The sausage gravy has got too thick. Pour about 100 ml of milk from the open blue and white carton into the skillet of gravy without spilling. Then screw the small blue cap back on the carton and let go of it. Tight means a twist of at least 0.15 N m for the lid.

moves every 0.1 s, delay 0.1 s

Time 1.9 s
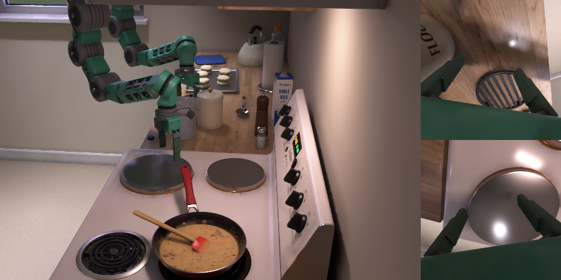C527 R466687598501600500549500413104e401649664 L478687712500600498432501573104e416650779

hold
R500498500 L500498500
R500492500e500492500 L500492500e500492500
R500484500e500484500 L500484500e500484500
R500477499e500478500 L500477500e500478500
R500473500e501476499 L500473500e501476499
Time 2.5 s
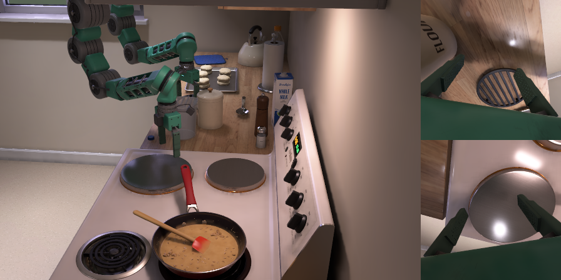C527 R466682598501600500549500413104e401646663 L478682712500600498432501573104e416647779

R500472500e501475499 L500472500e501475499
R501474500e500475500 L501474500e500475500
R500476500e500475500 L500476500e500475500
R500477500e500476500 L500477500e500476500
R500477500e500476500 L500477500e500477500
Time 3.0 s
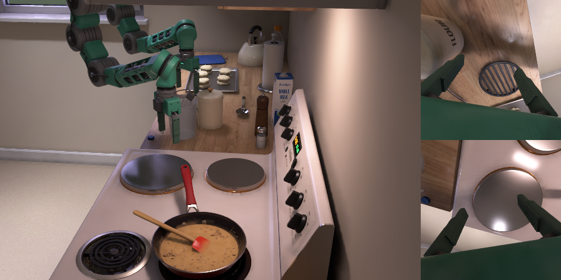C527 R466669598501600500549500413104e402633663 L478669712500600498432501573104e416635779

R500476500e500476500 L500476500e500477500
R500477500e500477500 L500477500e500476500
R500481500e499478501 L500481500e499477501
R500488500e499483501 L500488500e499483501
hold
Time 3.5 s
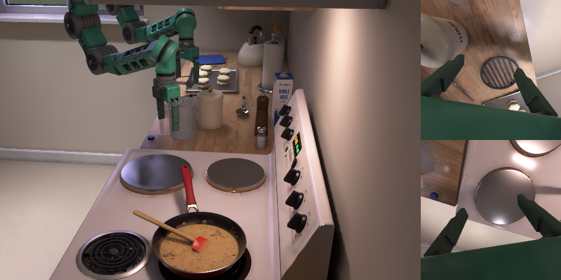C527 R466658598501600500549500413104e402621663 L478658712500600498432501573104e416623779

hold
hold
L500499500
R500499500
hold
B500493500
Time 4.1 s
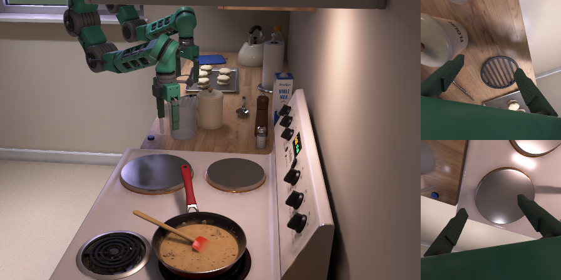C527 R466658598501600500549500413104e401619664 L478658712500600498432501573104e416621779

B500480500
B499464500
B499452500
B499445500
B499443500
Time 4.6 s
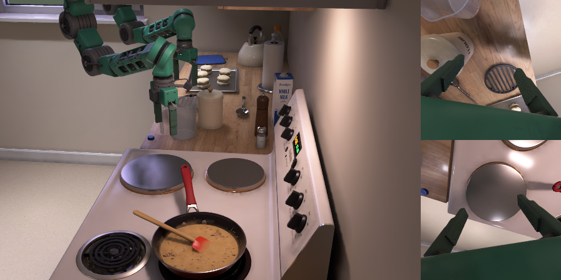C527 R464658585501600500549500413104e400619651 L476658699500600498432501573104e414621766

B499449500
B499460501
B500475501
B500490500
hold
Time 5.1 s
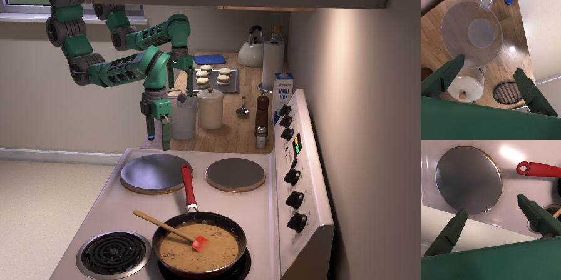C527 R461657561501600500549500413104e396619626 L473658674500600498432501573104e411621742

hold
hold
hold
hold
R496501509500495500478 L503497502500496498500
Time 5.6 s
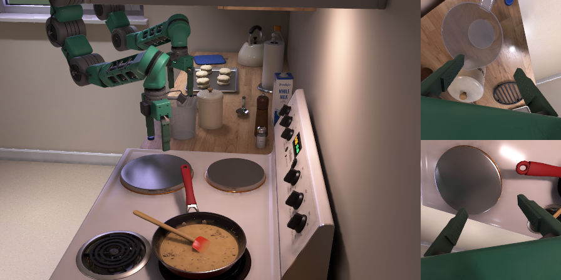C527 R461658561501600500549500413104e396619626 L473658675500600498432501573104e411621742

R492502518500490501460 L505493504500491496500
R487503529499485501460 L508489507500486494500
R486503534499483501460 L510488508500483493500
R484503537499481501460 L511486508499481492500
R484504537500480501460 L511486508499481492500
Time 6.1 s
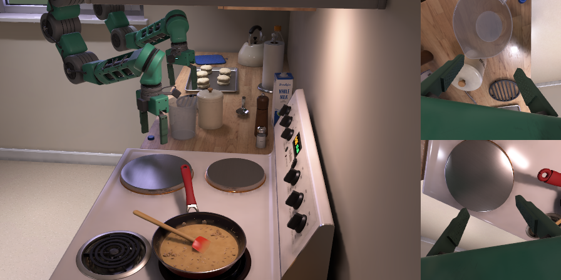C527 R456659573500600499566499425091e389620634 L476653677509600499419508558104e410621743

R484504536500480501500 L511486508498481492500
R484503536499481501500 L512486508498482492500
R484503537499480501500 L512487508497482491500
R484504537500481501500 L513487507497482491500
R484504537500480501500 L514488507496482492500
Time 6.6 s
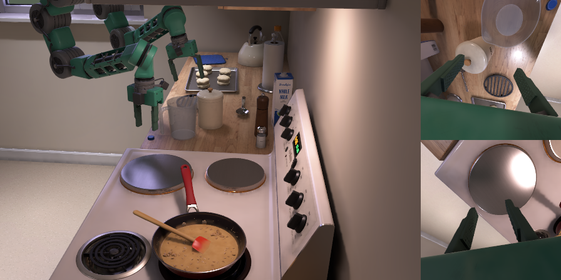C527 R448660591499600496588499452056e374619645 L482646681523597500407522528104e409622745

R485504537499481501500 L515488506496482492500
R485504537499481500500e465496507 L515489506495482491500e500500500
R485505537499481500500 L517490505494482491500
R486506538500480500500 L518491505493483491500
R489506538500480501500 L519491503493483491500
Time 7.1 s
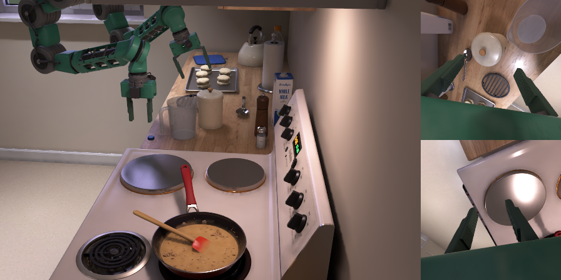C527 R440662610500600494599499484056e356616651 L490641684537593501407537496104e408623745

R491508538500480501500 L518493502493483491500
R493510538499481500500 L519494501492484492500
R494512538500481500500 L519494501492484492500
R497513538500481500500 L520494501491484491500
R499515538500480500500 L520495501490484491500
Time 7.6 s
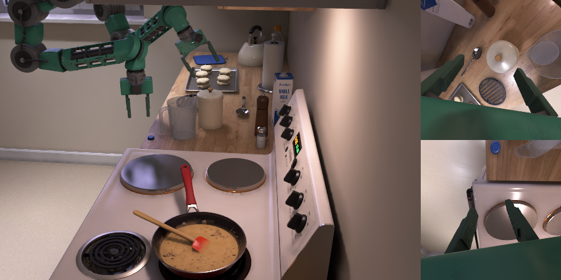C527 R436667629501600493598500518056e342611642 L499637685549587501419547465104e409625745

R501516538500480500500 L520496501490485491500
R502517537500480500500 L520495501490485491500
R503517537500481499500 L520495501489485491500
R504521534500481499500 L519496501488486492500
R505523530500481499500 L519495500488486492500
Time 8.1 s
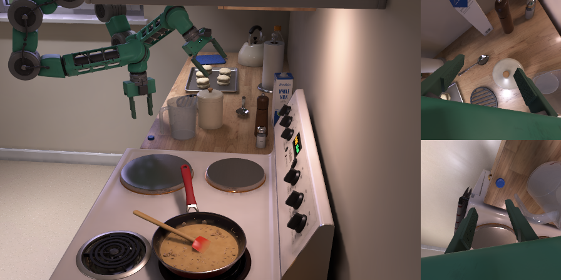C527 R437676648504600492586500550056e344613625 L510635685562579501440548436104e410627744

R506523523500483500500 L520495500488487491500
R505519517501487500500 L519495500487487491500
R503512509501493500500 L519495501486487491500
L520494501486487492500
R500500501 L519495500486488492500
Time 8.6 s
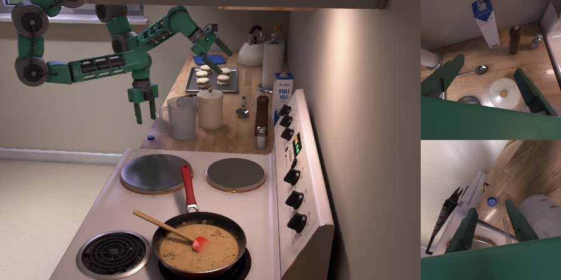C527 R439685657506600493573500568056e350617620 L519633685572569500463538415104e410628744

L519495500485489491500
L519496500485489491500
L519495501485490492500
L520494500484490492500
L519494501484491492500
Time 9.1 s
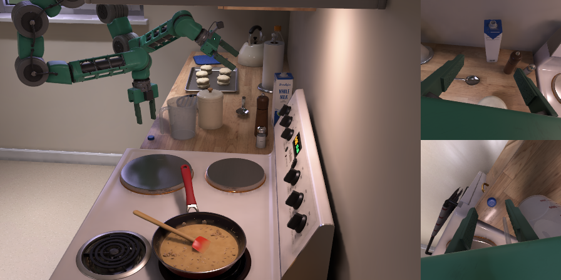C527 R439684657506600494573500568056e350617620 L529630685581558498485518403104e411629744

L516496500486492493500
L512496500489494495500
L507497500494497497500
hold
hold
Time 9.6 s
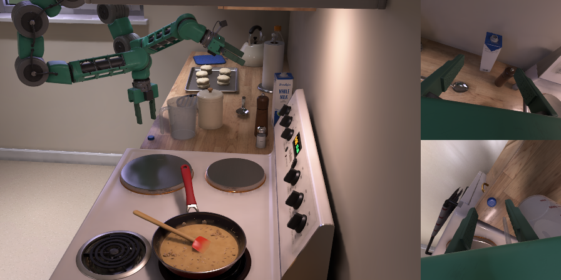C527 R439684657506600494573500568056e350617620 L535628685586550497496500400104e412630744

hold
R502506497500500500481 L504510500
R503514495e499507504 L509520499500500500495e500500500
R505521493 L514531498e502500499
R506524492 L517534497500500500492e505501498
R505525492 L518538497e506501497
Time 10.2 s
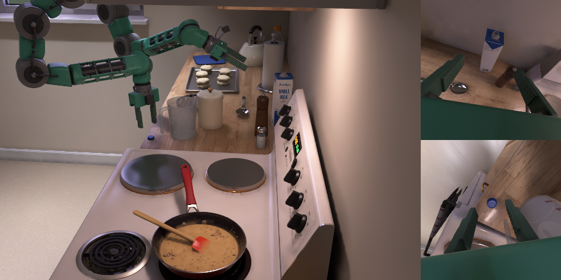C527 R440689655506600494573500568055e350619622 L538635685586550497496500400104e413630744

R503523494e500502503 L518539498500500500490e507502497
R503519497e502502503 L518539498e504500498
R502515498e502501502 L518538498e509500495
R501512499e501503502 L516532498e506499497
R500509499 L512526498500501500500
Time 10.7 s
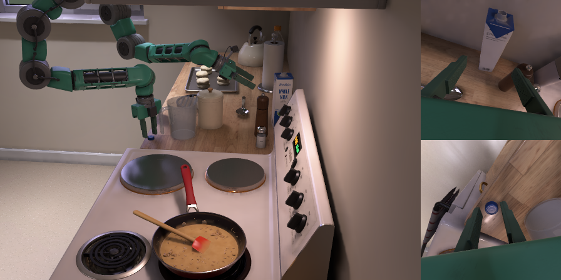C527 R442700653506600494573500568037e351621624 L548654684586550497496500400093e417630742

R500505500 L506514499
hold
hold
L500500500
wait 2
R500501500
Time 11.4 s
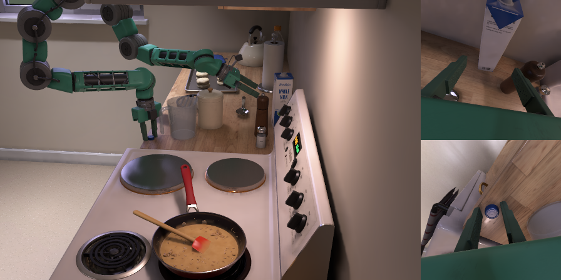C527 R442702653506600494573500568036e351621625 L551661683586550496495500400093e419630741

R500501500500500500488
hold
hold
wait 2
R500500500500500500497
hold
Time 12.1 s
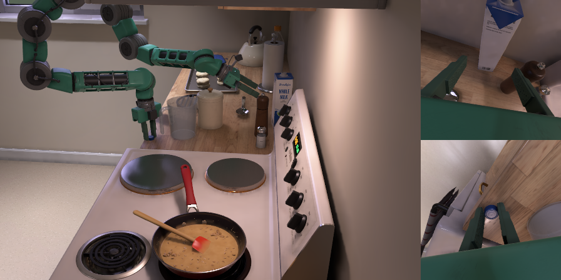C527 R442703653506600494573500568026e351621625 L551661683586550496495500400093e419630741

hold
R500493500
R499480501
R499465502
R497454503
R498447503500501499500
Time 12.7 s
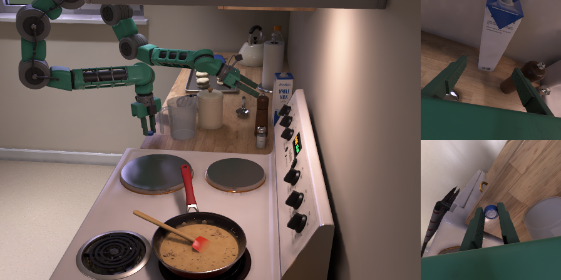C527 R442695653506600494573500568026e350620624 L551661683586550496495500400093e419630741

R500445502500502499500e498497497 Le500499500
R505445500501506497500e500499501
R512448498502511495500e502499504
R517454494503514492500e502499507
R522463491503516491500
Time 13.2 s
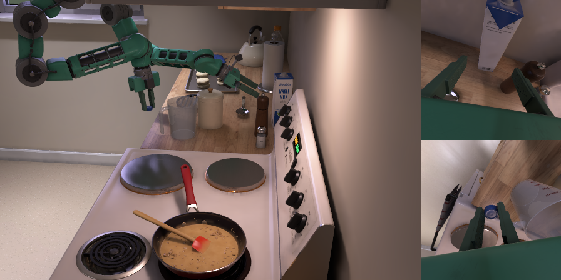C527 R443669653510599495578495562026e349617623 L551661683586550496495500400093e419629741

R524471489503517491500
R527475488504517491500
R530478487504516490500
R531481485504516490500
R532483485504517490500
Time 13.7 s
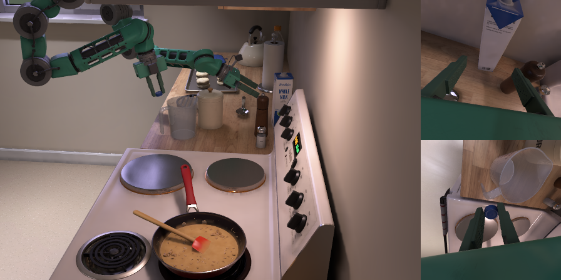C527 R456653648525597496590478537026e352619629 L551661683586550496495500400093e419629741

R533484484504517490500
R534484484505516490500
R533483484505516490500
R533483483505516490500 L504502500500500500493
R533484484505516490500 L511506500
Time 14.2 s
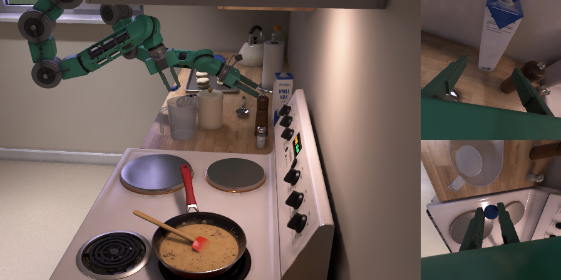C527 R472645640539592494592461508026e360624635 L551661683586550496495500400093e419629741

R533484484505516489500 L520510499500499500500
R533483483505515489500 L527514499
R532484483506515489500 L529516500
R532484483506515489500 L529515500
R532483483506515489500 L526513499
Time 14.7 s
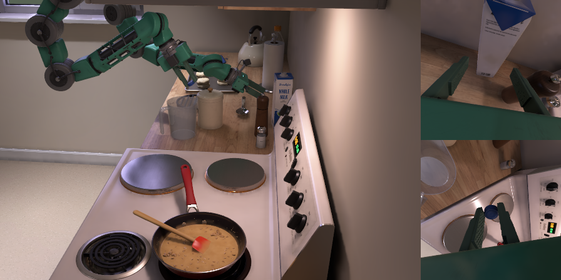C527 R489637631553584490582446480026e371627637 L561667683586550497496500400086e427626736

R533482483507515489500 L524512499
R533483483507515489500 L521510499
R532484483507515489500 L518509499500499500500
R532483483507515489500 L517508499
R533482482507514488500 L516507499
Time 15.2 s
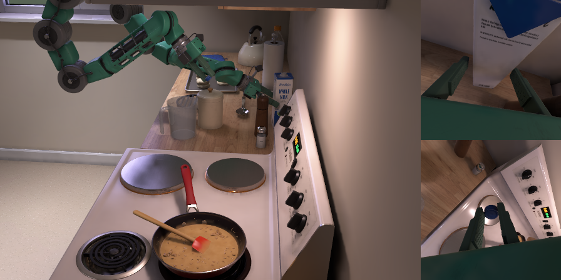C527 R505629623565574484562436454026e382629637 L573673683586550497497500400086e438621731

R530484484506512489500 L514506500
R524487486505511491500 L512505500
R516491491503507494500 L508503499
R508495496502504497500
hold
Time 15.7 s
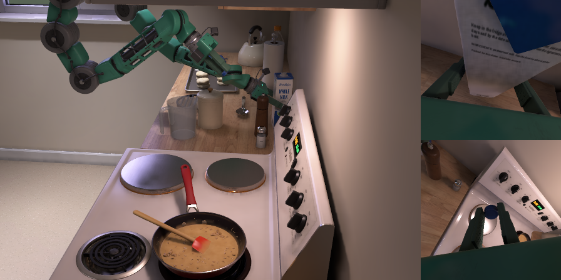C527 R518621615572565477540433437026e392629637 L580675682587550498497500400086e446615728

R500500500500500499500 L500500500
R500500500
hold
hold
hold
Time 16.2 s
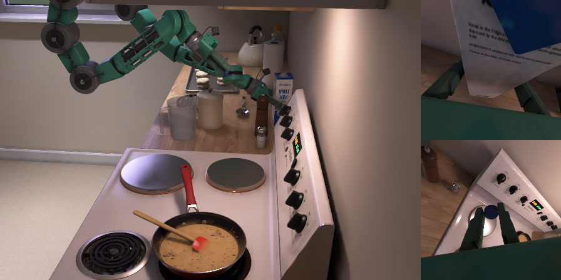C527 R519621615573564476538433436026e392629637 L580676682586550498497500400086e446615728

hold
R500500501 L501500500
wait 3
L500501501500500500481
hold
hold
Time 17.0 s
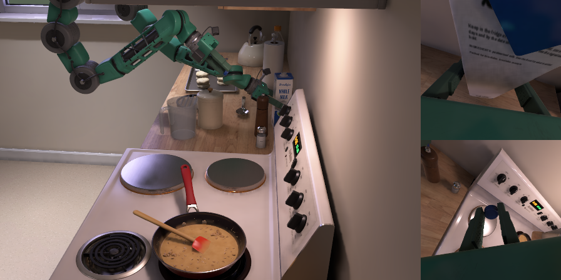C527 R519621615573564476538433436026e392629637 L580676682587550498497500400086e447615728

hold
hold
hold
hold
hold
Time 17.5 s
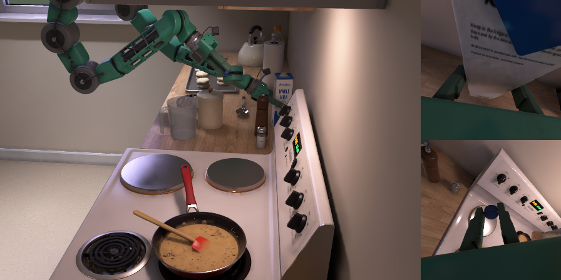C527 R519621615573564476538433436026e392629637 L580676682587550498497500400069e447615728

L499499500500500500497
L499493500
L498485500
L495473499
L490465499500501499496
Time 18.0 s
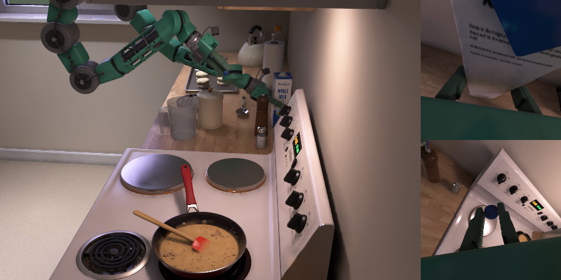C527 R518621615573564476538433436026e392630637 L579675683586551498497500400067e445616729

L476464500500501499509
L465468502
L459469502499500499490
L460471503500499499509
L460472503
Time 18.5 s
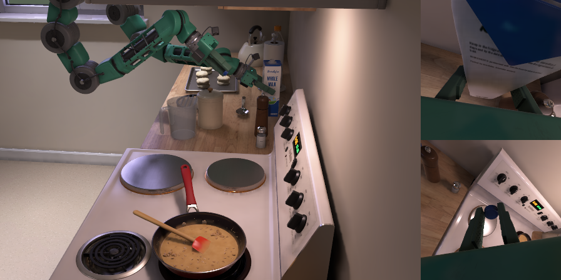C527 R519621615573564476538433436026e392629637 L566659683586551497496500400067e431624735

L460471502500500499500
L460469502
R500500500 L460470503
L466474502
L473479502
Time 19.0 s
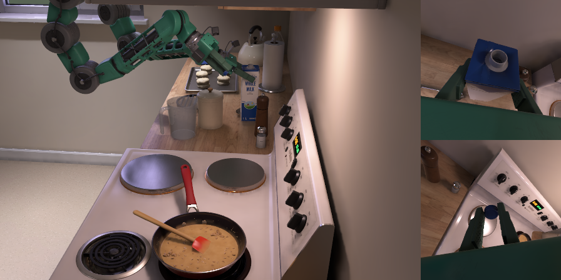C527 R519621615573564476538433436026e392629637 L545646685586551497496500400067e416629742

L485487501
hold
hold
hold
hold
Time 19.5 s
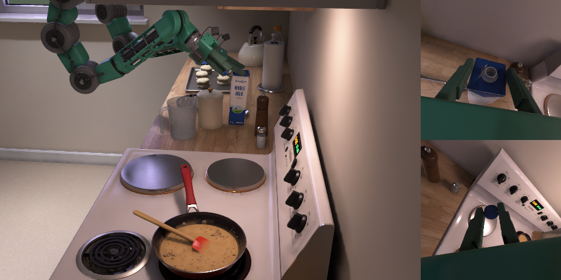C527 R519621615573564476538433436026e392629637 L538641685586550497497500400066e411629745

hold
hold
hold
hold
L500500500
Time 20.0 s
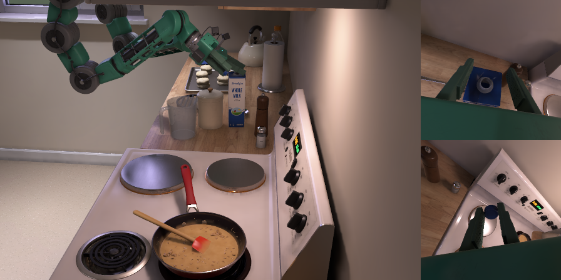C527 R519621615573564476538433436026e392629637 L538640685587550497497500400066e411629745

hold
hold
hold
L500500500500500500524
hold
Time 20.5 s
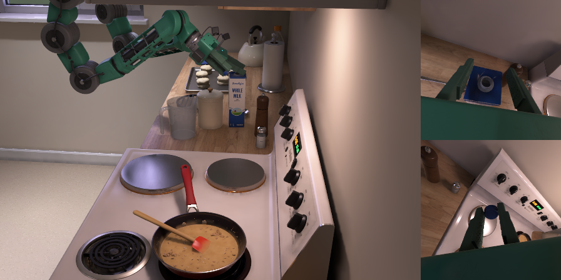C527 R519621615573564476538433436026e392629637 L538641685586550497497500400066e411629745

hold
hold
hold
hold
hold
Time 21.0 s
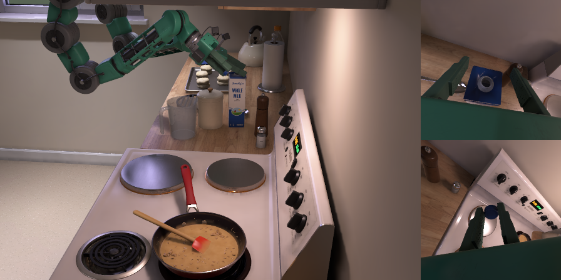C527 R519621615573564476538433436026e392629637 L538641685586550497497500400089e411629745

hold
L500501500
L498508501500500502500
L495517501500500505500
L492527502500500508500
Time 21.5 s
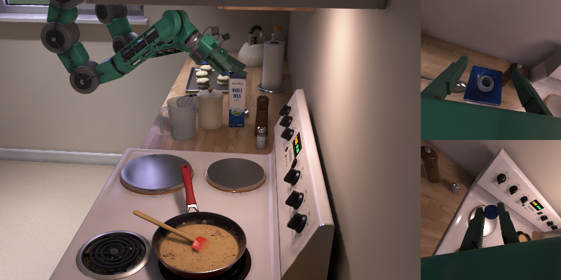C527 R519621615573564476538433436026e392629637 L538641685586551497497500400090e411629745

L491532502500500510500
L491533502500500510500
L494530501500501508500
L497526501
L500521501500500502500
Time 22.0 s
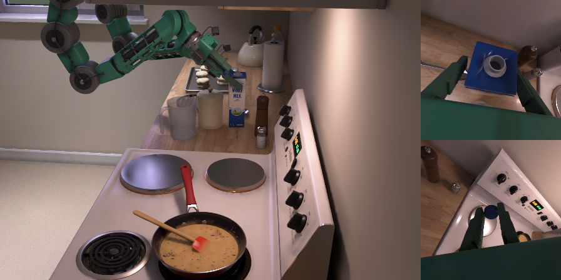C527 R519621615573564476538433436026e392629637 L534656686578563497496500400090e411630746

L501516500
L501512500
L500508500
hold
hold
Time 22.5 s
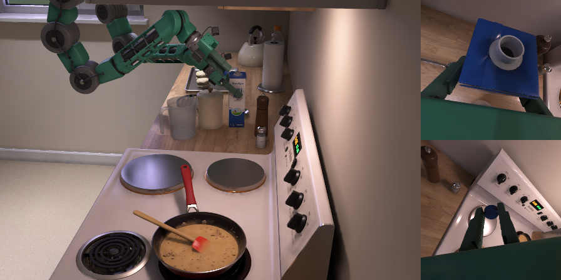C527 R519621615573564476538433436026e392629637 L534664686577564497496500400090e411630746

hold
hold
hold
L500499499
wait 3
L500500500500500500474
hold
hold
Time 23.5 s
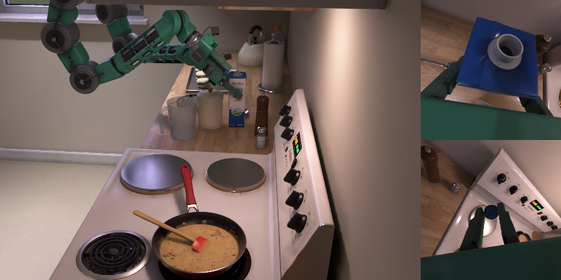C527 R519621615573564476538433436026e392629637 L534664686577564497496500400090e411630746

hold
hold
hold
hold
hold
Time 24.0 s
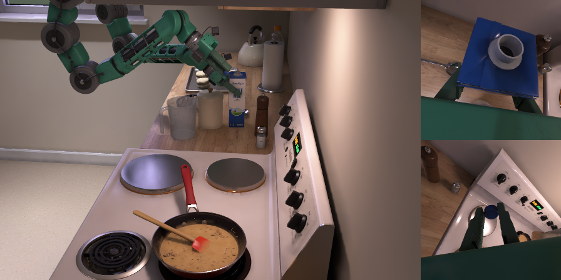C527 R519621615573564476538433436026e392629637 L534664686577564497496500400067e411630746

hold
L499500500500500500497
hold
hold
hold
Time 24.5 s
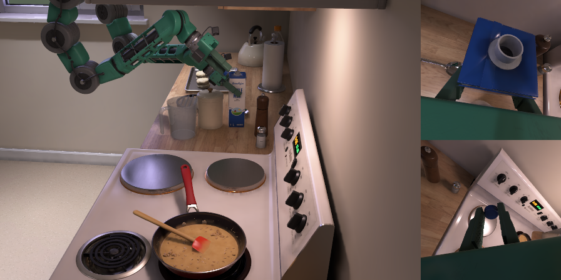C527 R519621615573564476538433436026e392629637 L534664686577564497496500400067e411630746

hold
hold
L500495500
L501488500
L503478500
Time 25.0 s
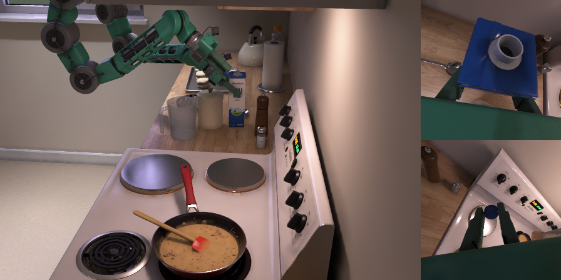C527 R519621615573564476538433436026e392629637 L534664686577564497496500400066e411630746

L505468499500500499500
L504462499
L503459499
L504457499
L505457499
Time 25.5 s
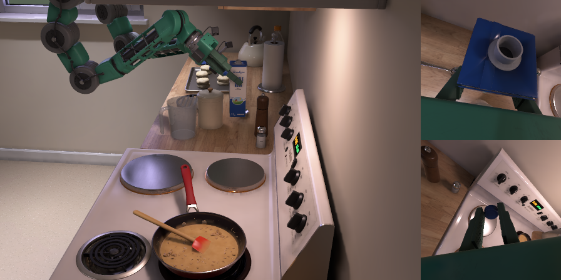C527 R518621615573564476538433436026e392629637 L535650686576565497496500400066e413628744

L505457499
L504459499
L503464499
L503471499
L502483500
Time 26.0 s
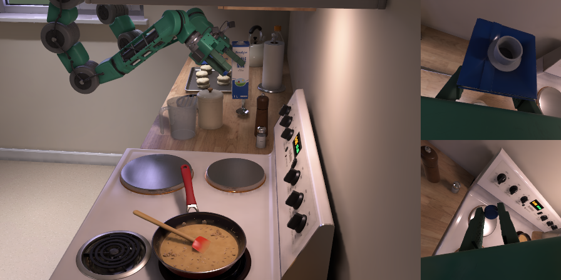C527 R519621615573564476538433436026e392629637 L537630686576565497496500400066e418625740

hold
L500499500
hold
hold
hold
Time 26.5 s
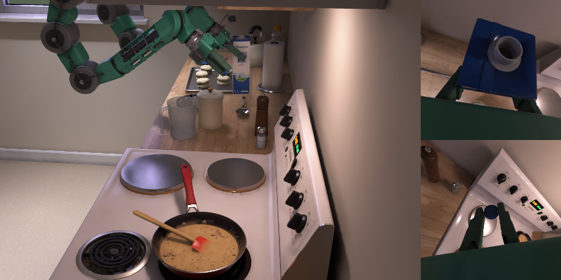C527 R519621615573564476538433436026e392629637 L537627686576565497496500400066e420624739

hold
B500497500
B500491500
B499485500
B499478500
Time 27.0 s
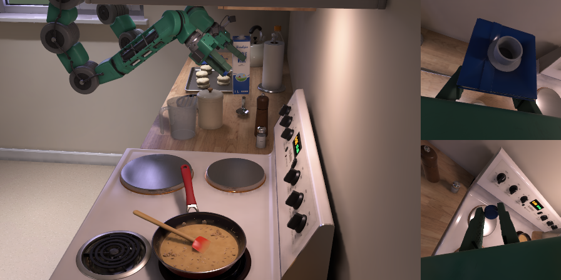C527 R518621614573564476538433436026e392629635 L537627685576564497496500400066e420624738

B498472500
B498466500
B498461499
B498455499
B498450500
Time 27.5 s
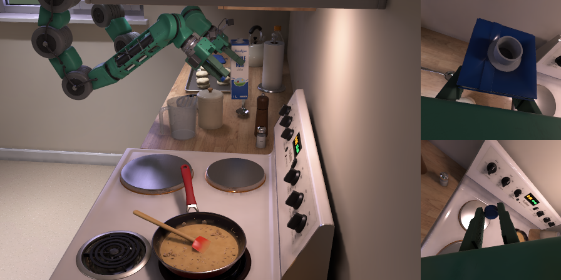C527 R515621598573564476538433436026e389629620 L534627669576564497496500400066e417624722

B498446500
B497442500
B497438500
B497435500
B496432499
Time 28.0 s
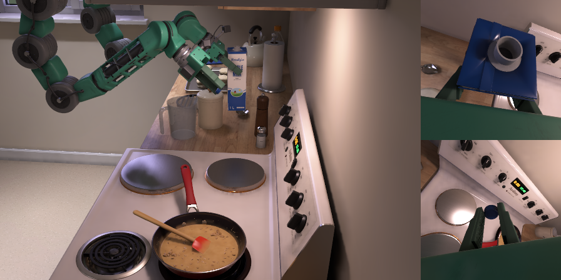C527 R510621569573564476538433436026e384629590 L529627639576564497496500400066e412624693

B496430499
B496428499
B497426500
B497426500
B496425500
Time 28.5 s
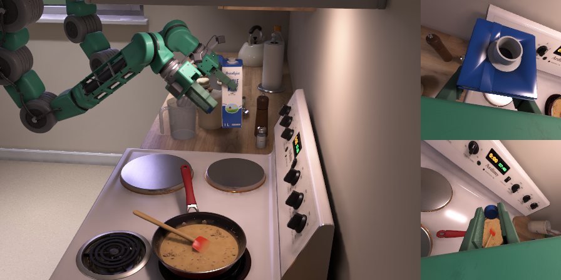C527 R504621531573564476538433436026e377629553 L523627601576564497496500400066e405624655

B496426499
B496427499
B497429500
B497430500
B497433499
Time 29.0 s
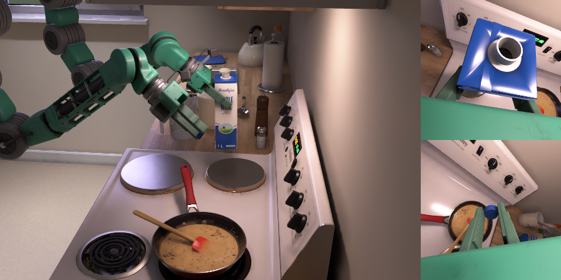C527 R497621492573564476538433436026e370629514 L516627562576564497496500400066e399624616

B497437499
B497440500
B497444500
B497447500
B498453500
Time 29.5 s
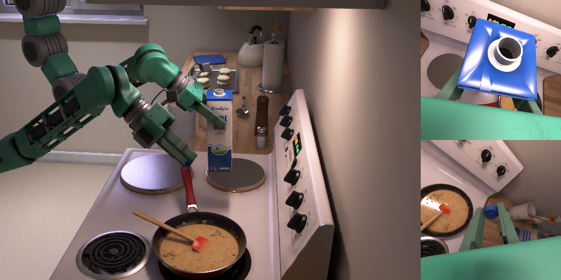C527 R491621458573564476538433436026e364629481 L510627529576564497496500400066e393624583

B498459500
B498464499
B498469499
B499475500
B499482500
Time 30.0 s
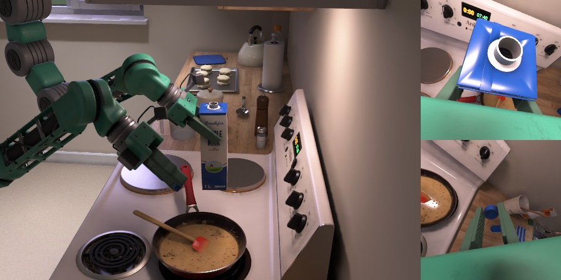C527 R487621437573564476538433436026e360629459 L506627507576565496495500400066e389624562

B500488500
hold
hold
hold
hold
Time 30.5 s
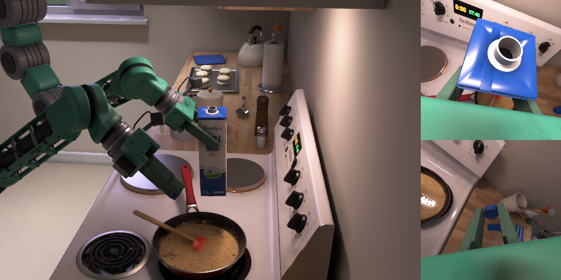C527 R486621431573564476538433436026e359629454 L506627502576564497495500400066e388624556

hold
R500500501501500501500 L499500497503502499500
R500500502503501501500 L497502494507504499500
R500500502505501502500 L496506491512507499500
R500501502506502502500 L496507490515508498500
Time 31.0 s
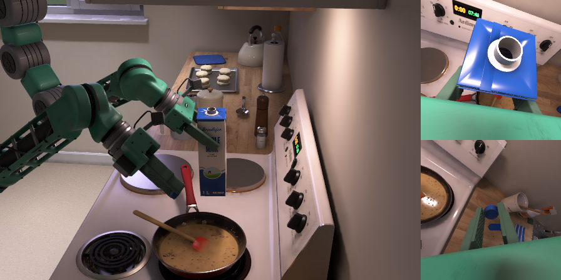C527 R486621432572565476538434435026e360629454 L505627501577564497493504400066e388624556

R500501503507502502500 L497511489517509497500
R500501503507502503500 L497512489518509497500
R500501503506501503500 L498513490518509496500
R500500503506501503500 L499512490518508496500
R500501504506502502500 L499513491518508495500
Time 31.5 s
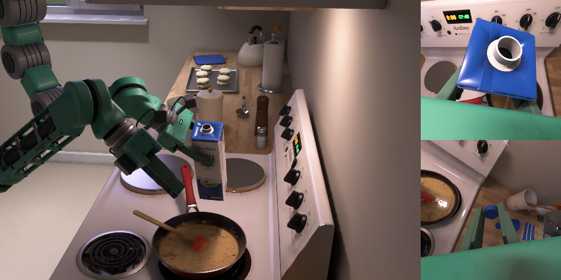C527 R486622433569570482538444427026e363629453 L503633496579561504480533408066e387624554

R500500503507502502500 L500515491518508495500
R500501503507502503500 L501516492518507494500
R500500502506501503500 L501519492518507494500
R500500503505501502500 L501519492518506494500
R500501503504501502500 L501520493518506493500
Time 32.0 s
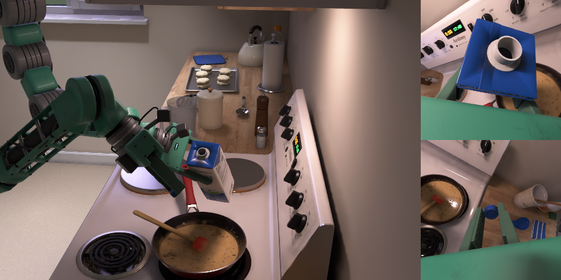C527 R486622434565575488538454420026e367628453 L503642491586550511473562426067e386625553

R500501502503501501500 L502521494517505493500
L502521494517505493500
R500500500 L502519495516504493500
L502518495516503493500
L501517496514503493500
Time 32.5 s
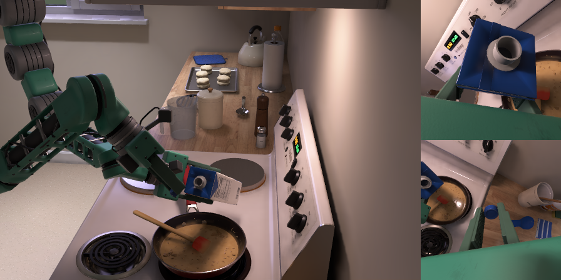C527 R485622435564576490538458418026e368627452 L504653488592536516476583449067e386626551

L501515496514503493500
L501513499512502494500
L501510500511500494500
L501506500509500495500
L501504500508500496500
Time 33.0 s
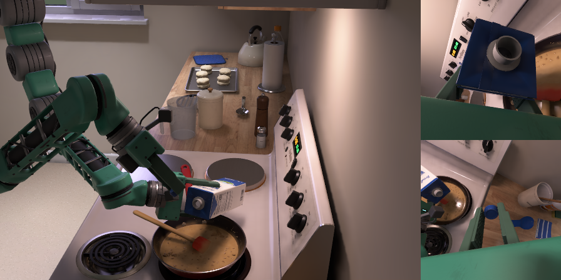C527 R485622435564576490538458418026e368627452 L505661487596523519484593468067e387627548

L501502501506500497500
L500501501505500497500
L500499500
hold
L501498500502500499500
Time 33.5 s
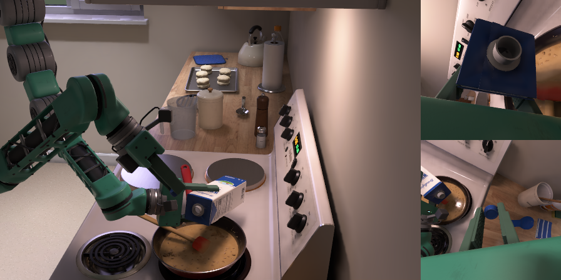C527 R485622435564576490538458418026e368627452 L505663487596517520488596476067e388626546

hold
hold
L500499501504500498500
L500499501506500497500
L501499501507500496500
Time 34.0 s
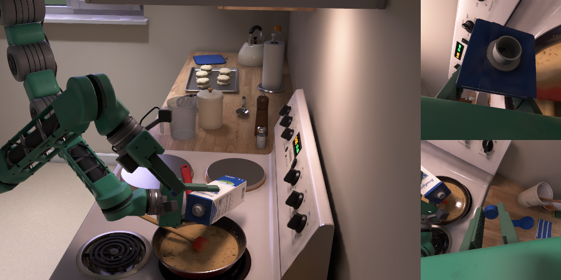C527 R485622435564576490538458418026e368627452 L505663487596517520488597478067e388626546

L501498500506500496500
L501497500506500496500
L500496500505500497500
L500498500504500498500
L501498500503500498500
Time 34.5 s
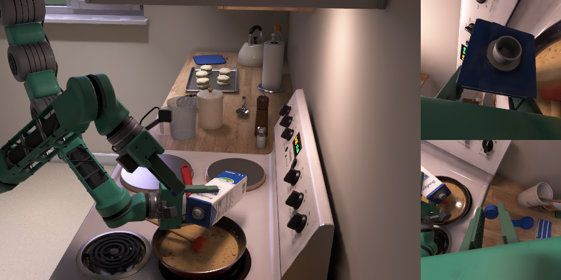C527 R486622435564576490538458418026e368627452 L505663487597510522493599486067e389626544

L501498500
hold
hold
hold
hold
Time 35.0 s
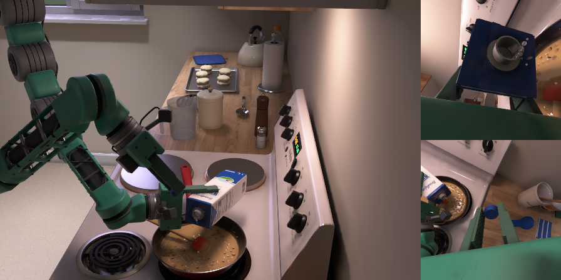C527 R485622435564576490538458418026e368627452 L505663487597509522494599488067e389626544

hold
L501497500
hold
hold
hold
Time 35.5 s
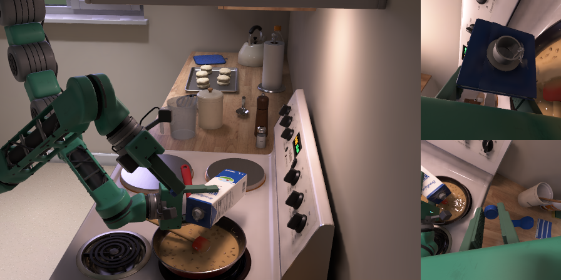C527 R485622435564576490538458418026e368627452 L505662487597509522494599488067e389626544

hold
hold
hold
hold
hold
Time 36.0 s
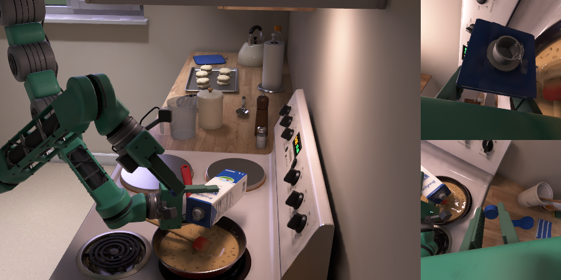C527 R485622435564576490538458418026e368627452 L505663487597509522494599488067e389626544

hold
hold
hold
hold
hold
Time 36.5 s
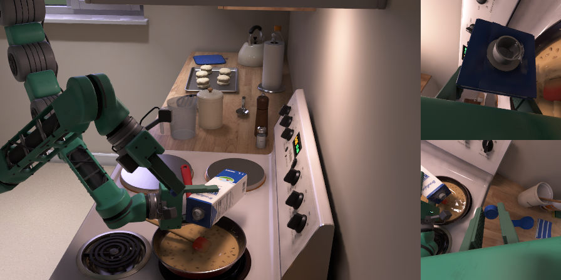C527 R485622435564576490538458418026e368627452 L505663487597509522494599488067e389626544

hold
hold
hold
hold
hold
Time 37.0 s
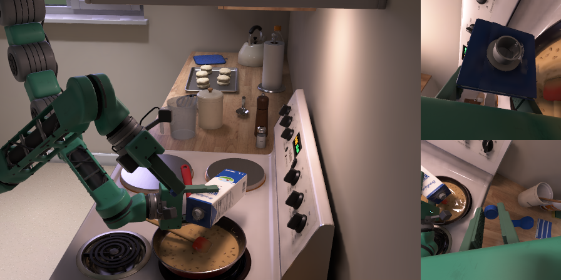C527 R485622435564576490538458418026e368627452 L505663487597509522494599488067e389626544

hold
hold
hold
hold
hold
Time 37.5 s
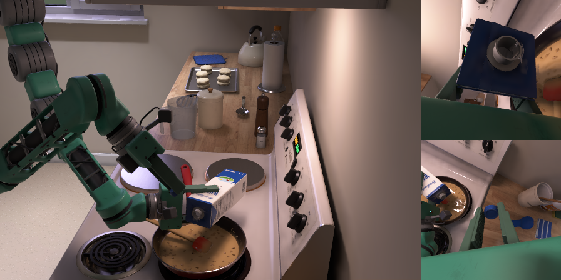C527 R485622435564576490538458418026e368627452 L505663487597509522494599488067e389626544

hold
hold
hold
hold
hold
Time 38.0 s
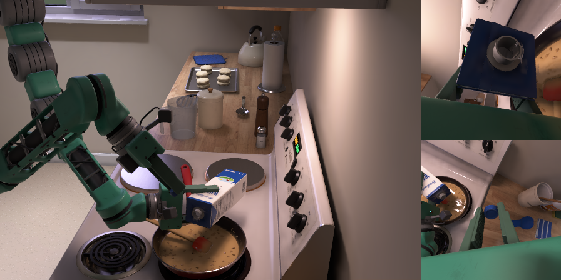C527 R485622435564576490538458418026e368627452 L505663487597509522494599488067e389626544

hold
hold
hold
hold
hold
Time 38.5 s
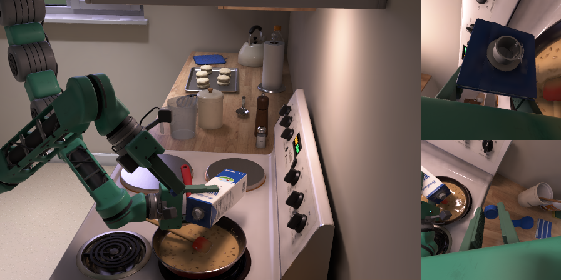C527 R485622435564576490538458418026e368627452 L505663487597509522494599488067e389626544

L501498500502500499500
L501497500503500498500
L501497500503500498500
L500498500503500498500
L500498500503500498500
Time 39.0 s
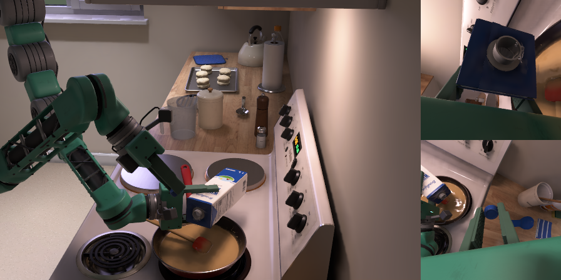C527 R485622435564576490538458418026e368627452 L505662487597507522495599490067e390626544

hold
L501497500502500499500
hold
hold
hold
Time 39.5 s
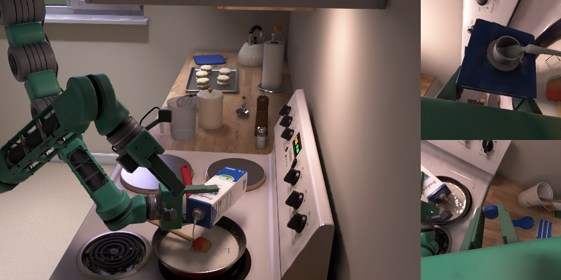C527 R485622435564576490538458418026e368627452 L505662487597506522495600492067e390625544

L500498500
hold
hold
L501498500502500498500
hold
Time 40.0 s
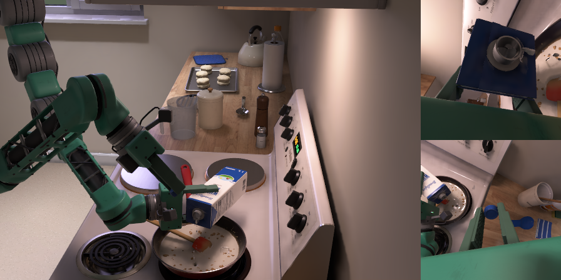C527 R485622435564576490538458418026e368627452 L505662487597506522495600492067e390625544

hold
L500498500
hold
hold
hold
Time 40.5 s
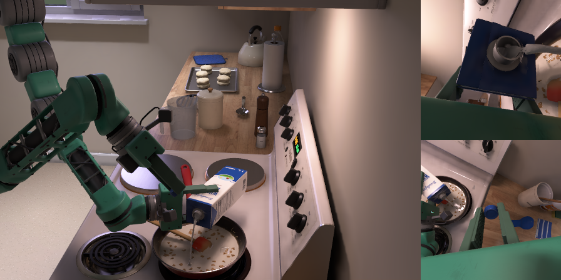C527 R485622435564576490538458418026e368627452 L505662487597505522496600493067e390625544

hold
hold
hold
L500498500502500499500
hold
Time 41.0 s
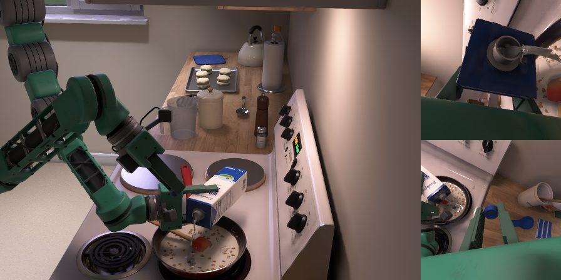C527 R485622435564576490538458418026e368627452 L505662487597505522496600493067e390625544

hold
L501498500
hold
hold
hold
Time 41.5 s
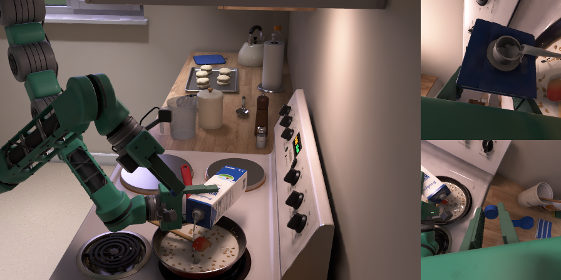C527 R485622435564576490538458418026e368627452 L505662487597505522496600493067e390625543

hold
hold
hold
hold
hold
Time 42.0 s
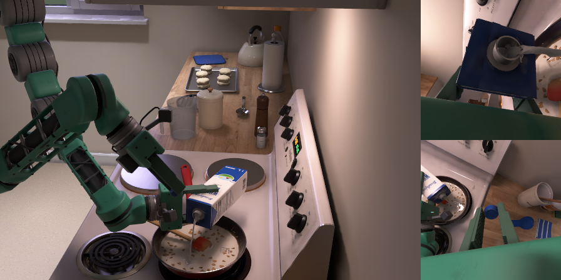C527 R485622435564576490538458418026e368627452 L505662487597505522496600493067e390625543

hold
hold
hold
hold
hold
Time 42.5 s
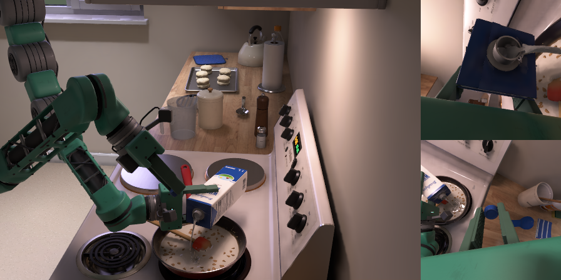C527 R485622435564576490538458418026e368627452 L505662487597505522496600493067e390625543

hold
L500497500502500499500
hold
hold
hold
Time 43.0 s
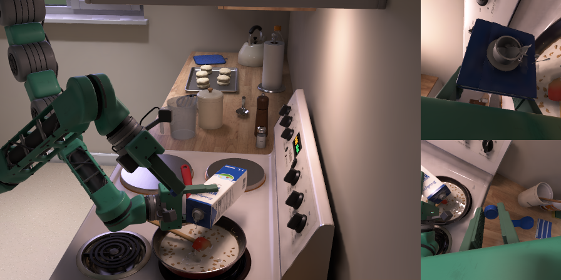C527 R485622435564576490538458418026e368627452 L505662487597505522496600494067e390625544

hold
hold
hold
L501498500502500498500
hold
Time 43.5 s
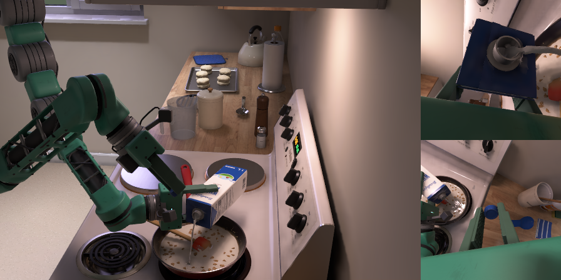C527 R485622435564576490538458418026e368627452 L505662487597505522496600494067e390625544

hold
hold
hold
hold
hold
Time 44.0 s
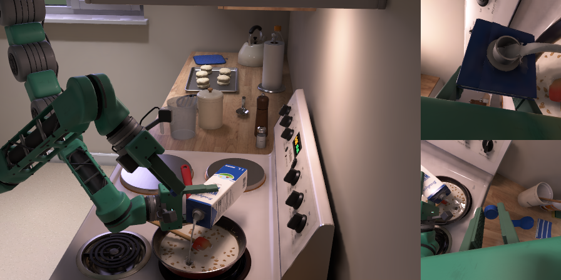C527 R485622435564576490538458418026e368627452 L505662487597504522497600495067e390625543

hold
hold
hold
hold
hold
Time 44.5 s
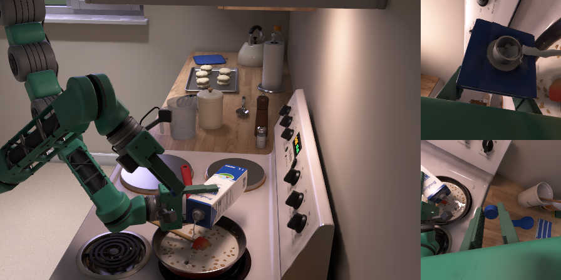C527 R486622435564576490538458418026e368627452 L505662487597504522497600495067e390625543

hold
hold
hold
hold
hold
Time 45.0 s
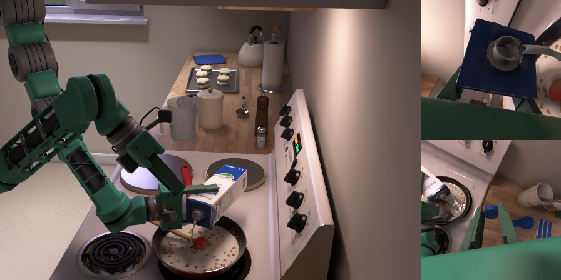C527 R485622435564576490538458418026e368627452 L505662487597504522497600495067e390625543

hold
hold
L500498500502500499500
hold
hold
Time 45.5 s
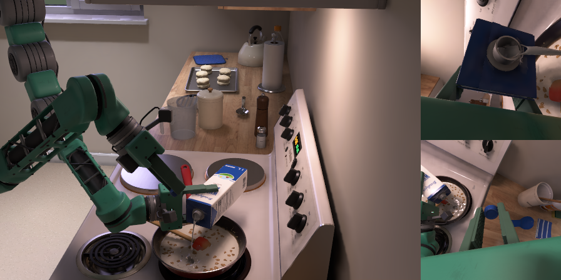C527 R486622435564576490538458418026e368627452 L505661487597503522497600496067e390625543

hold
L501498500
hold
hold
hold
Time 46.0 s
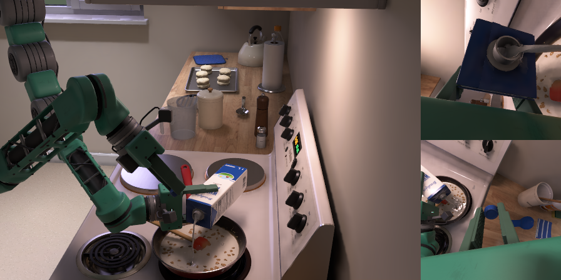C527 R485622435564576490538458418026e368627452 L505661487597503522498600496067e390625543

L500498500
hold
hold
hold
hold
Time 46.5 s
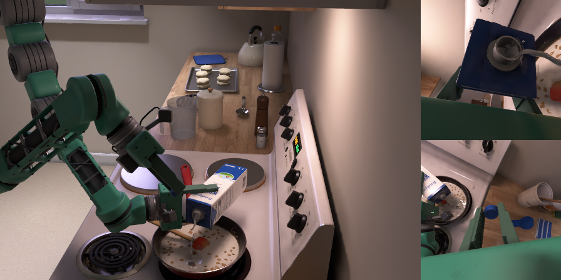C527 R485622435564576490538458418026e368627452 L505661487597503522498600496067e390625543

hold
hold
hold
hold
hold
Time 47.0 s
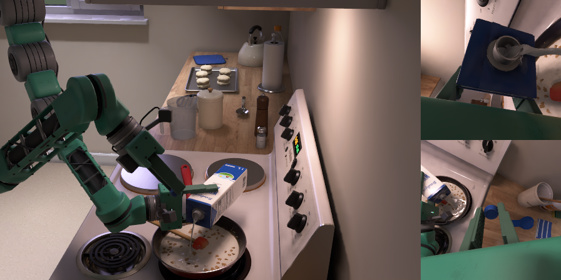C527 R486622435564576490538458418026e368627452 L505661487597503522498600496067e390625543

hold
hold
hold
hold
hold
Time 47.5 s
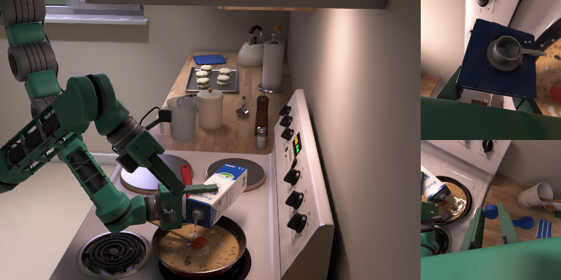C527 R486622435564576490538458418026e368627452 L505661487597503522498600496067e390625543

hold
hold
hold
hold
L501499500500500499500
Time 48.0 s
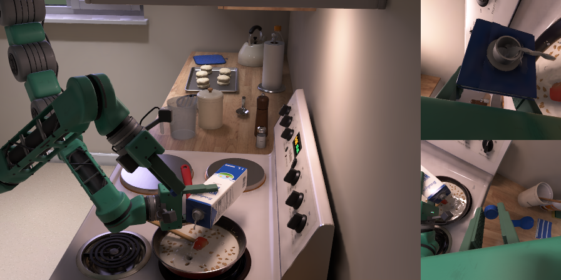C527 R486622435564576490538458418026e368627452 L505661487597503522498600496067e390625543

L501500500499500500500
L500500500498500501500
L500500500498500501500
L500499500498500500500
L501500500498500500500
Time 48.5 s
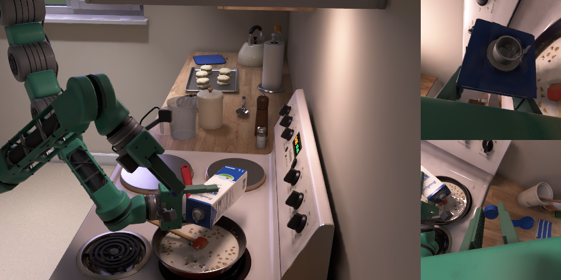C527 R485622435564576490538458418026e368627452 L505662487597506522496600493067e390625544

L501499500498500501500
L501499500499500501500
L500499500
L500499500
hold
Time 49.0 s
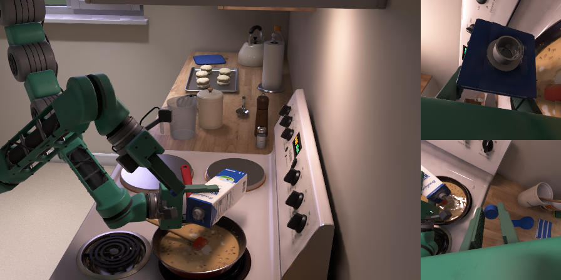C527 R486622435564576490538458418026e368627452 L505662487597509522494599488067e389626544

hold
hold
hold
hold
hold
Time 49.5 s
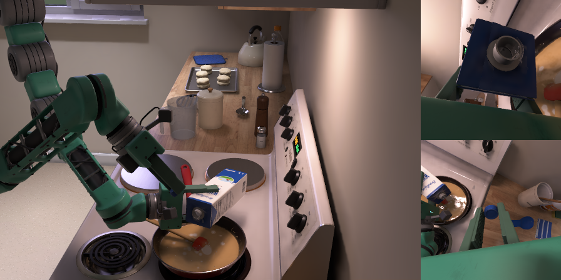C527 R486622435564576490538458418026e368627452 L505662487597509522494599489067e389626544

hold
hold
hold
hold
hold
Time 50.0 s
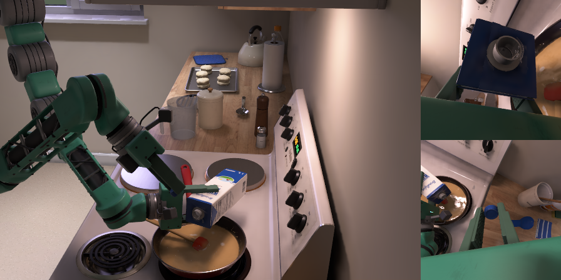C527 R486622435564576490538458418026e368627452 L505662487597509522494599489067e389626544

hold
hold
hold
hold
hold
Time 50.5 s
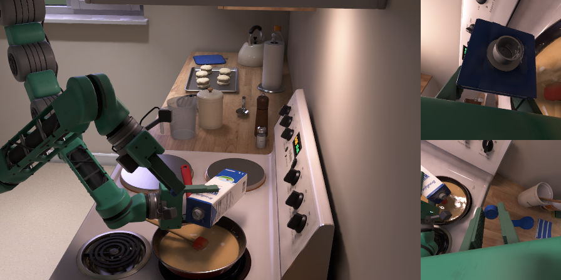C527 R486622435564576490538458418026e368627452 L505662487597509522494599489067e389626544

hold
hold
hold
hold
hold
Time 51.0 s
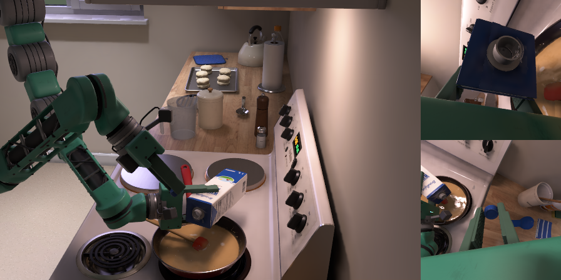C527 R486622435564576490538458418026e368627452 L505662487597509522494599489067e389626544

hold
hold
L500496500496500501500
L500493499491500504500
L500489499487500506500
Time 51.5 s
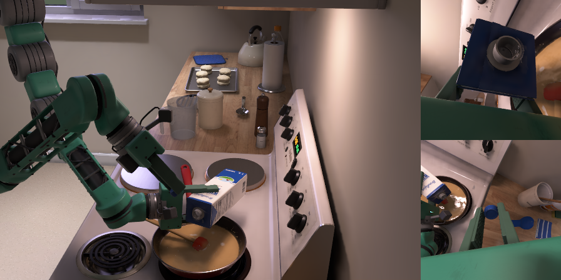C527 R486622435564576490538458418026e368627452 L505662487597510522493599487067e389626545

L499486500485499507500
L498479505484496506500
L497472509483494506500
L496467512484492505500
L495465514484491505500
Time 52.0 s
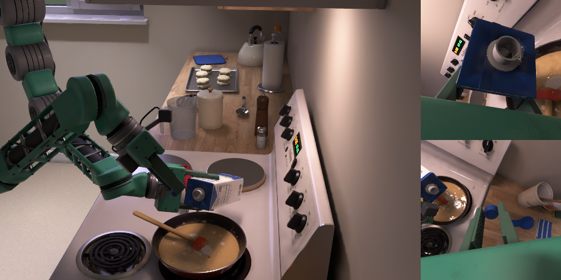C527 R486622435564576491538458418026e368627452 L504654489594529520482589459067e386626549

L495465516485490505500
L495465518484490504500
L493470522485489503500
L491475526485488502500
L491480530486488501500
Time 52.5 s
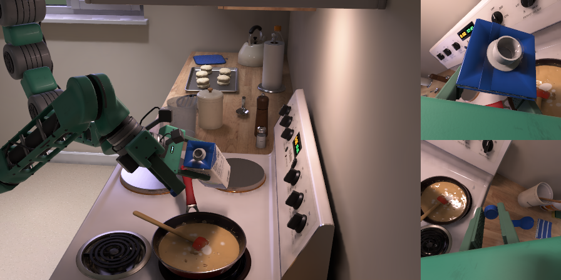C527 R486622435564576491538458418026e368627452 L501638497586545524483571431067e385625552

R500500502499499500500 L490482533486487500500
R500500511498496501500 L489484535486486499500
R501500523497492503500 L488485536486486499500
R501500536495487505500 L489485536485486499500
R502499543494484507500 L489485536486486499500
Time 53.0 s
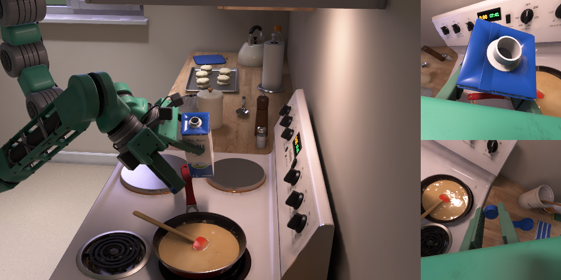C527 R485622439563577492543457421026e368627453 L496630513579554529499549413067e382626558

R501500547493482507500 L487486539486486499500
R501499547493482507500 L484490544486486499500
R500501547494481507500 L481492550487486498500
R501500547494481507500 L480496554489487497500
R501500547494481506500 L479498555491488496500
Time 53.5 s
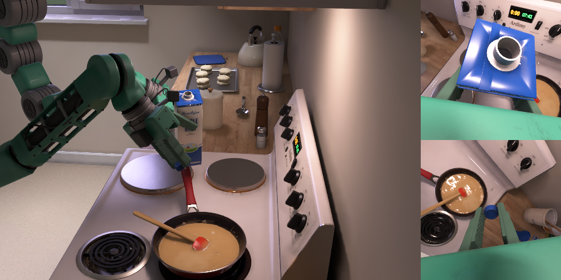C527 R486622462554584501569456443026e375624456 L488625534572561532521524405066e375627566

R501499547494482506500 L479500556492488496500
R500499546494482506500 L478501556492488496500
R500499545494482506500 L479504555492488496500
R499500545494481505500 L480513550493489497500
R499500545494481505500 L483524542495491498500
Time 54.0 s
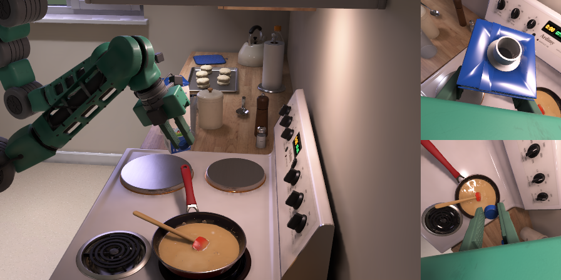C527 R486622485543590507588460473026e383619462 L478625562569563536541506409066e358627577

R498501545494481505500 L487534530497494499500
R497501545494481505500 L491541519499496499500
R496502544495481505500 L494546511500497500500
R495502544495481505500 L496546509
R493503544495481505500 L497540506501499500500
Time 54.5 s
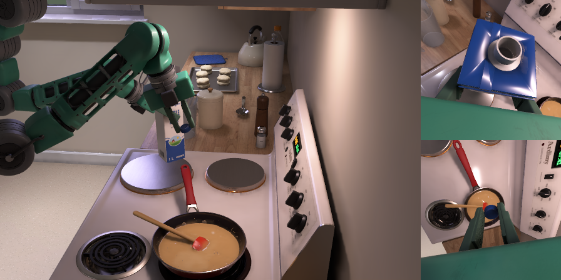C527 R485623508532594510594467508026e391612470 L472643576567563539550500414066e342626580

R492503543495481504500 L498531504501499500500
R492503537496484504500 L499520502
R494502528497488503500 L500510501
R496501516498493501500 L500503500500500500500
hold
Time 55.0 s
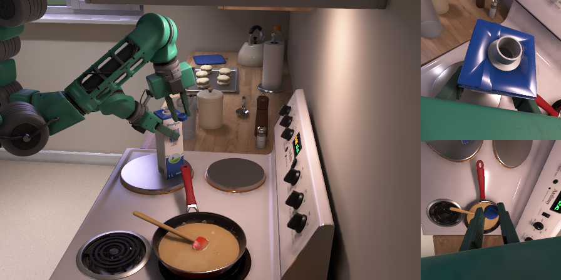C527 R482624527522597510590476537026e395606479 L471658578566563540552501414066e339626580

hold
R501500499501500500500
hold
hold
R500500500
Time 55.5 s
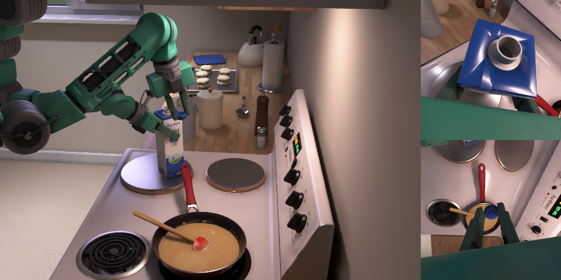C527 R482625529522597510589476540026e395606479 L471658578566563540552501414066e339626580

hold
hold
hold
hold
hold
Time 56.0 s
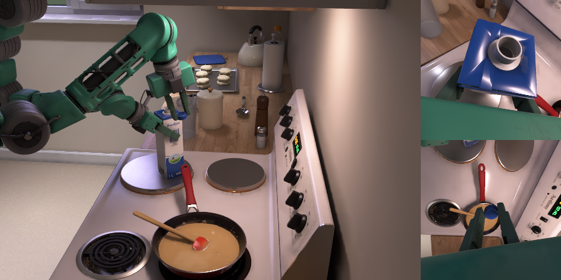C527 R482625529522597510589476540026e395606479 L471658578566563540552501414066e339626580

hold
hold
L500502500498500501518
hold
hold
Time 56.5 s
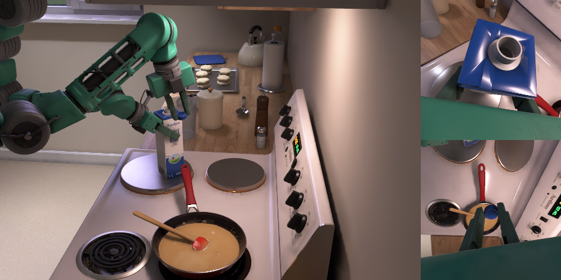C527 R482625529522597510589476540026e395606479 L471658578566563540552500414066e339626580

hold
hold
L500500500500500500500
L500499500
hold
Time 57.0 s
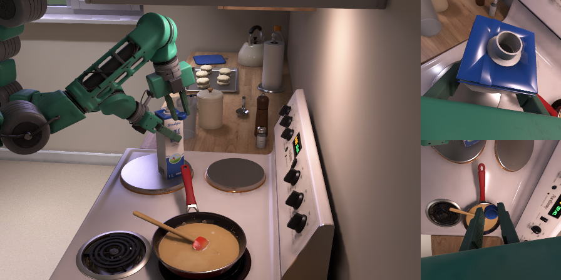C527 R482625529522597510589476540026e395606479 L471658578566564539552500414084e339626580

L500502500501500498500
L498506499503500496500
R499500504499498501500 L496511498504500494500
R497501511498494502500 L497514497505500492500
R494502520497489502500 L499517499505500493500
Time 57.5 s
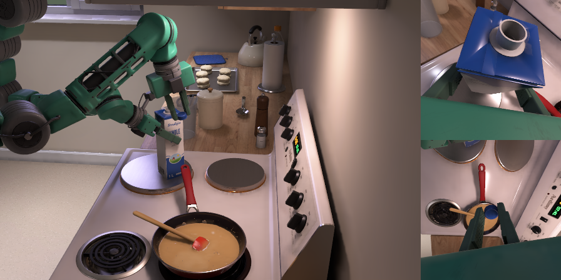C527 R481625529521597510588477540026e395605479 L471660577569560541552500414084e338625582

R492503526497485503500 L500518500504500494500
R491503530496483504500 L501516501502500496500
R491502531496482504500 L502514500501500497500
R490502531496482504500 L502509500501500499480
R491503530496482504500
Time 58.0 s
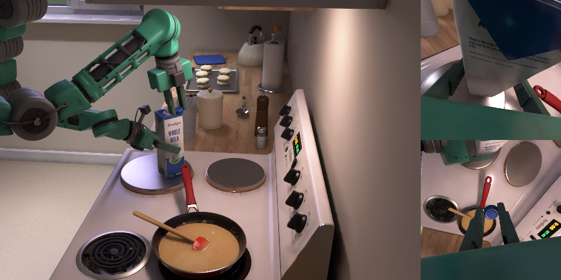C527 R478626542513599508577484562026e398599486 L471669577574551545552500415084e337626584

R491503530496482504500
R491503530496482504500
R491503531496482504500
R491503532496482504500
R491503533497485503500
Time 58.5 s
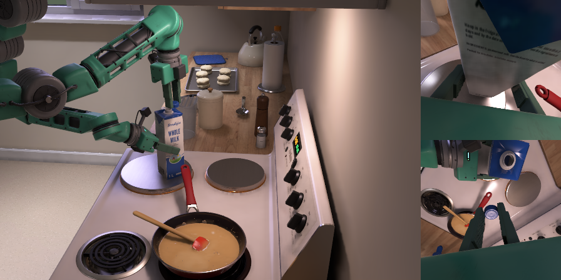C527 R473628557504600503554495584026e402590496 L471669577574550545552501415070e337626584

R492503534498490502500
R493504532499495501500 L500500500
R495503526 L500500500500501499496
R497503517
R499501508 L500500500500500500500
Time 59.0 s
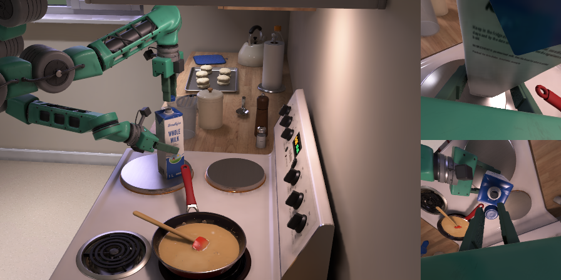C527 R470629573500600499540501592026e404580506 L471670577574550545552500414067e337626584

hold
hold
hold
hold
hold
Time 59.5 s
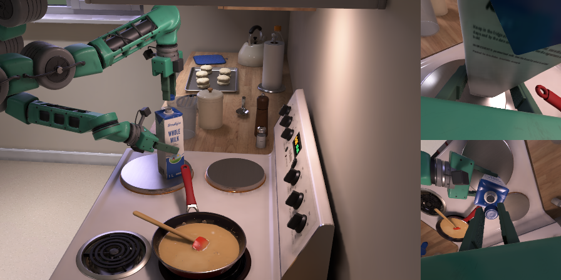C527 R469630575500600500540500592026e404579507 L471670577574550545552500414067e337626584

hold
hold
L499501500
hold
hold
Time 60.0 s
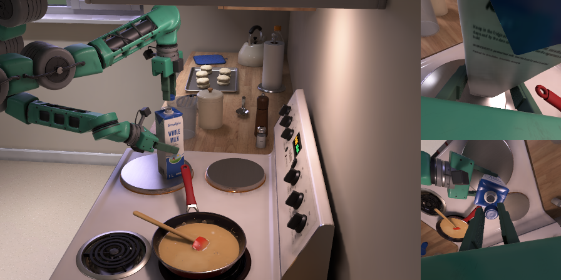C527 R469630575500600500540500592026e404579507 L471670577574550545552500414066e337626584

R499505501501500502500
R498509501502500503500
R496514501502500505500
R495516502503500506500
R496516502502500506500
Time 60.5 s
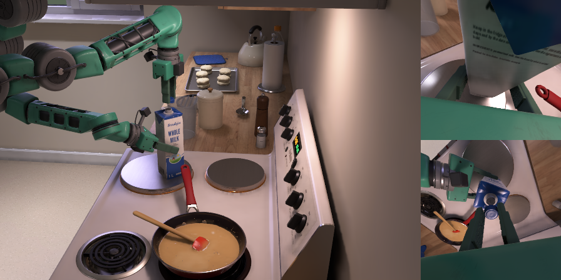C527 R469633576497600502540500592026e405580507 L471670577574550545552500414066e337626584

R497512501502500505500
hold
R499502500501500501500
hold
hold
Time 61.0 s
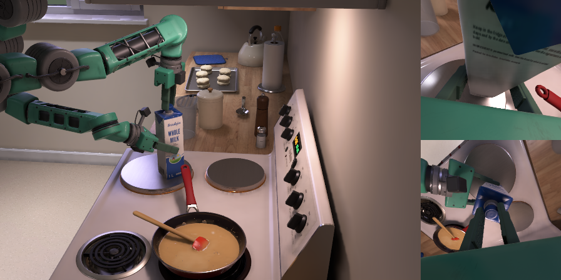C527 R467638576490599505540500592026e406580507 L471670577574550545552500414066e337626584

hold
R500501500
R500502500
R499503500
R499503500
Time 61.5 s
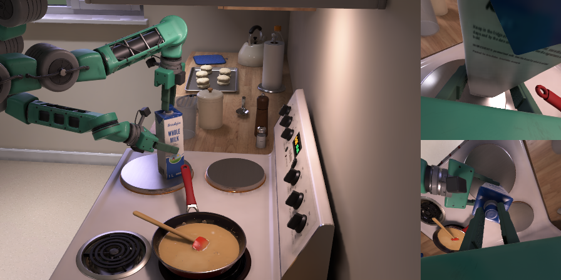C527 R467638576490599505540500592026e406580507 L471670577574550545552500414066e337626584

R498502501
R497501501
R496501501
R496501501
R497502501498500495500
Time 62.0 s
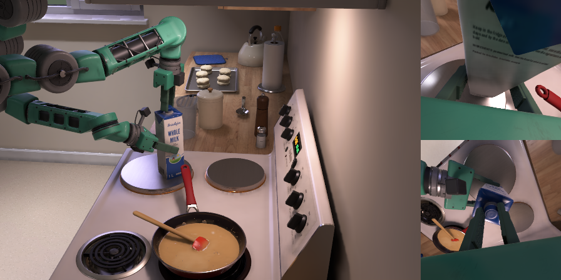C527 R467639576490599505540499591026e406581507 L471670577574550545552500414066e337625584

R499502501495500490500
R500502500494500487500
R501502499494500488500
R502502499497500492500
R502502499
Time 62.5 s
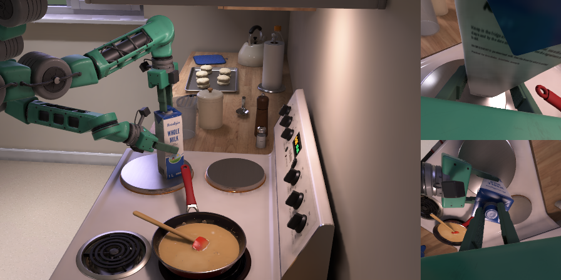C527 R467639576505600498540500591026e401586507 L470670578574550545552500415067e336625584

R502501499500500499500
hold
hold
hold
hold
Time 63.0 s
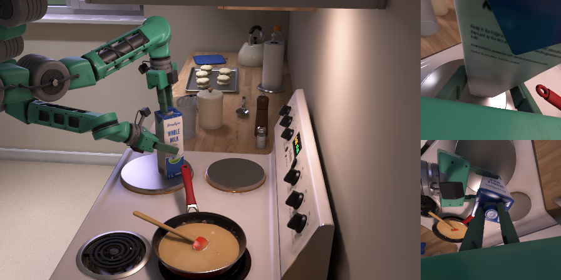C527 R467640576509600497540500592026e400586507 L471670577574550545552500414066e337626584

hold
hold
hold
R500501499500500501500
R499501499501500503500
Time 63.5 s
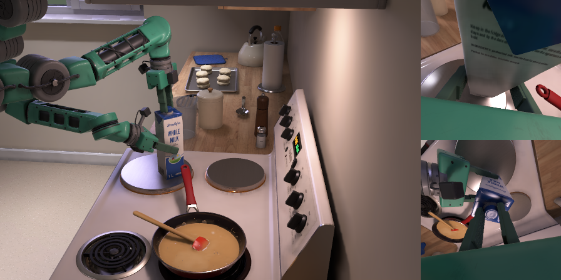C527 R467640576509600497540499592026e400587507 L471670577574550545552500414066e337626584

R499501499502500504500
R499502500502500505500
R499502500501500505500
R499502500501504504500
R499502499501521502500
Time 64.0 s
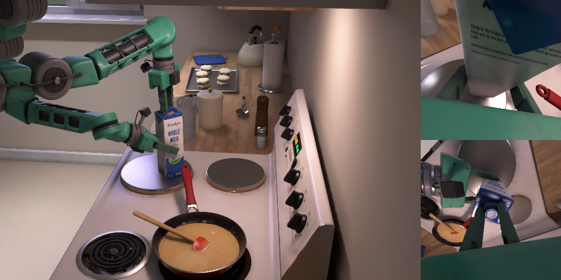C527 R467640576502600499540500592026e402585507 L471670577574550545552501414066e337626584

R500503500501541501500
R501503500500552500500
R501503500500556500500
R501503500500556500500
R501503499500556500500
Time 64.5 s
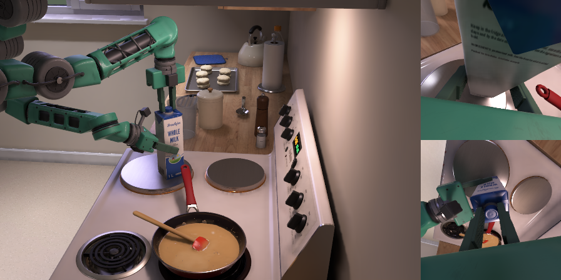C527 R467640577501600500587499549026e403585508 L471670577574550545552500414066e337626584

R501503499500556500500
R502503499500556500500
R502503498500556500500
R501503498500555500500
R501503498500555500500
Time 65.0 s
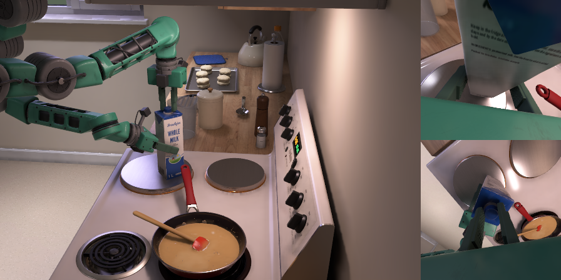C527 R468640577500600500590500457026e404586508 L471670577574550545552501414066e337626584

R501503498500555500500
R500503497500556500500
R500503497500556500500
R500503497500556500500
R499503497500556500500
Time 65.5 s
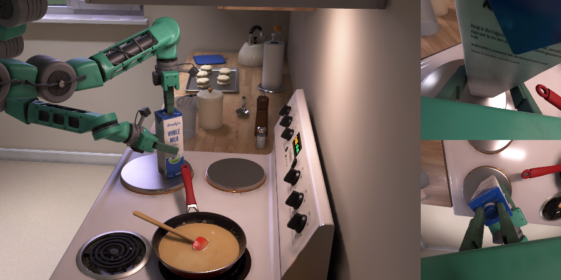C527 R469640576500600500517500401026e404587508 L471670577574550545552501414066e337626584

R499503497500556500500
R499503498500555500500
R498503498500555500500
R498503498500556500500
R498503498500556500500
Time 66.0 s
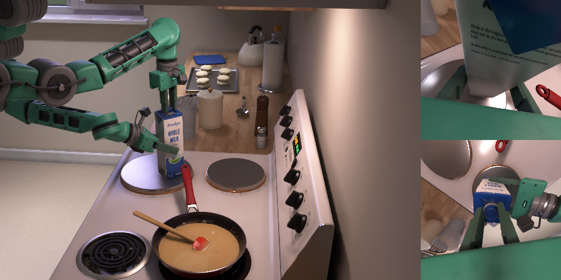C527 R469640575500600500430501429026e404589507 L471670577574550545552500414066e337626584

R498503499500556500500
R497503499500556500500
R498503499500556500500
R498503500500556500500
R498503500500552500500
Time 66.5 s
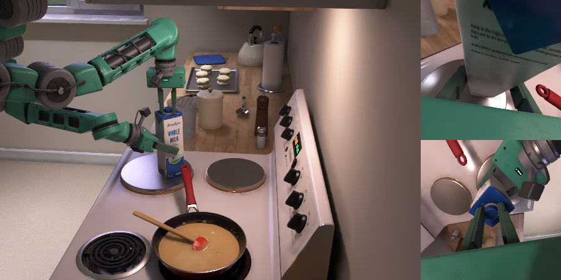C527 R468641575500600500401500516026e403591507 L471670577574550545551500414066e337626584

R498503500500535500500
R499502499500516500506
hold
hold
hold
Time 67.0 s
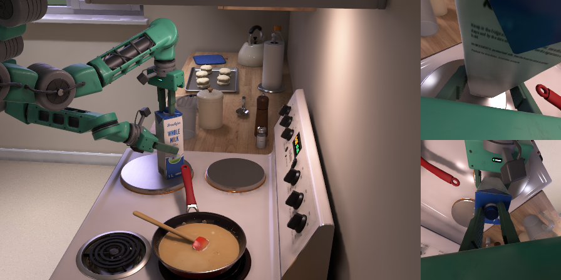C527 R467641575500600501421500561027e403592507 L471670577574550544551500414066e336625584

hold
hold
hold
R500502499499501500523
hold
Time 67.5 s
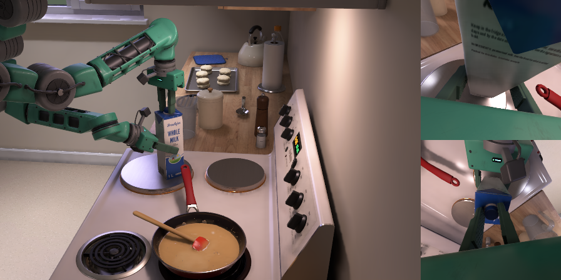C527 R467641575500600501421500561026e403592507 L471670577574550544551500414066e336625584

hold
hold
hold
hold
hold
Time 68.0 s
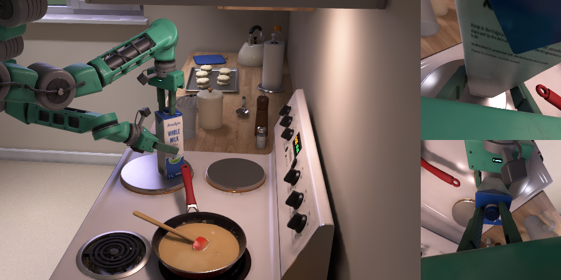C527 R467641575500600500421500561035e403592507 L471670577574550545552500414066e337626584

hold
hold
hold
R500493501
R500481500
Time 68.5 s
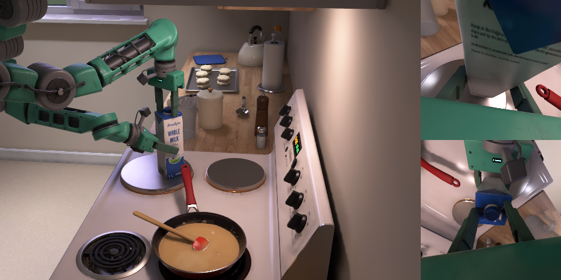C527 R467641575500600500421500562049e403592507 L471670577574550545552500414066e337626584

R499472492500500498500
R498472477500500495500
R496481461500500492500
R495490451500500489500
R495497447499500488500
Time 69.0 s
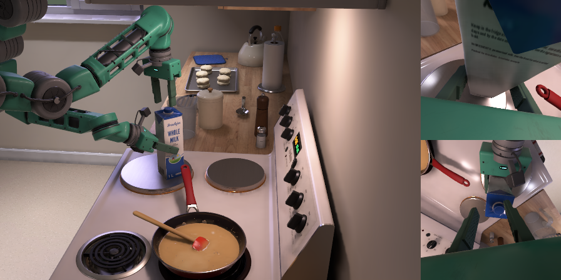C527 R467630567507600500421505562049e400598502 L471670577574550545552500414066e337626584

R495499445499500488500
R496499446499500489500 L500495500
R495499445499500489500 L500484500
R495499445498500488500 L502469499
R496498445498500488500 L504456499
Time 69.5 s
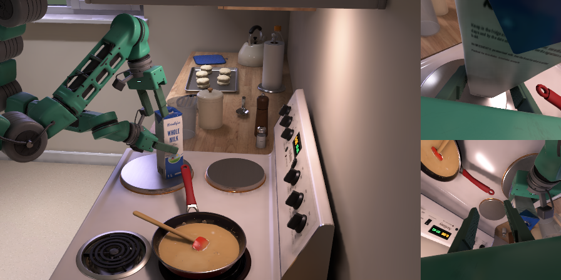C527 R464629540527596500424521561049e387617485 L470668578573551545552501414066e336625584

R496499445499500488500 L503450499
R496498446499500488500 L502449500
R495499445499501488500 L505451495500501499500
R496497446499501488500 L511455487500504499500
R495498446499500488500 L520464474500509499500
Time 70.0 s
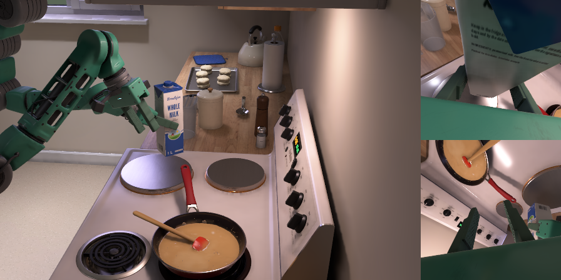C527 R461628513547588499430537561049e371628468 L471646577574551544551500414067e338624584

R495497446499500488500 L528479462500513499500
R495497446499500488500 L533492453501516499500
R495497446499500488500 L535497449500517499500
R495497451499500489500 L535498448500518499500
R496497459500501491500e456493484 L534499449500518499500
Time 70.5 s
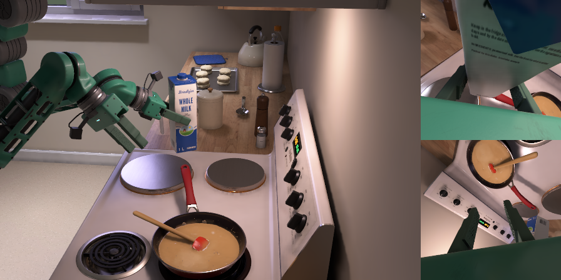C527 R458626486564577498439552560049e349633452 L485637558582551527531500405067e350628580

R498498473500501493500e467491491 L533500450500518499500e529507487
R499500487e482494495 L533500449500518499500e531507485
R500501497e495499498 L531500452500516500500e530506485
Re500500500 L526498460500514500500e526501487
L517498473500510499500e517500492
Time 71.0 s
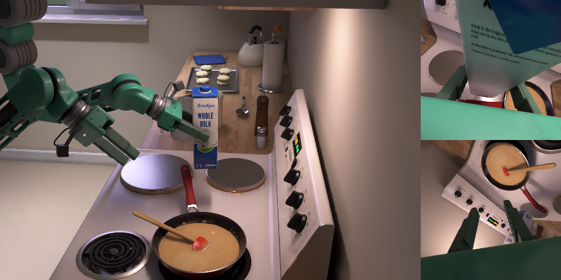C527 R456626474571570498445558561049e336630448 L501637533586551502502500400067e365631573

L508499487e507500497
Le501500499
hold
L500499501
hold
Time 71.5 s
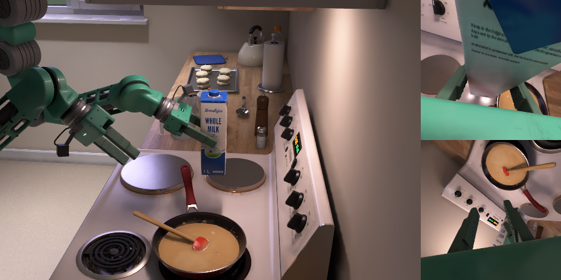C527 R456626474571570498445558561049e336630448 L505637526586550494493500400066e370631571

hold
hold
hold
hold
L501499500 B500502500
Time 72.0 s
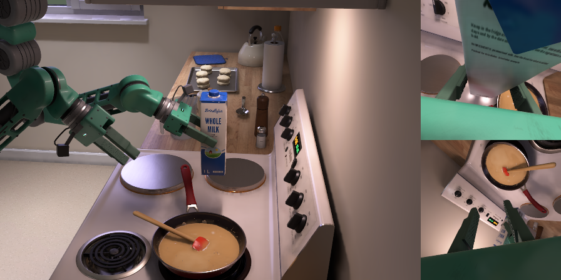C527 R457626474571570498445558561049e336630448 L505637526586550494493500400066e370631571

B500506500
B501513500
B501521500
B502528500
B502534500
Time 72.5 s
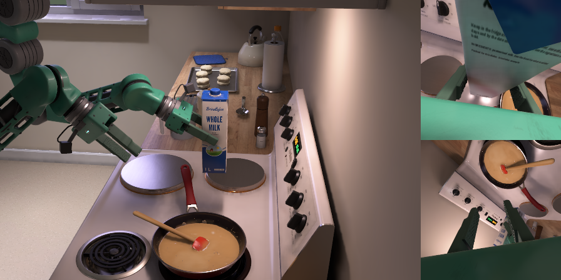C527 R457625479571570498445558561049e337630453 L507637530586550494493500400066e371631576

B502540500
L500498501 B502546500
B503551500
B504556499
B504560499
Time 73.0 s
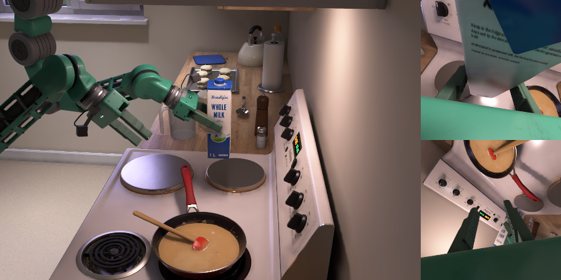C527 R461626501571570498445558561049e341630475 L511637553586550494493500400066e375631598

B504564500
B504567500
B504570500
B504571500
B504573500
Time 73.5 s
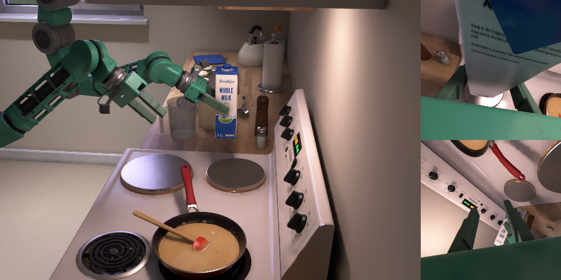C527 R468626535571570497445558561049e347630509 L517637587586550494493500400066e382631632

B504574499
B504574499
B504572500
B504571500
B504569500
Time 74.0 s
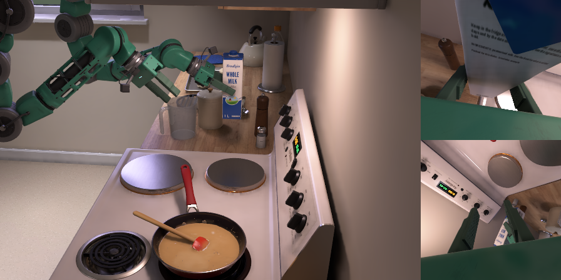C527 R475626574571570497445558561049e354630548 L525637625586550494493500400066e389631670

B504567500
B504563500
B503558499
B503553499
B503548500
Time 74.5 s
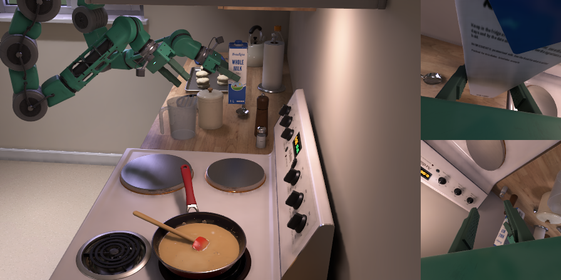C527 R482626608571570497445558561049e361630582 L531637660586550494493500400066e396631705

B502543500
B501538500
B500531500
B500524500
B500518500
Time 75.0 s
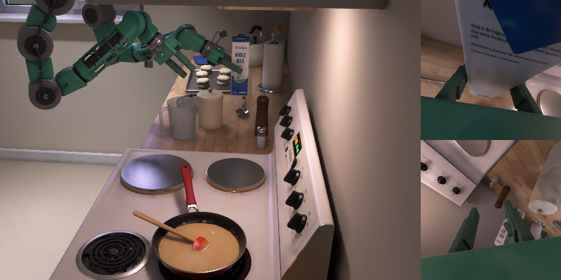C527 R486626630571570497445557561049e365630604 L535637682586550494493500400066e399631727

B500511500
hold
hold
hold
hold
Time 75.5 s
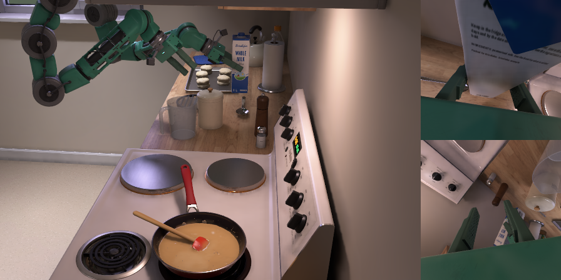C527 R486626635571570497445558561049e365630609 L536637686586550494493500400066e400631732

L502500500
L512505500
L524511501
L537517502
L545521502
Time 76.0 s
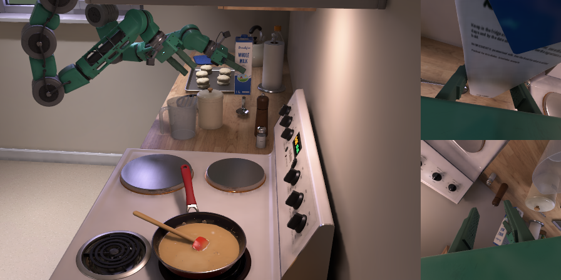C527 R486626635571570497445558561049e365630609 L540640686586550494493500400066e403631730

L548525502
L546525502
L541528501
L536528499
L532530499
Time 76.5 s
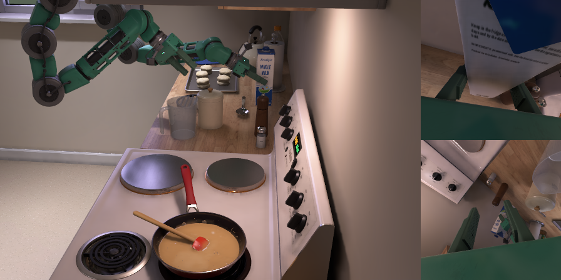C527 R486626635571570497446558561049e365630609 L563653687586550494493500400066e420629724

L529530499
L526530498
L523529498
L515524499
L507518500
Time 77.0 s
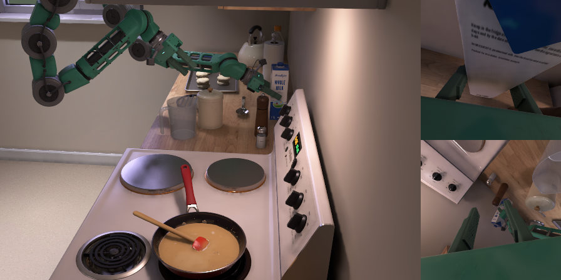C527 R486626635571570497446558561049e365630609 L577669686586550494493500400066e433625720

L501512500
L500508500
L501503500
L501500500
hold
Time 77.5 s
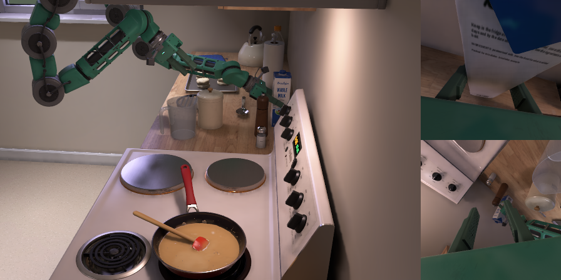C527 R486626635571570497445558561049e365630609 L579675686586550494493500400066e436623720

hold
hold
L500500500
L500502500500500500525
hold
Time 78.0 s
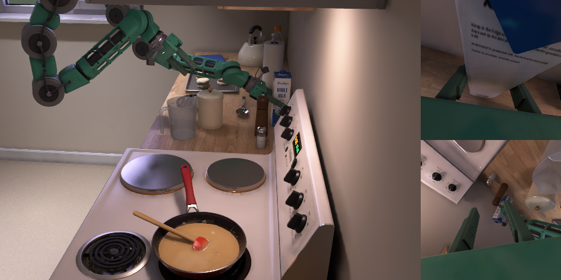C527 R486626635571570497445558561049e365630609 L579675686586550494493500400066e436623720

hold
hold
hold
hold
hold
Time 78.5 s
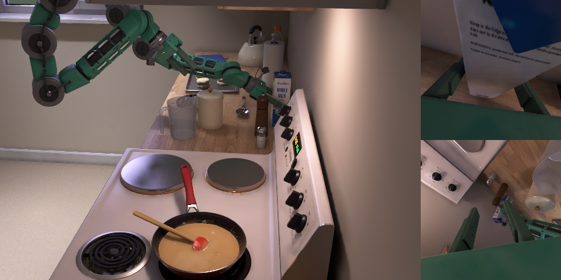C527 R486626635571570497445558561049e365630609 L579676686586550494493500400090e437623720

hold
L498499500
L490494501
L480488501
L469482502
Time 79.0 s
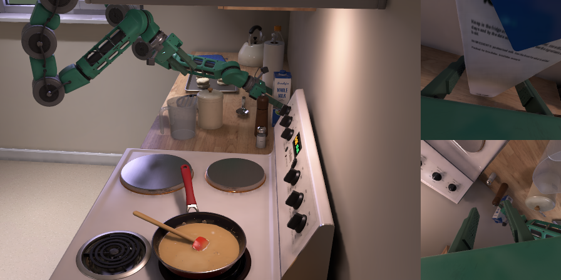C527 R486625635571570497445558561049e365630609 L577675686586550494493500400092e435624720

L462477502
L459472502
L459468502
L460463502
L460460502
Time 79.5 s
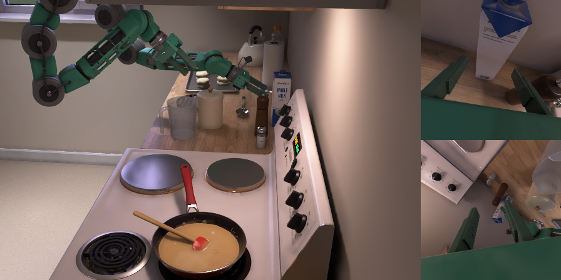C527 R486626635571570497445557561049e365630609 L559663687586550494493500400092e416630726

L461457502
L463457503
L468462502
L475470501
L486482500
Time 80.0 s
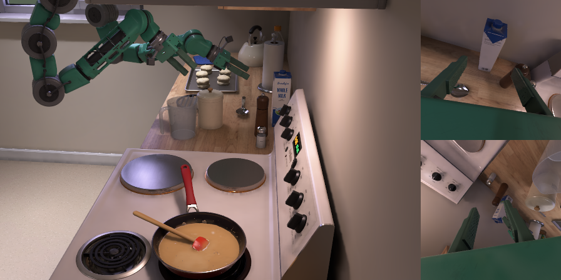C527 R486626635571570497445557561049e365630609 L540643689586550494493500400092e401631731

hold
hold
hold
hold
hold
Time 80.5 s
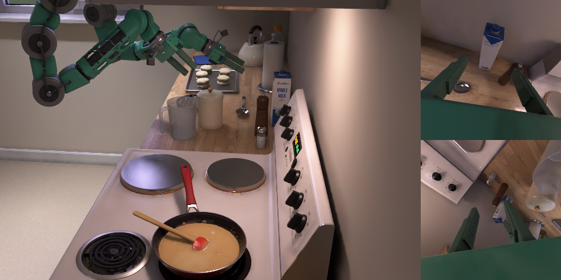C527 R486626635571570497445558561049e365630609 L536638689586550494493500400092e399631732

hold
L499500499
hold
hold
hold
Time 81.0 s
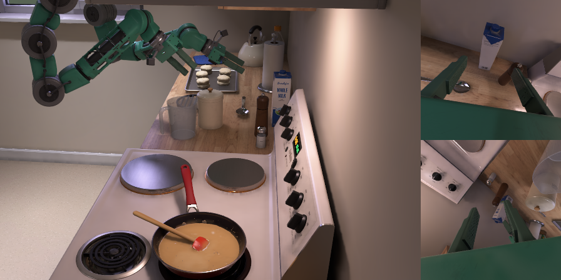C527 R486626635571570497445558561049e365630609 L536638688586550494493500400092e399631732

hold
hold
hold
hold
hold
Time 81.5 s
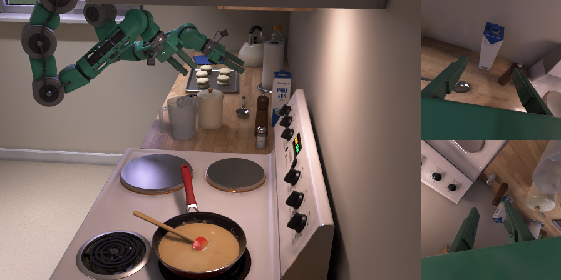C527 R486626635571570497445558561049e365630609 L536638688586550494493500400092e399631732

hold
hold
hold
hold
hold
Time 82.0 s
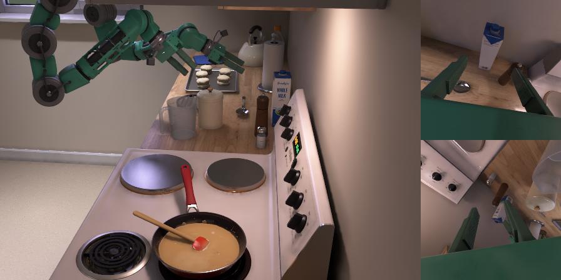C527 R486626635571570497445558561049e365630609 L536638688586550494493500400092e399631732

hold
hold
hold
hold
hold
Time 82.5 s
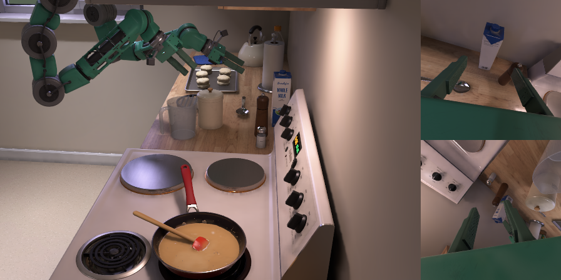C527 R486626635571570497445558561049e365630609 L536638688586550494493500400092e399631732

done
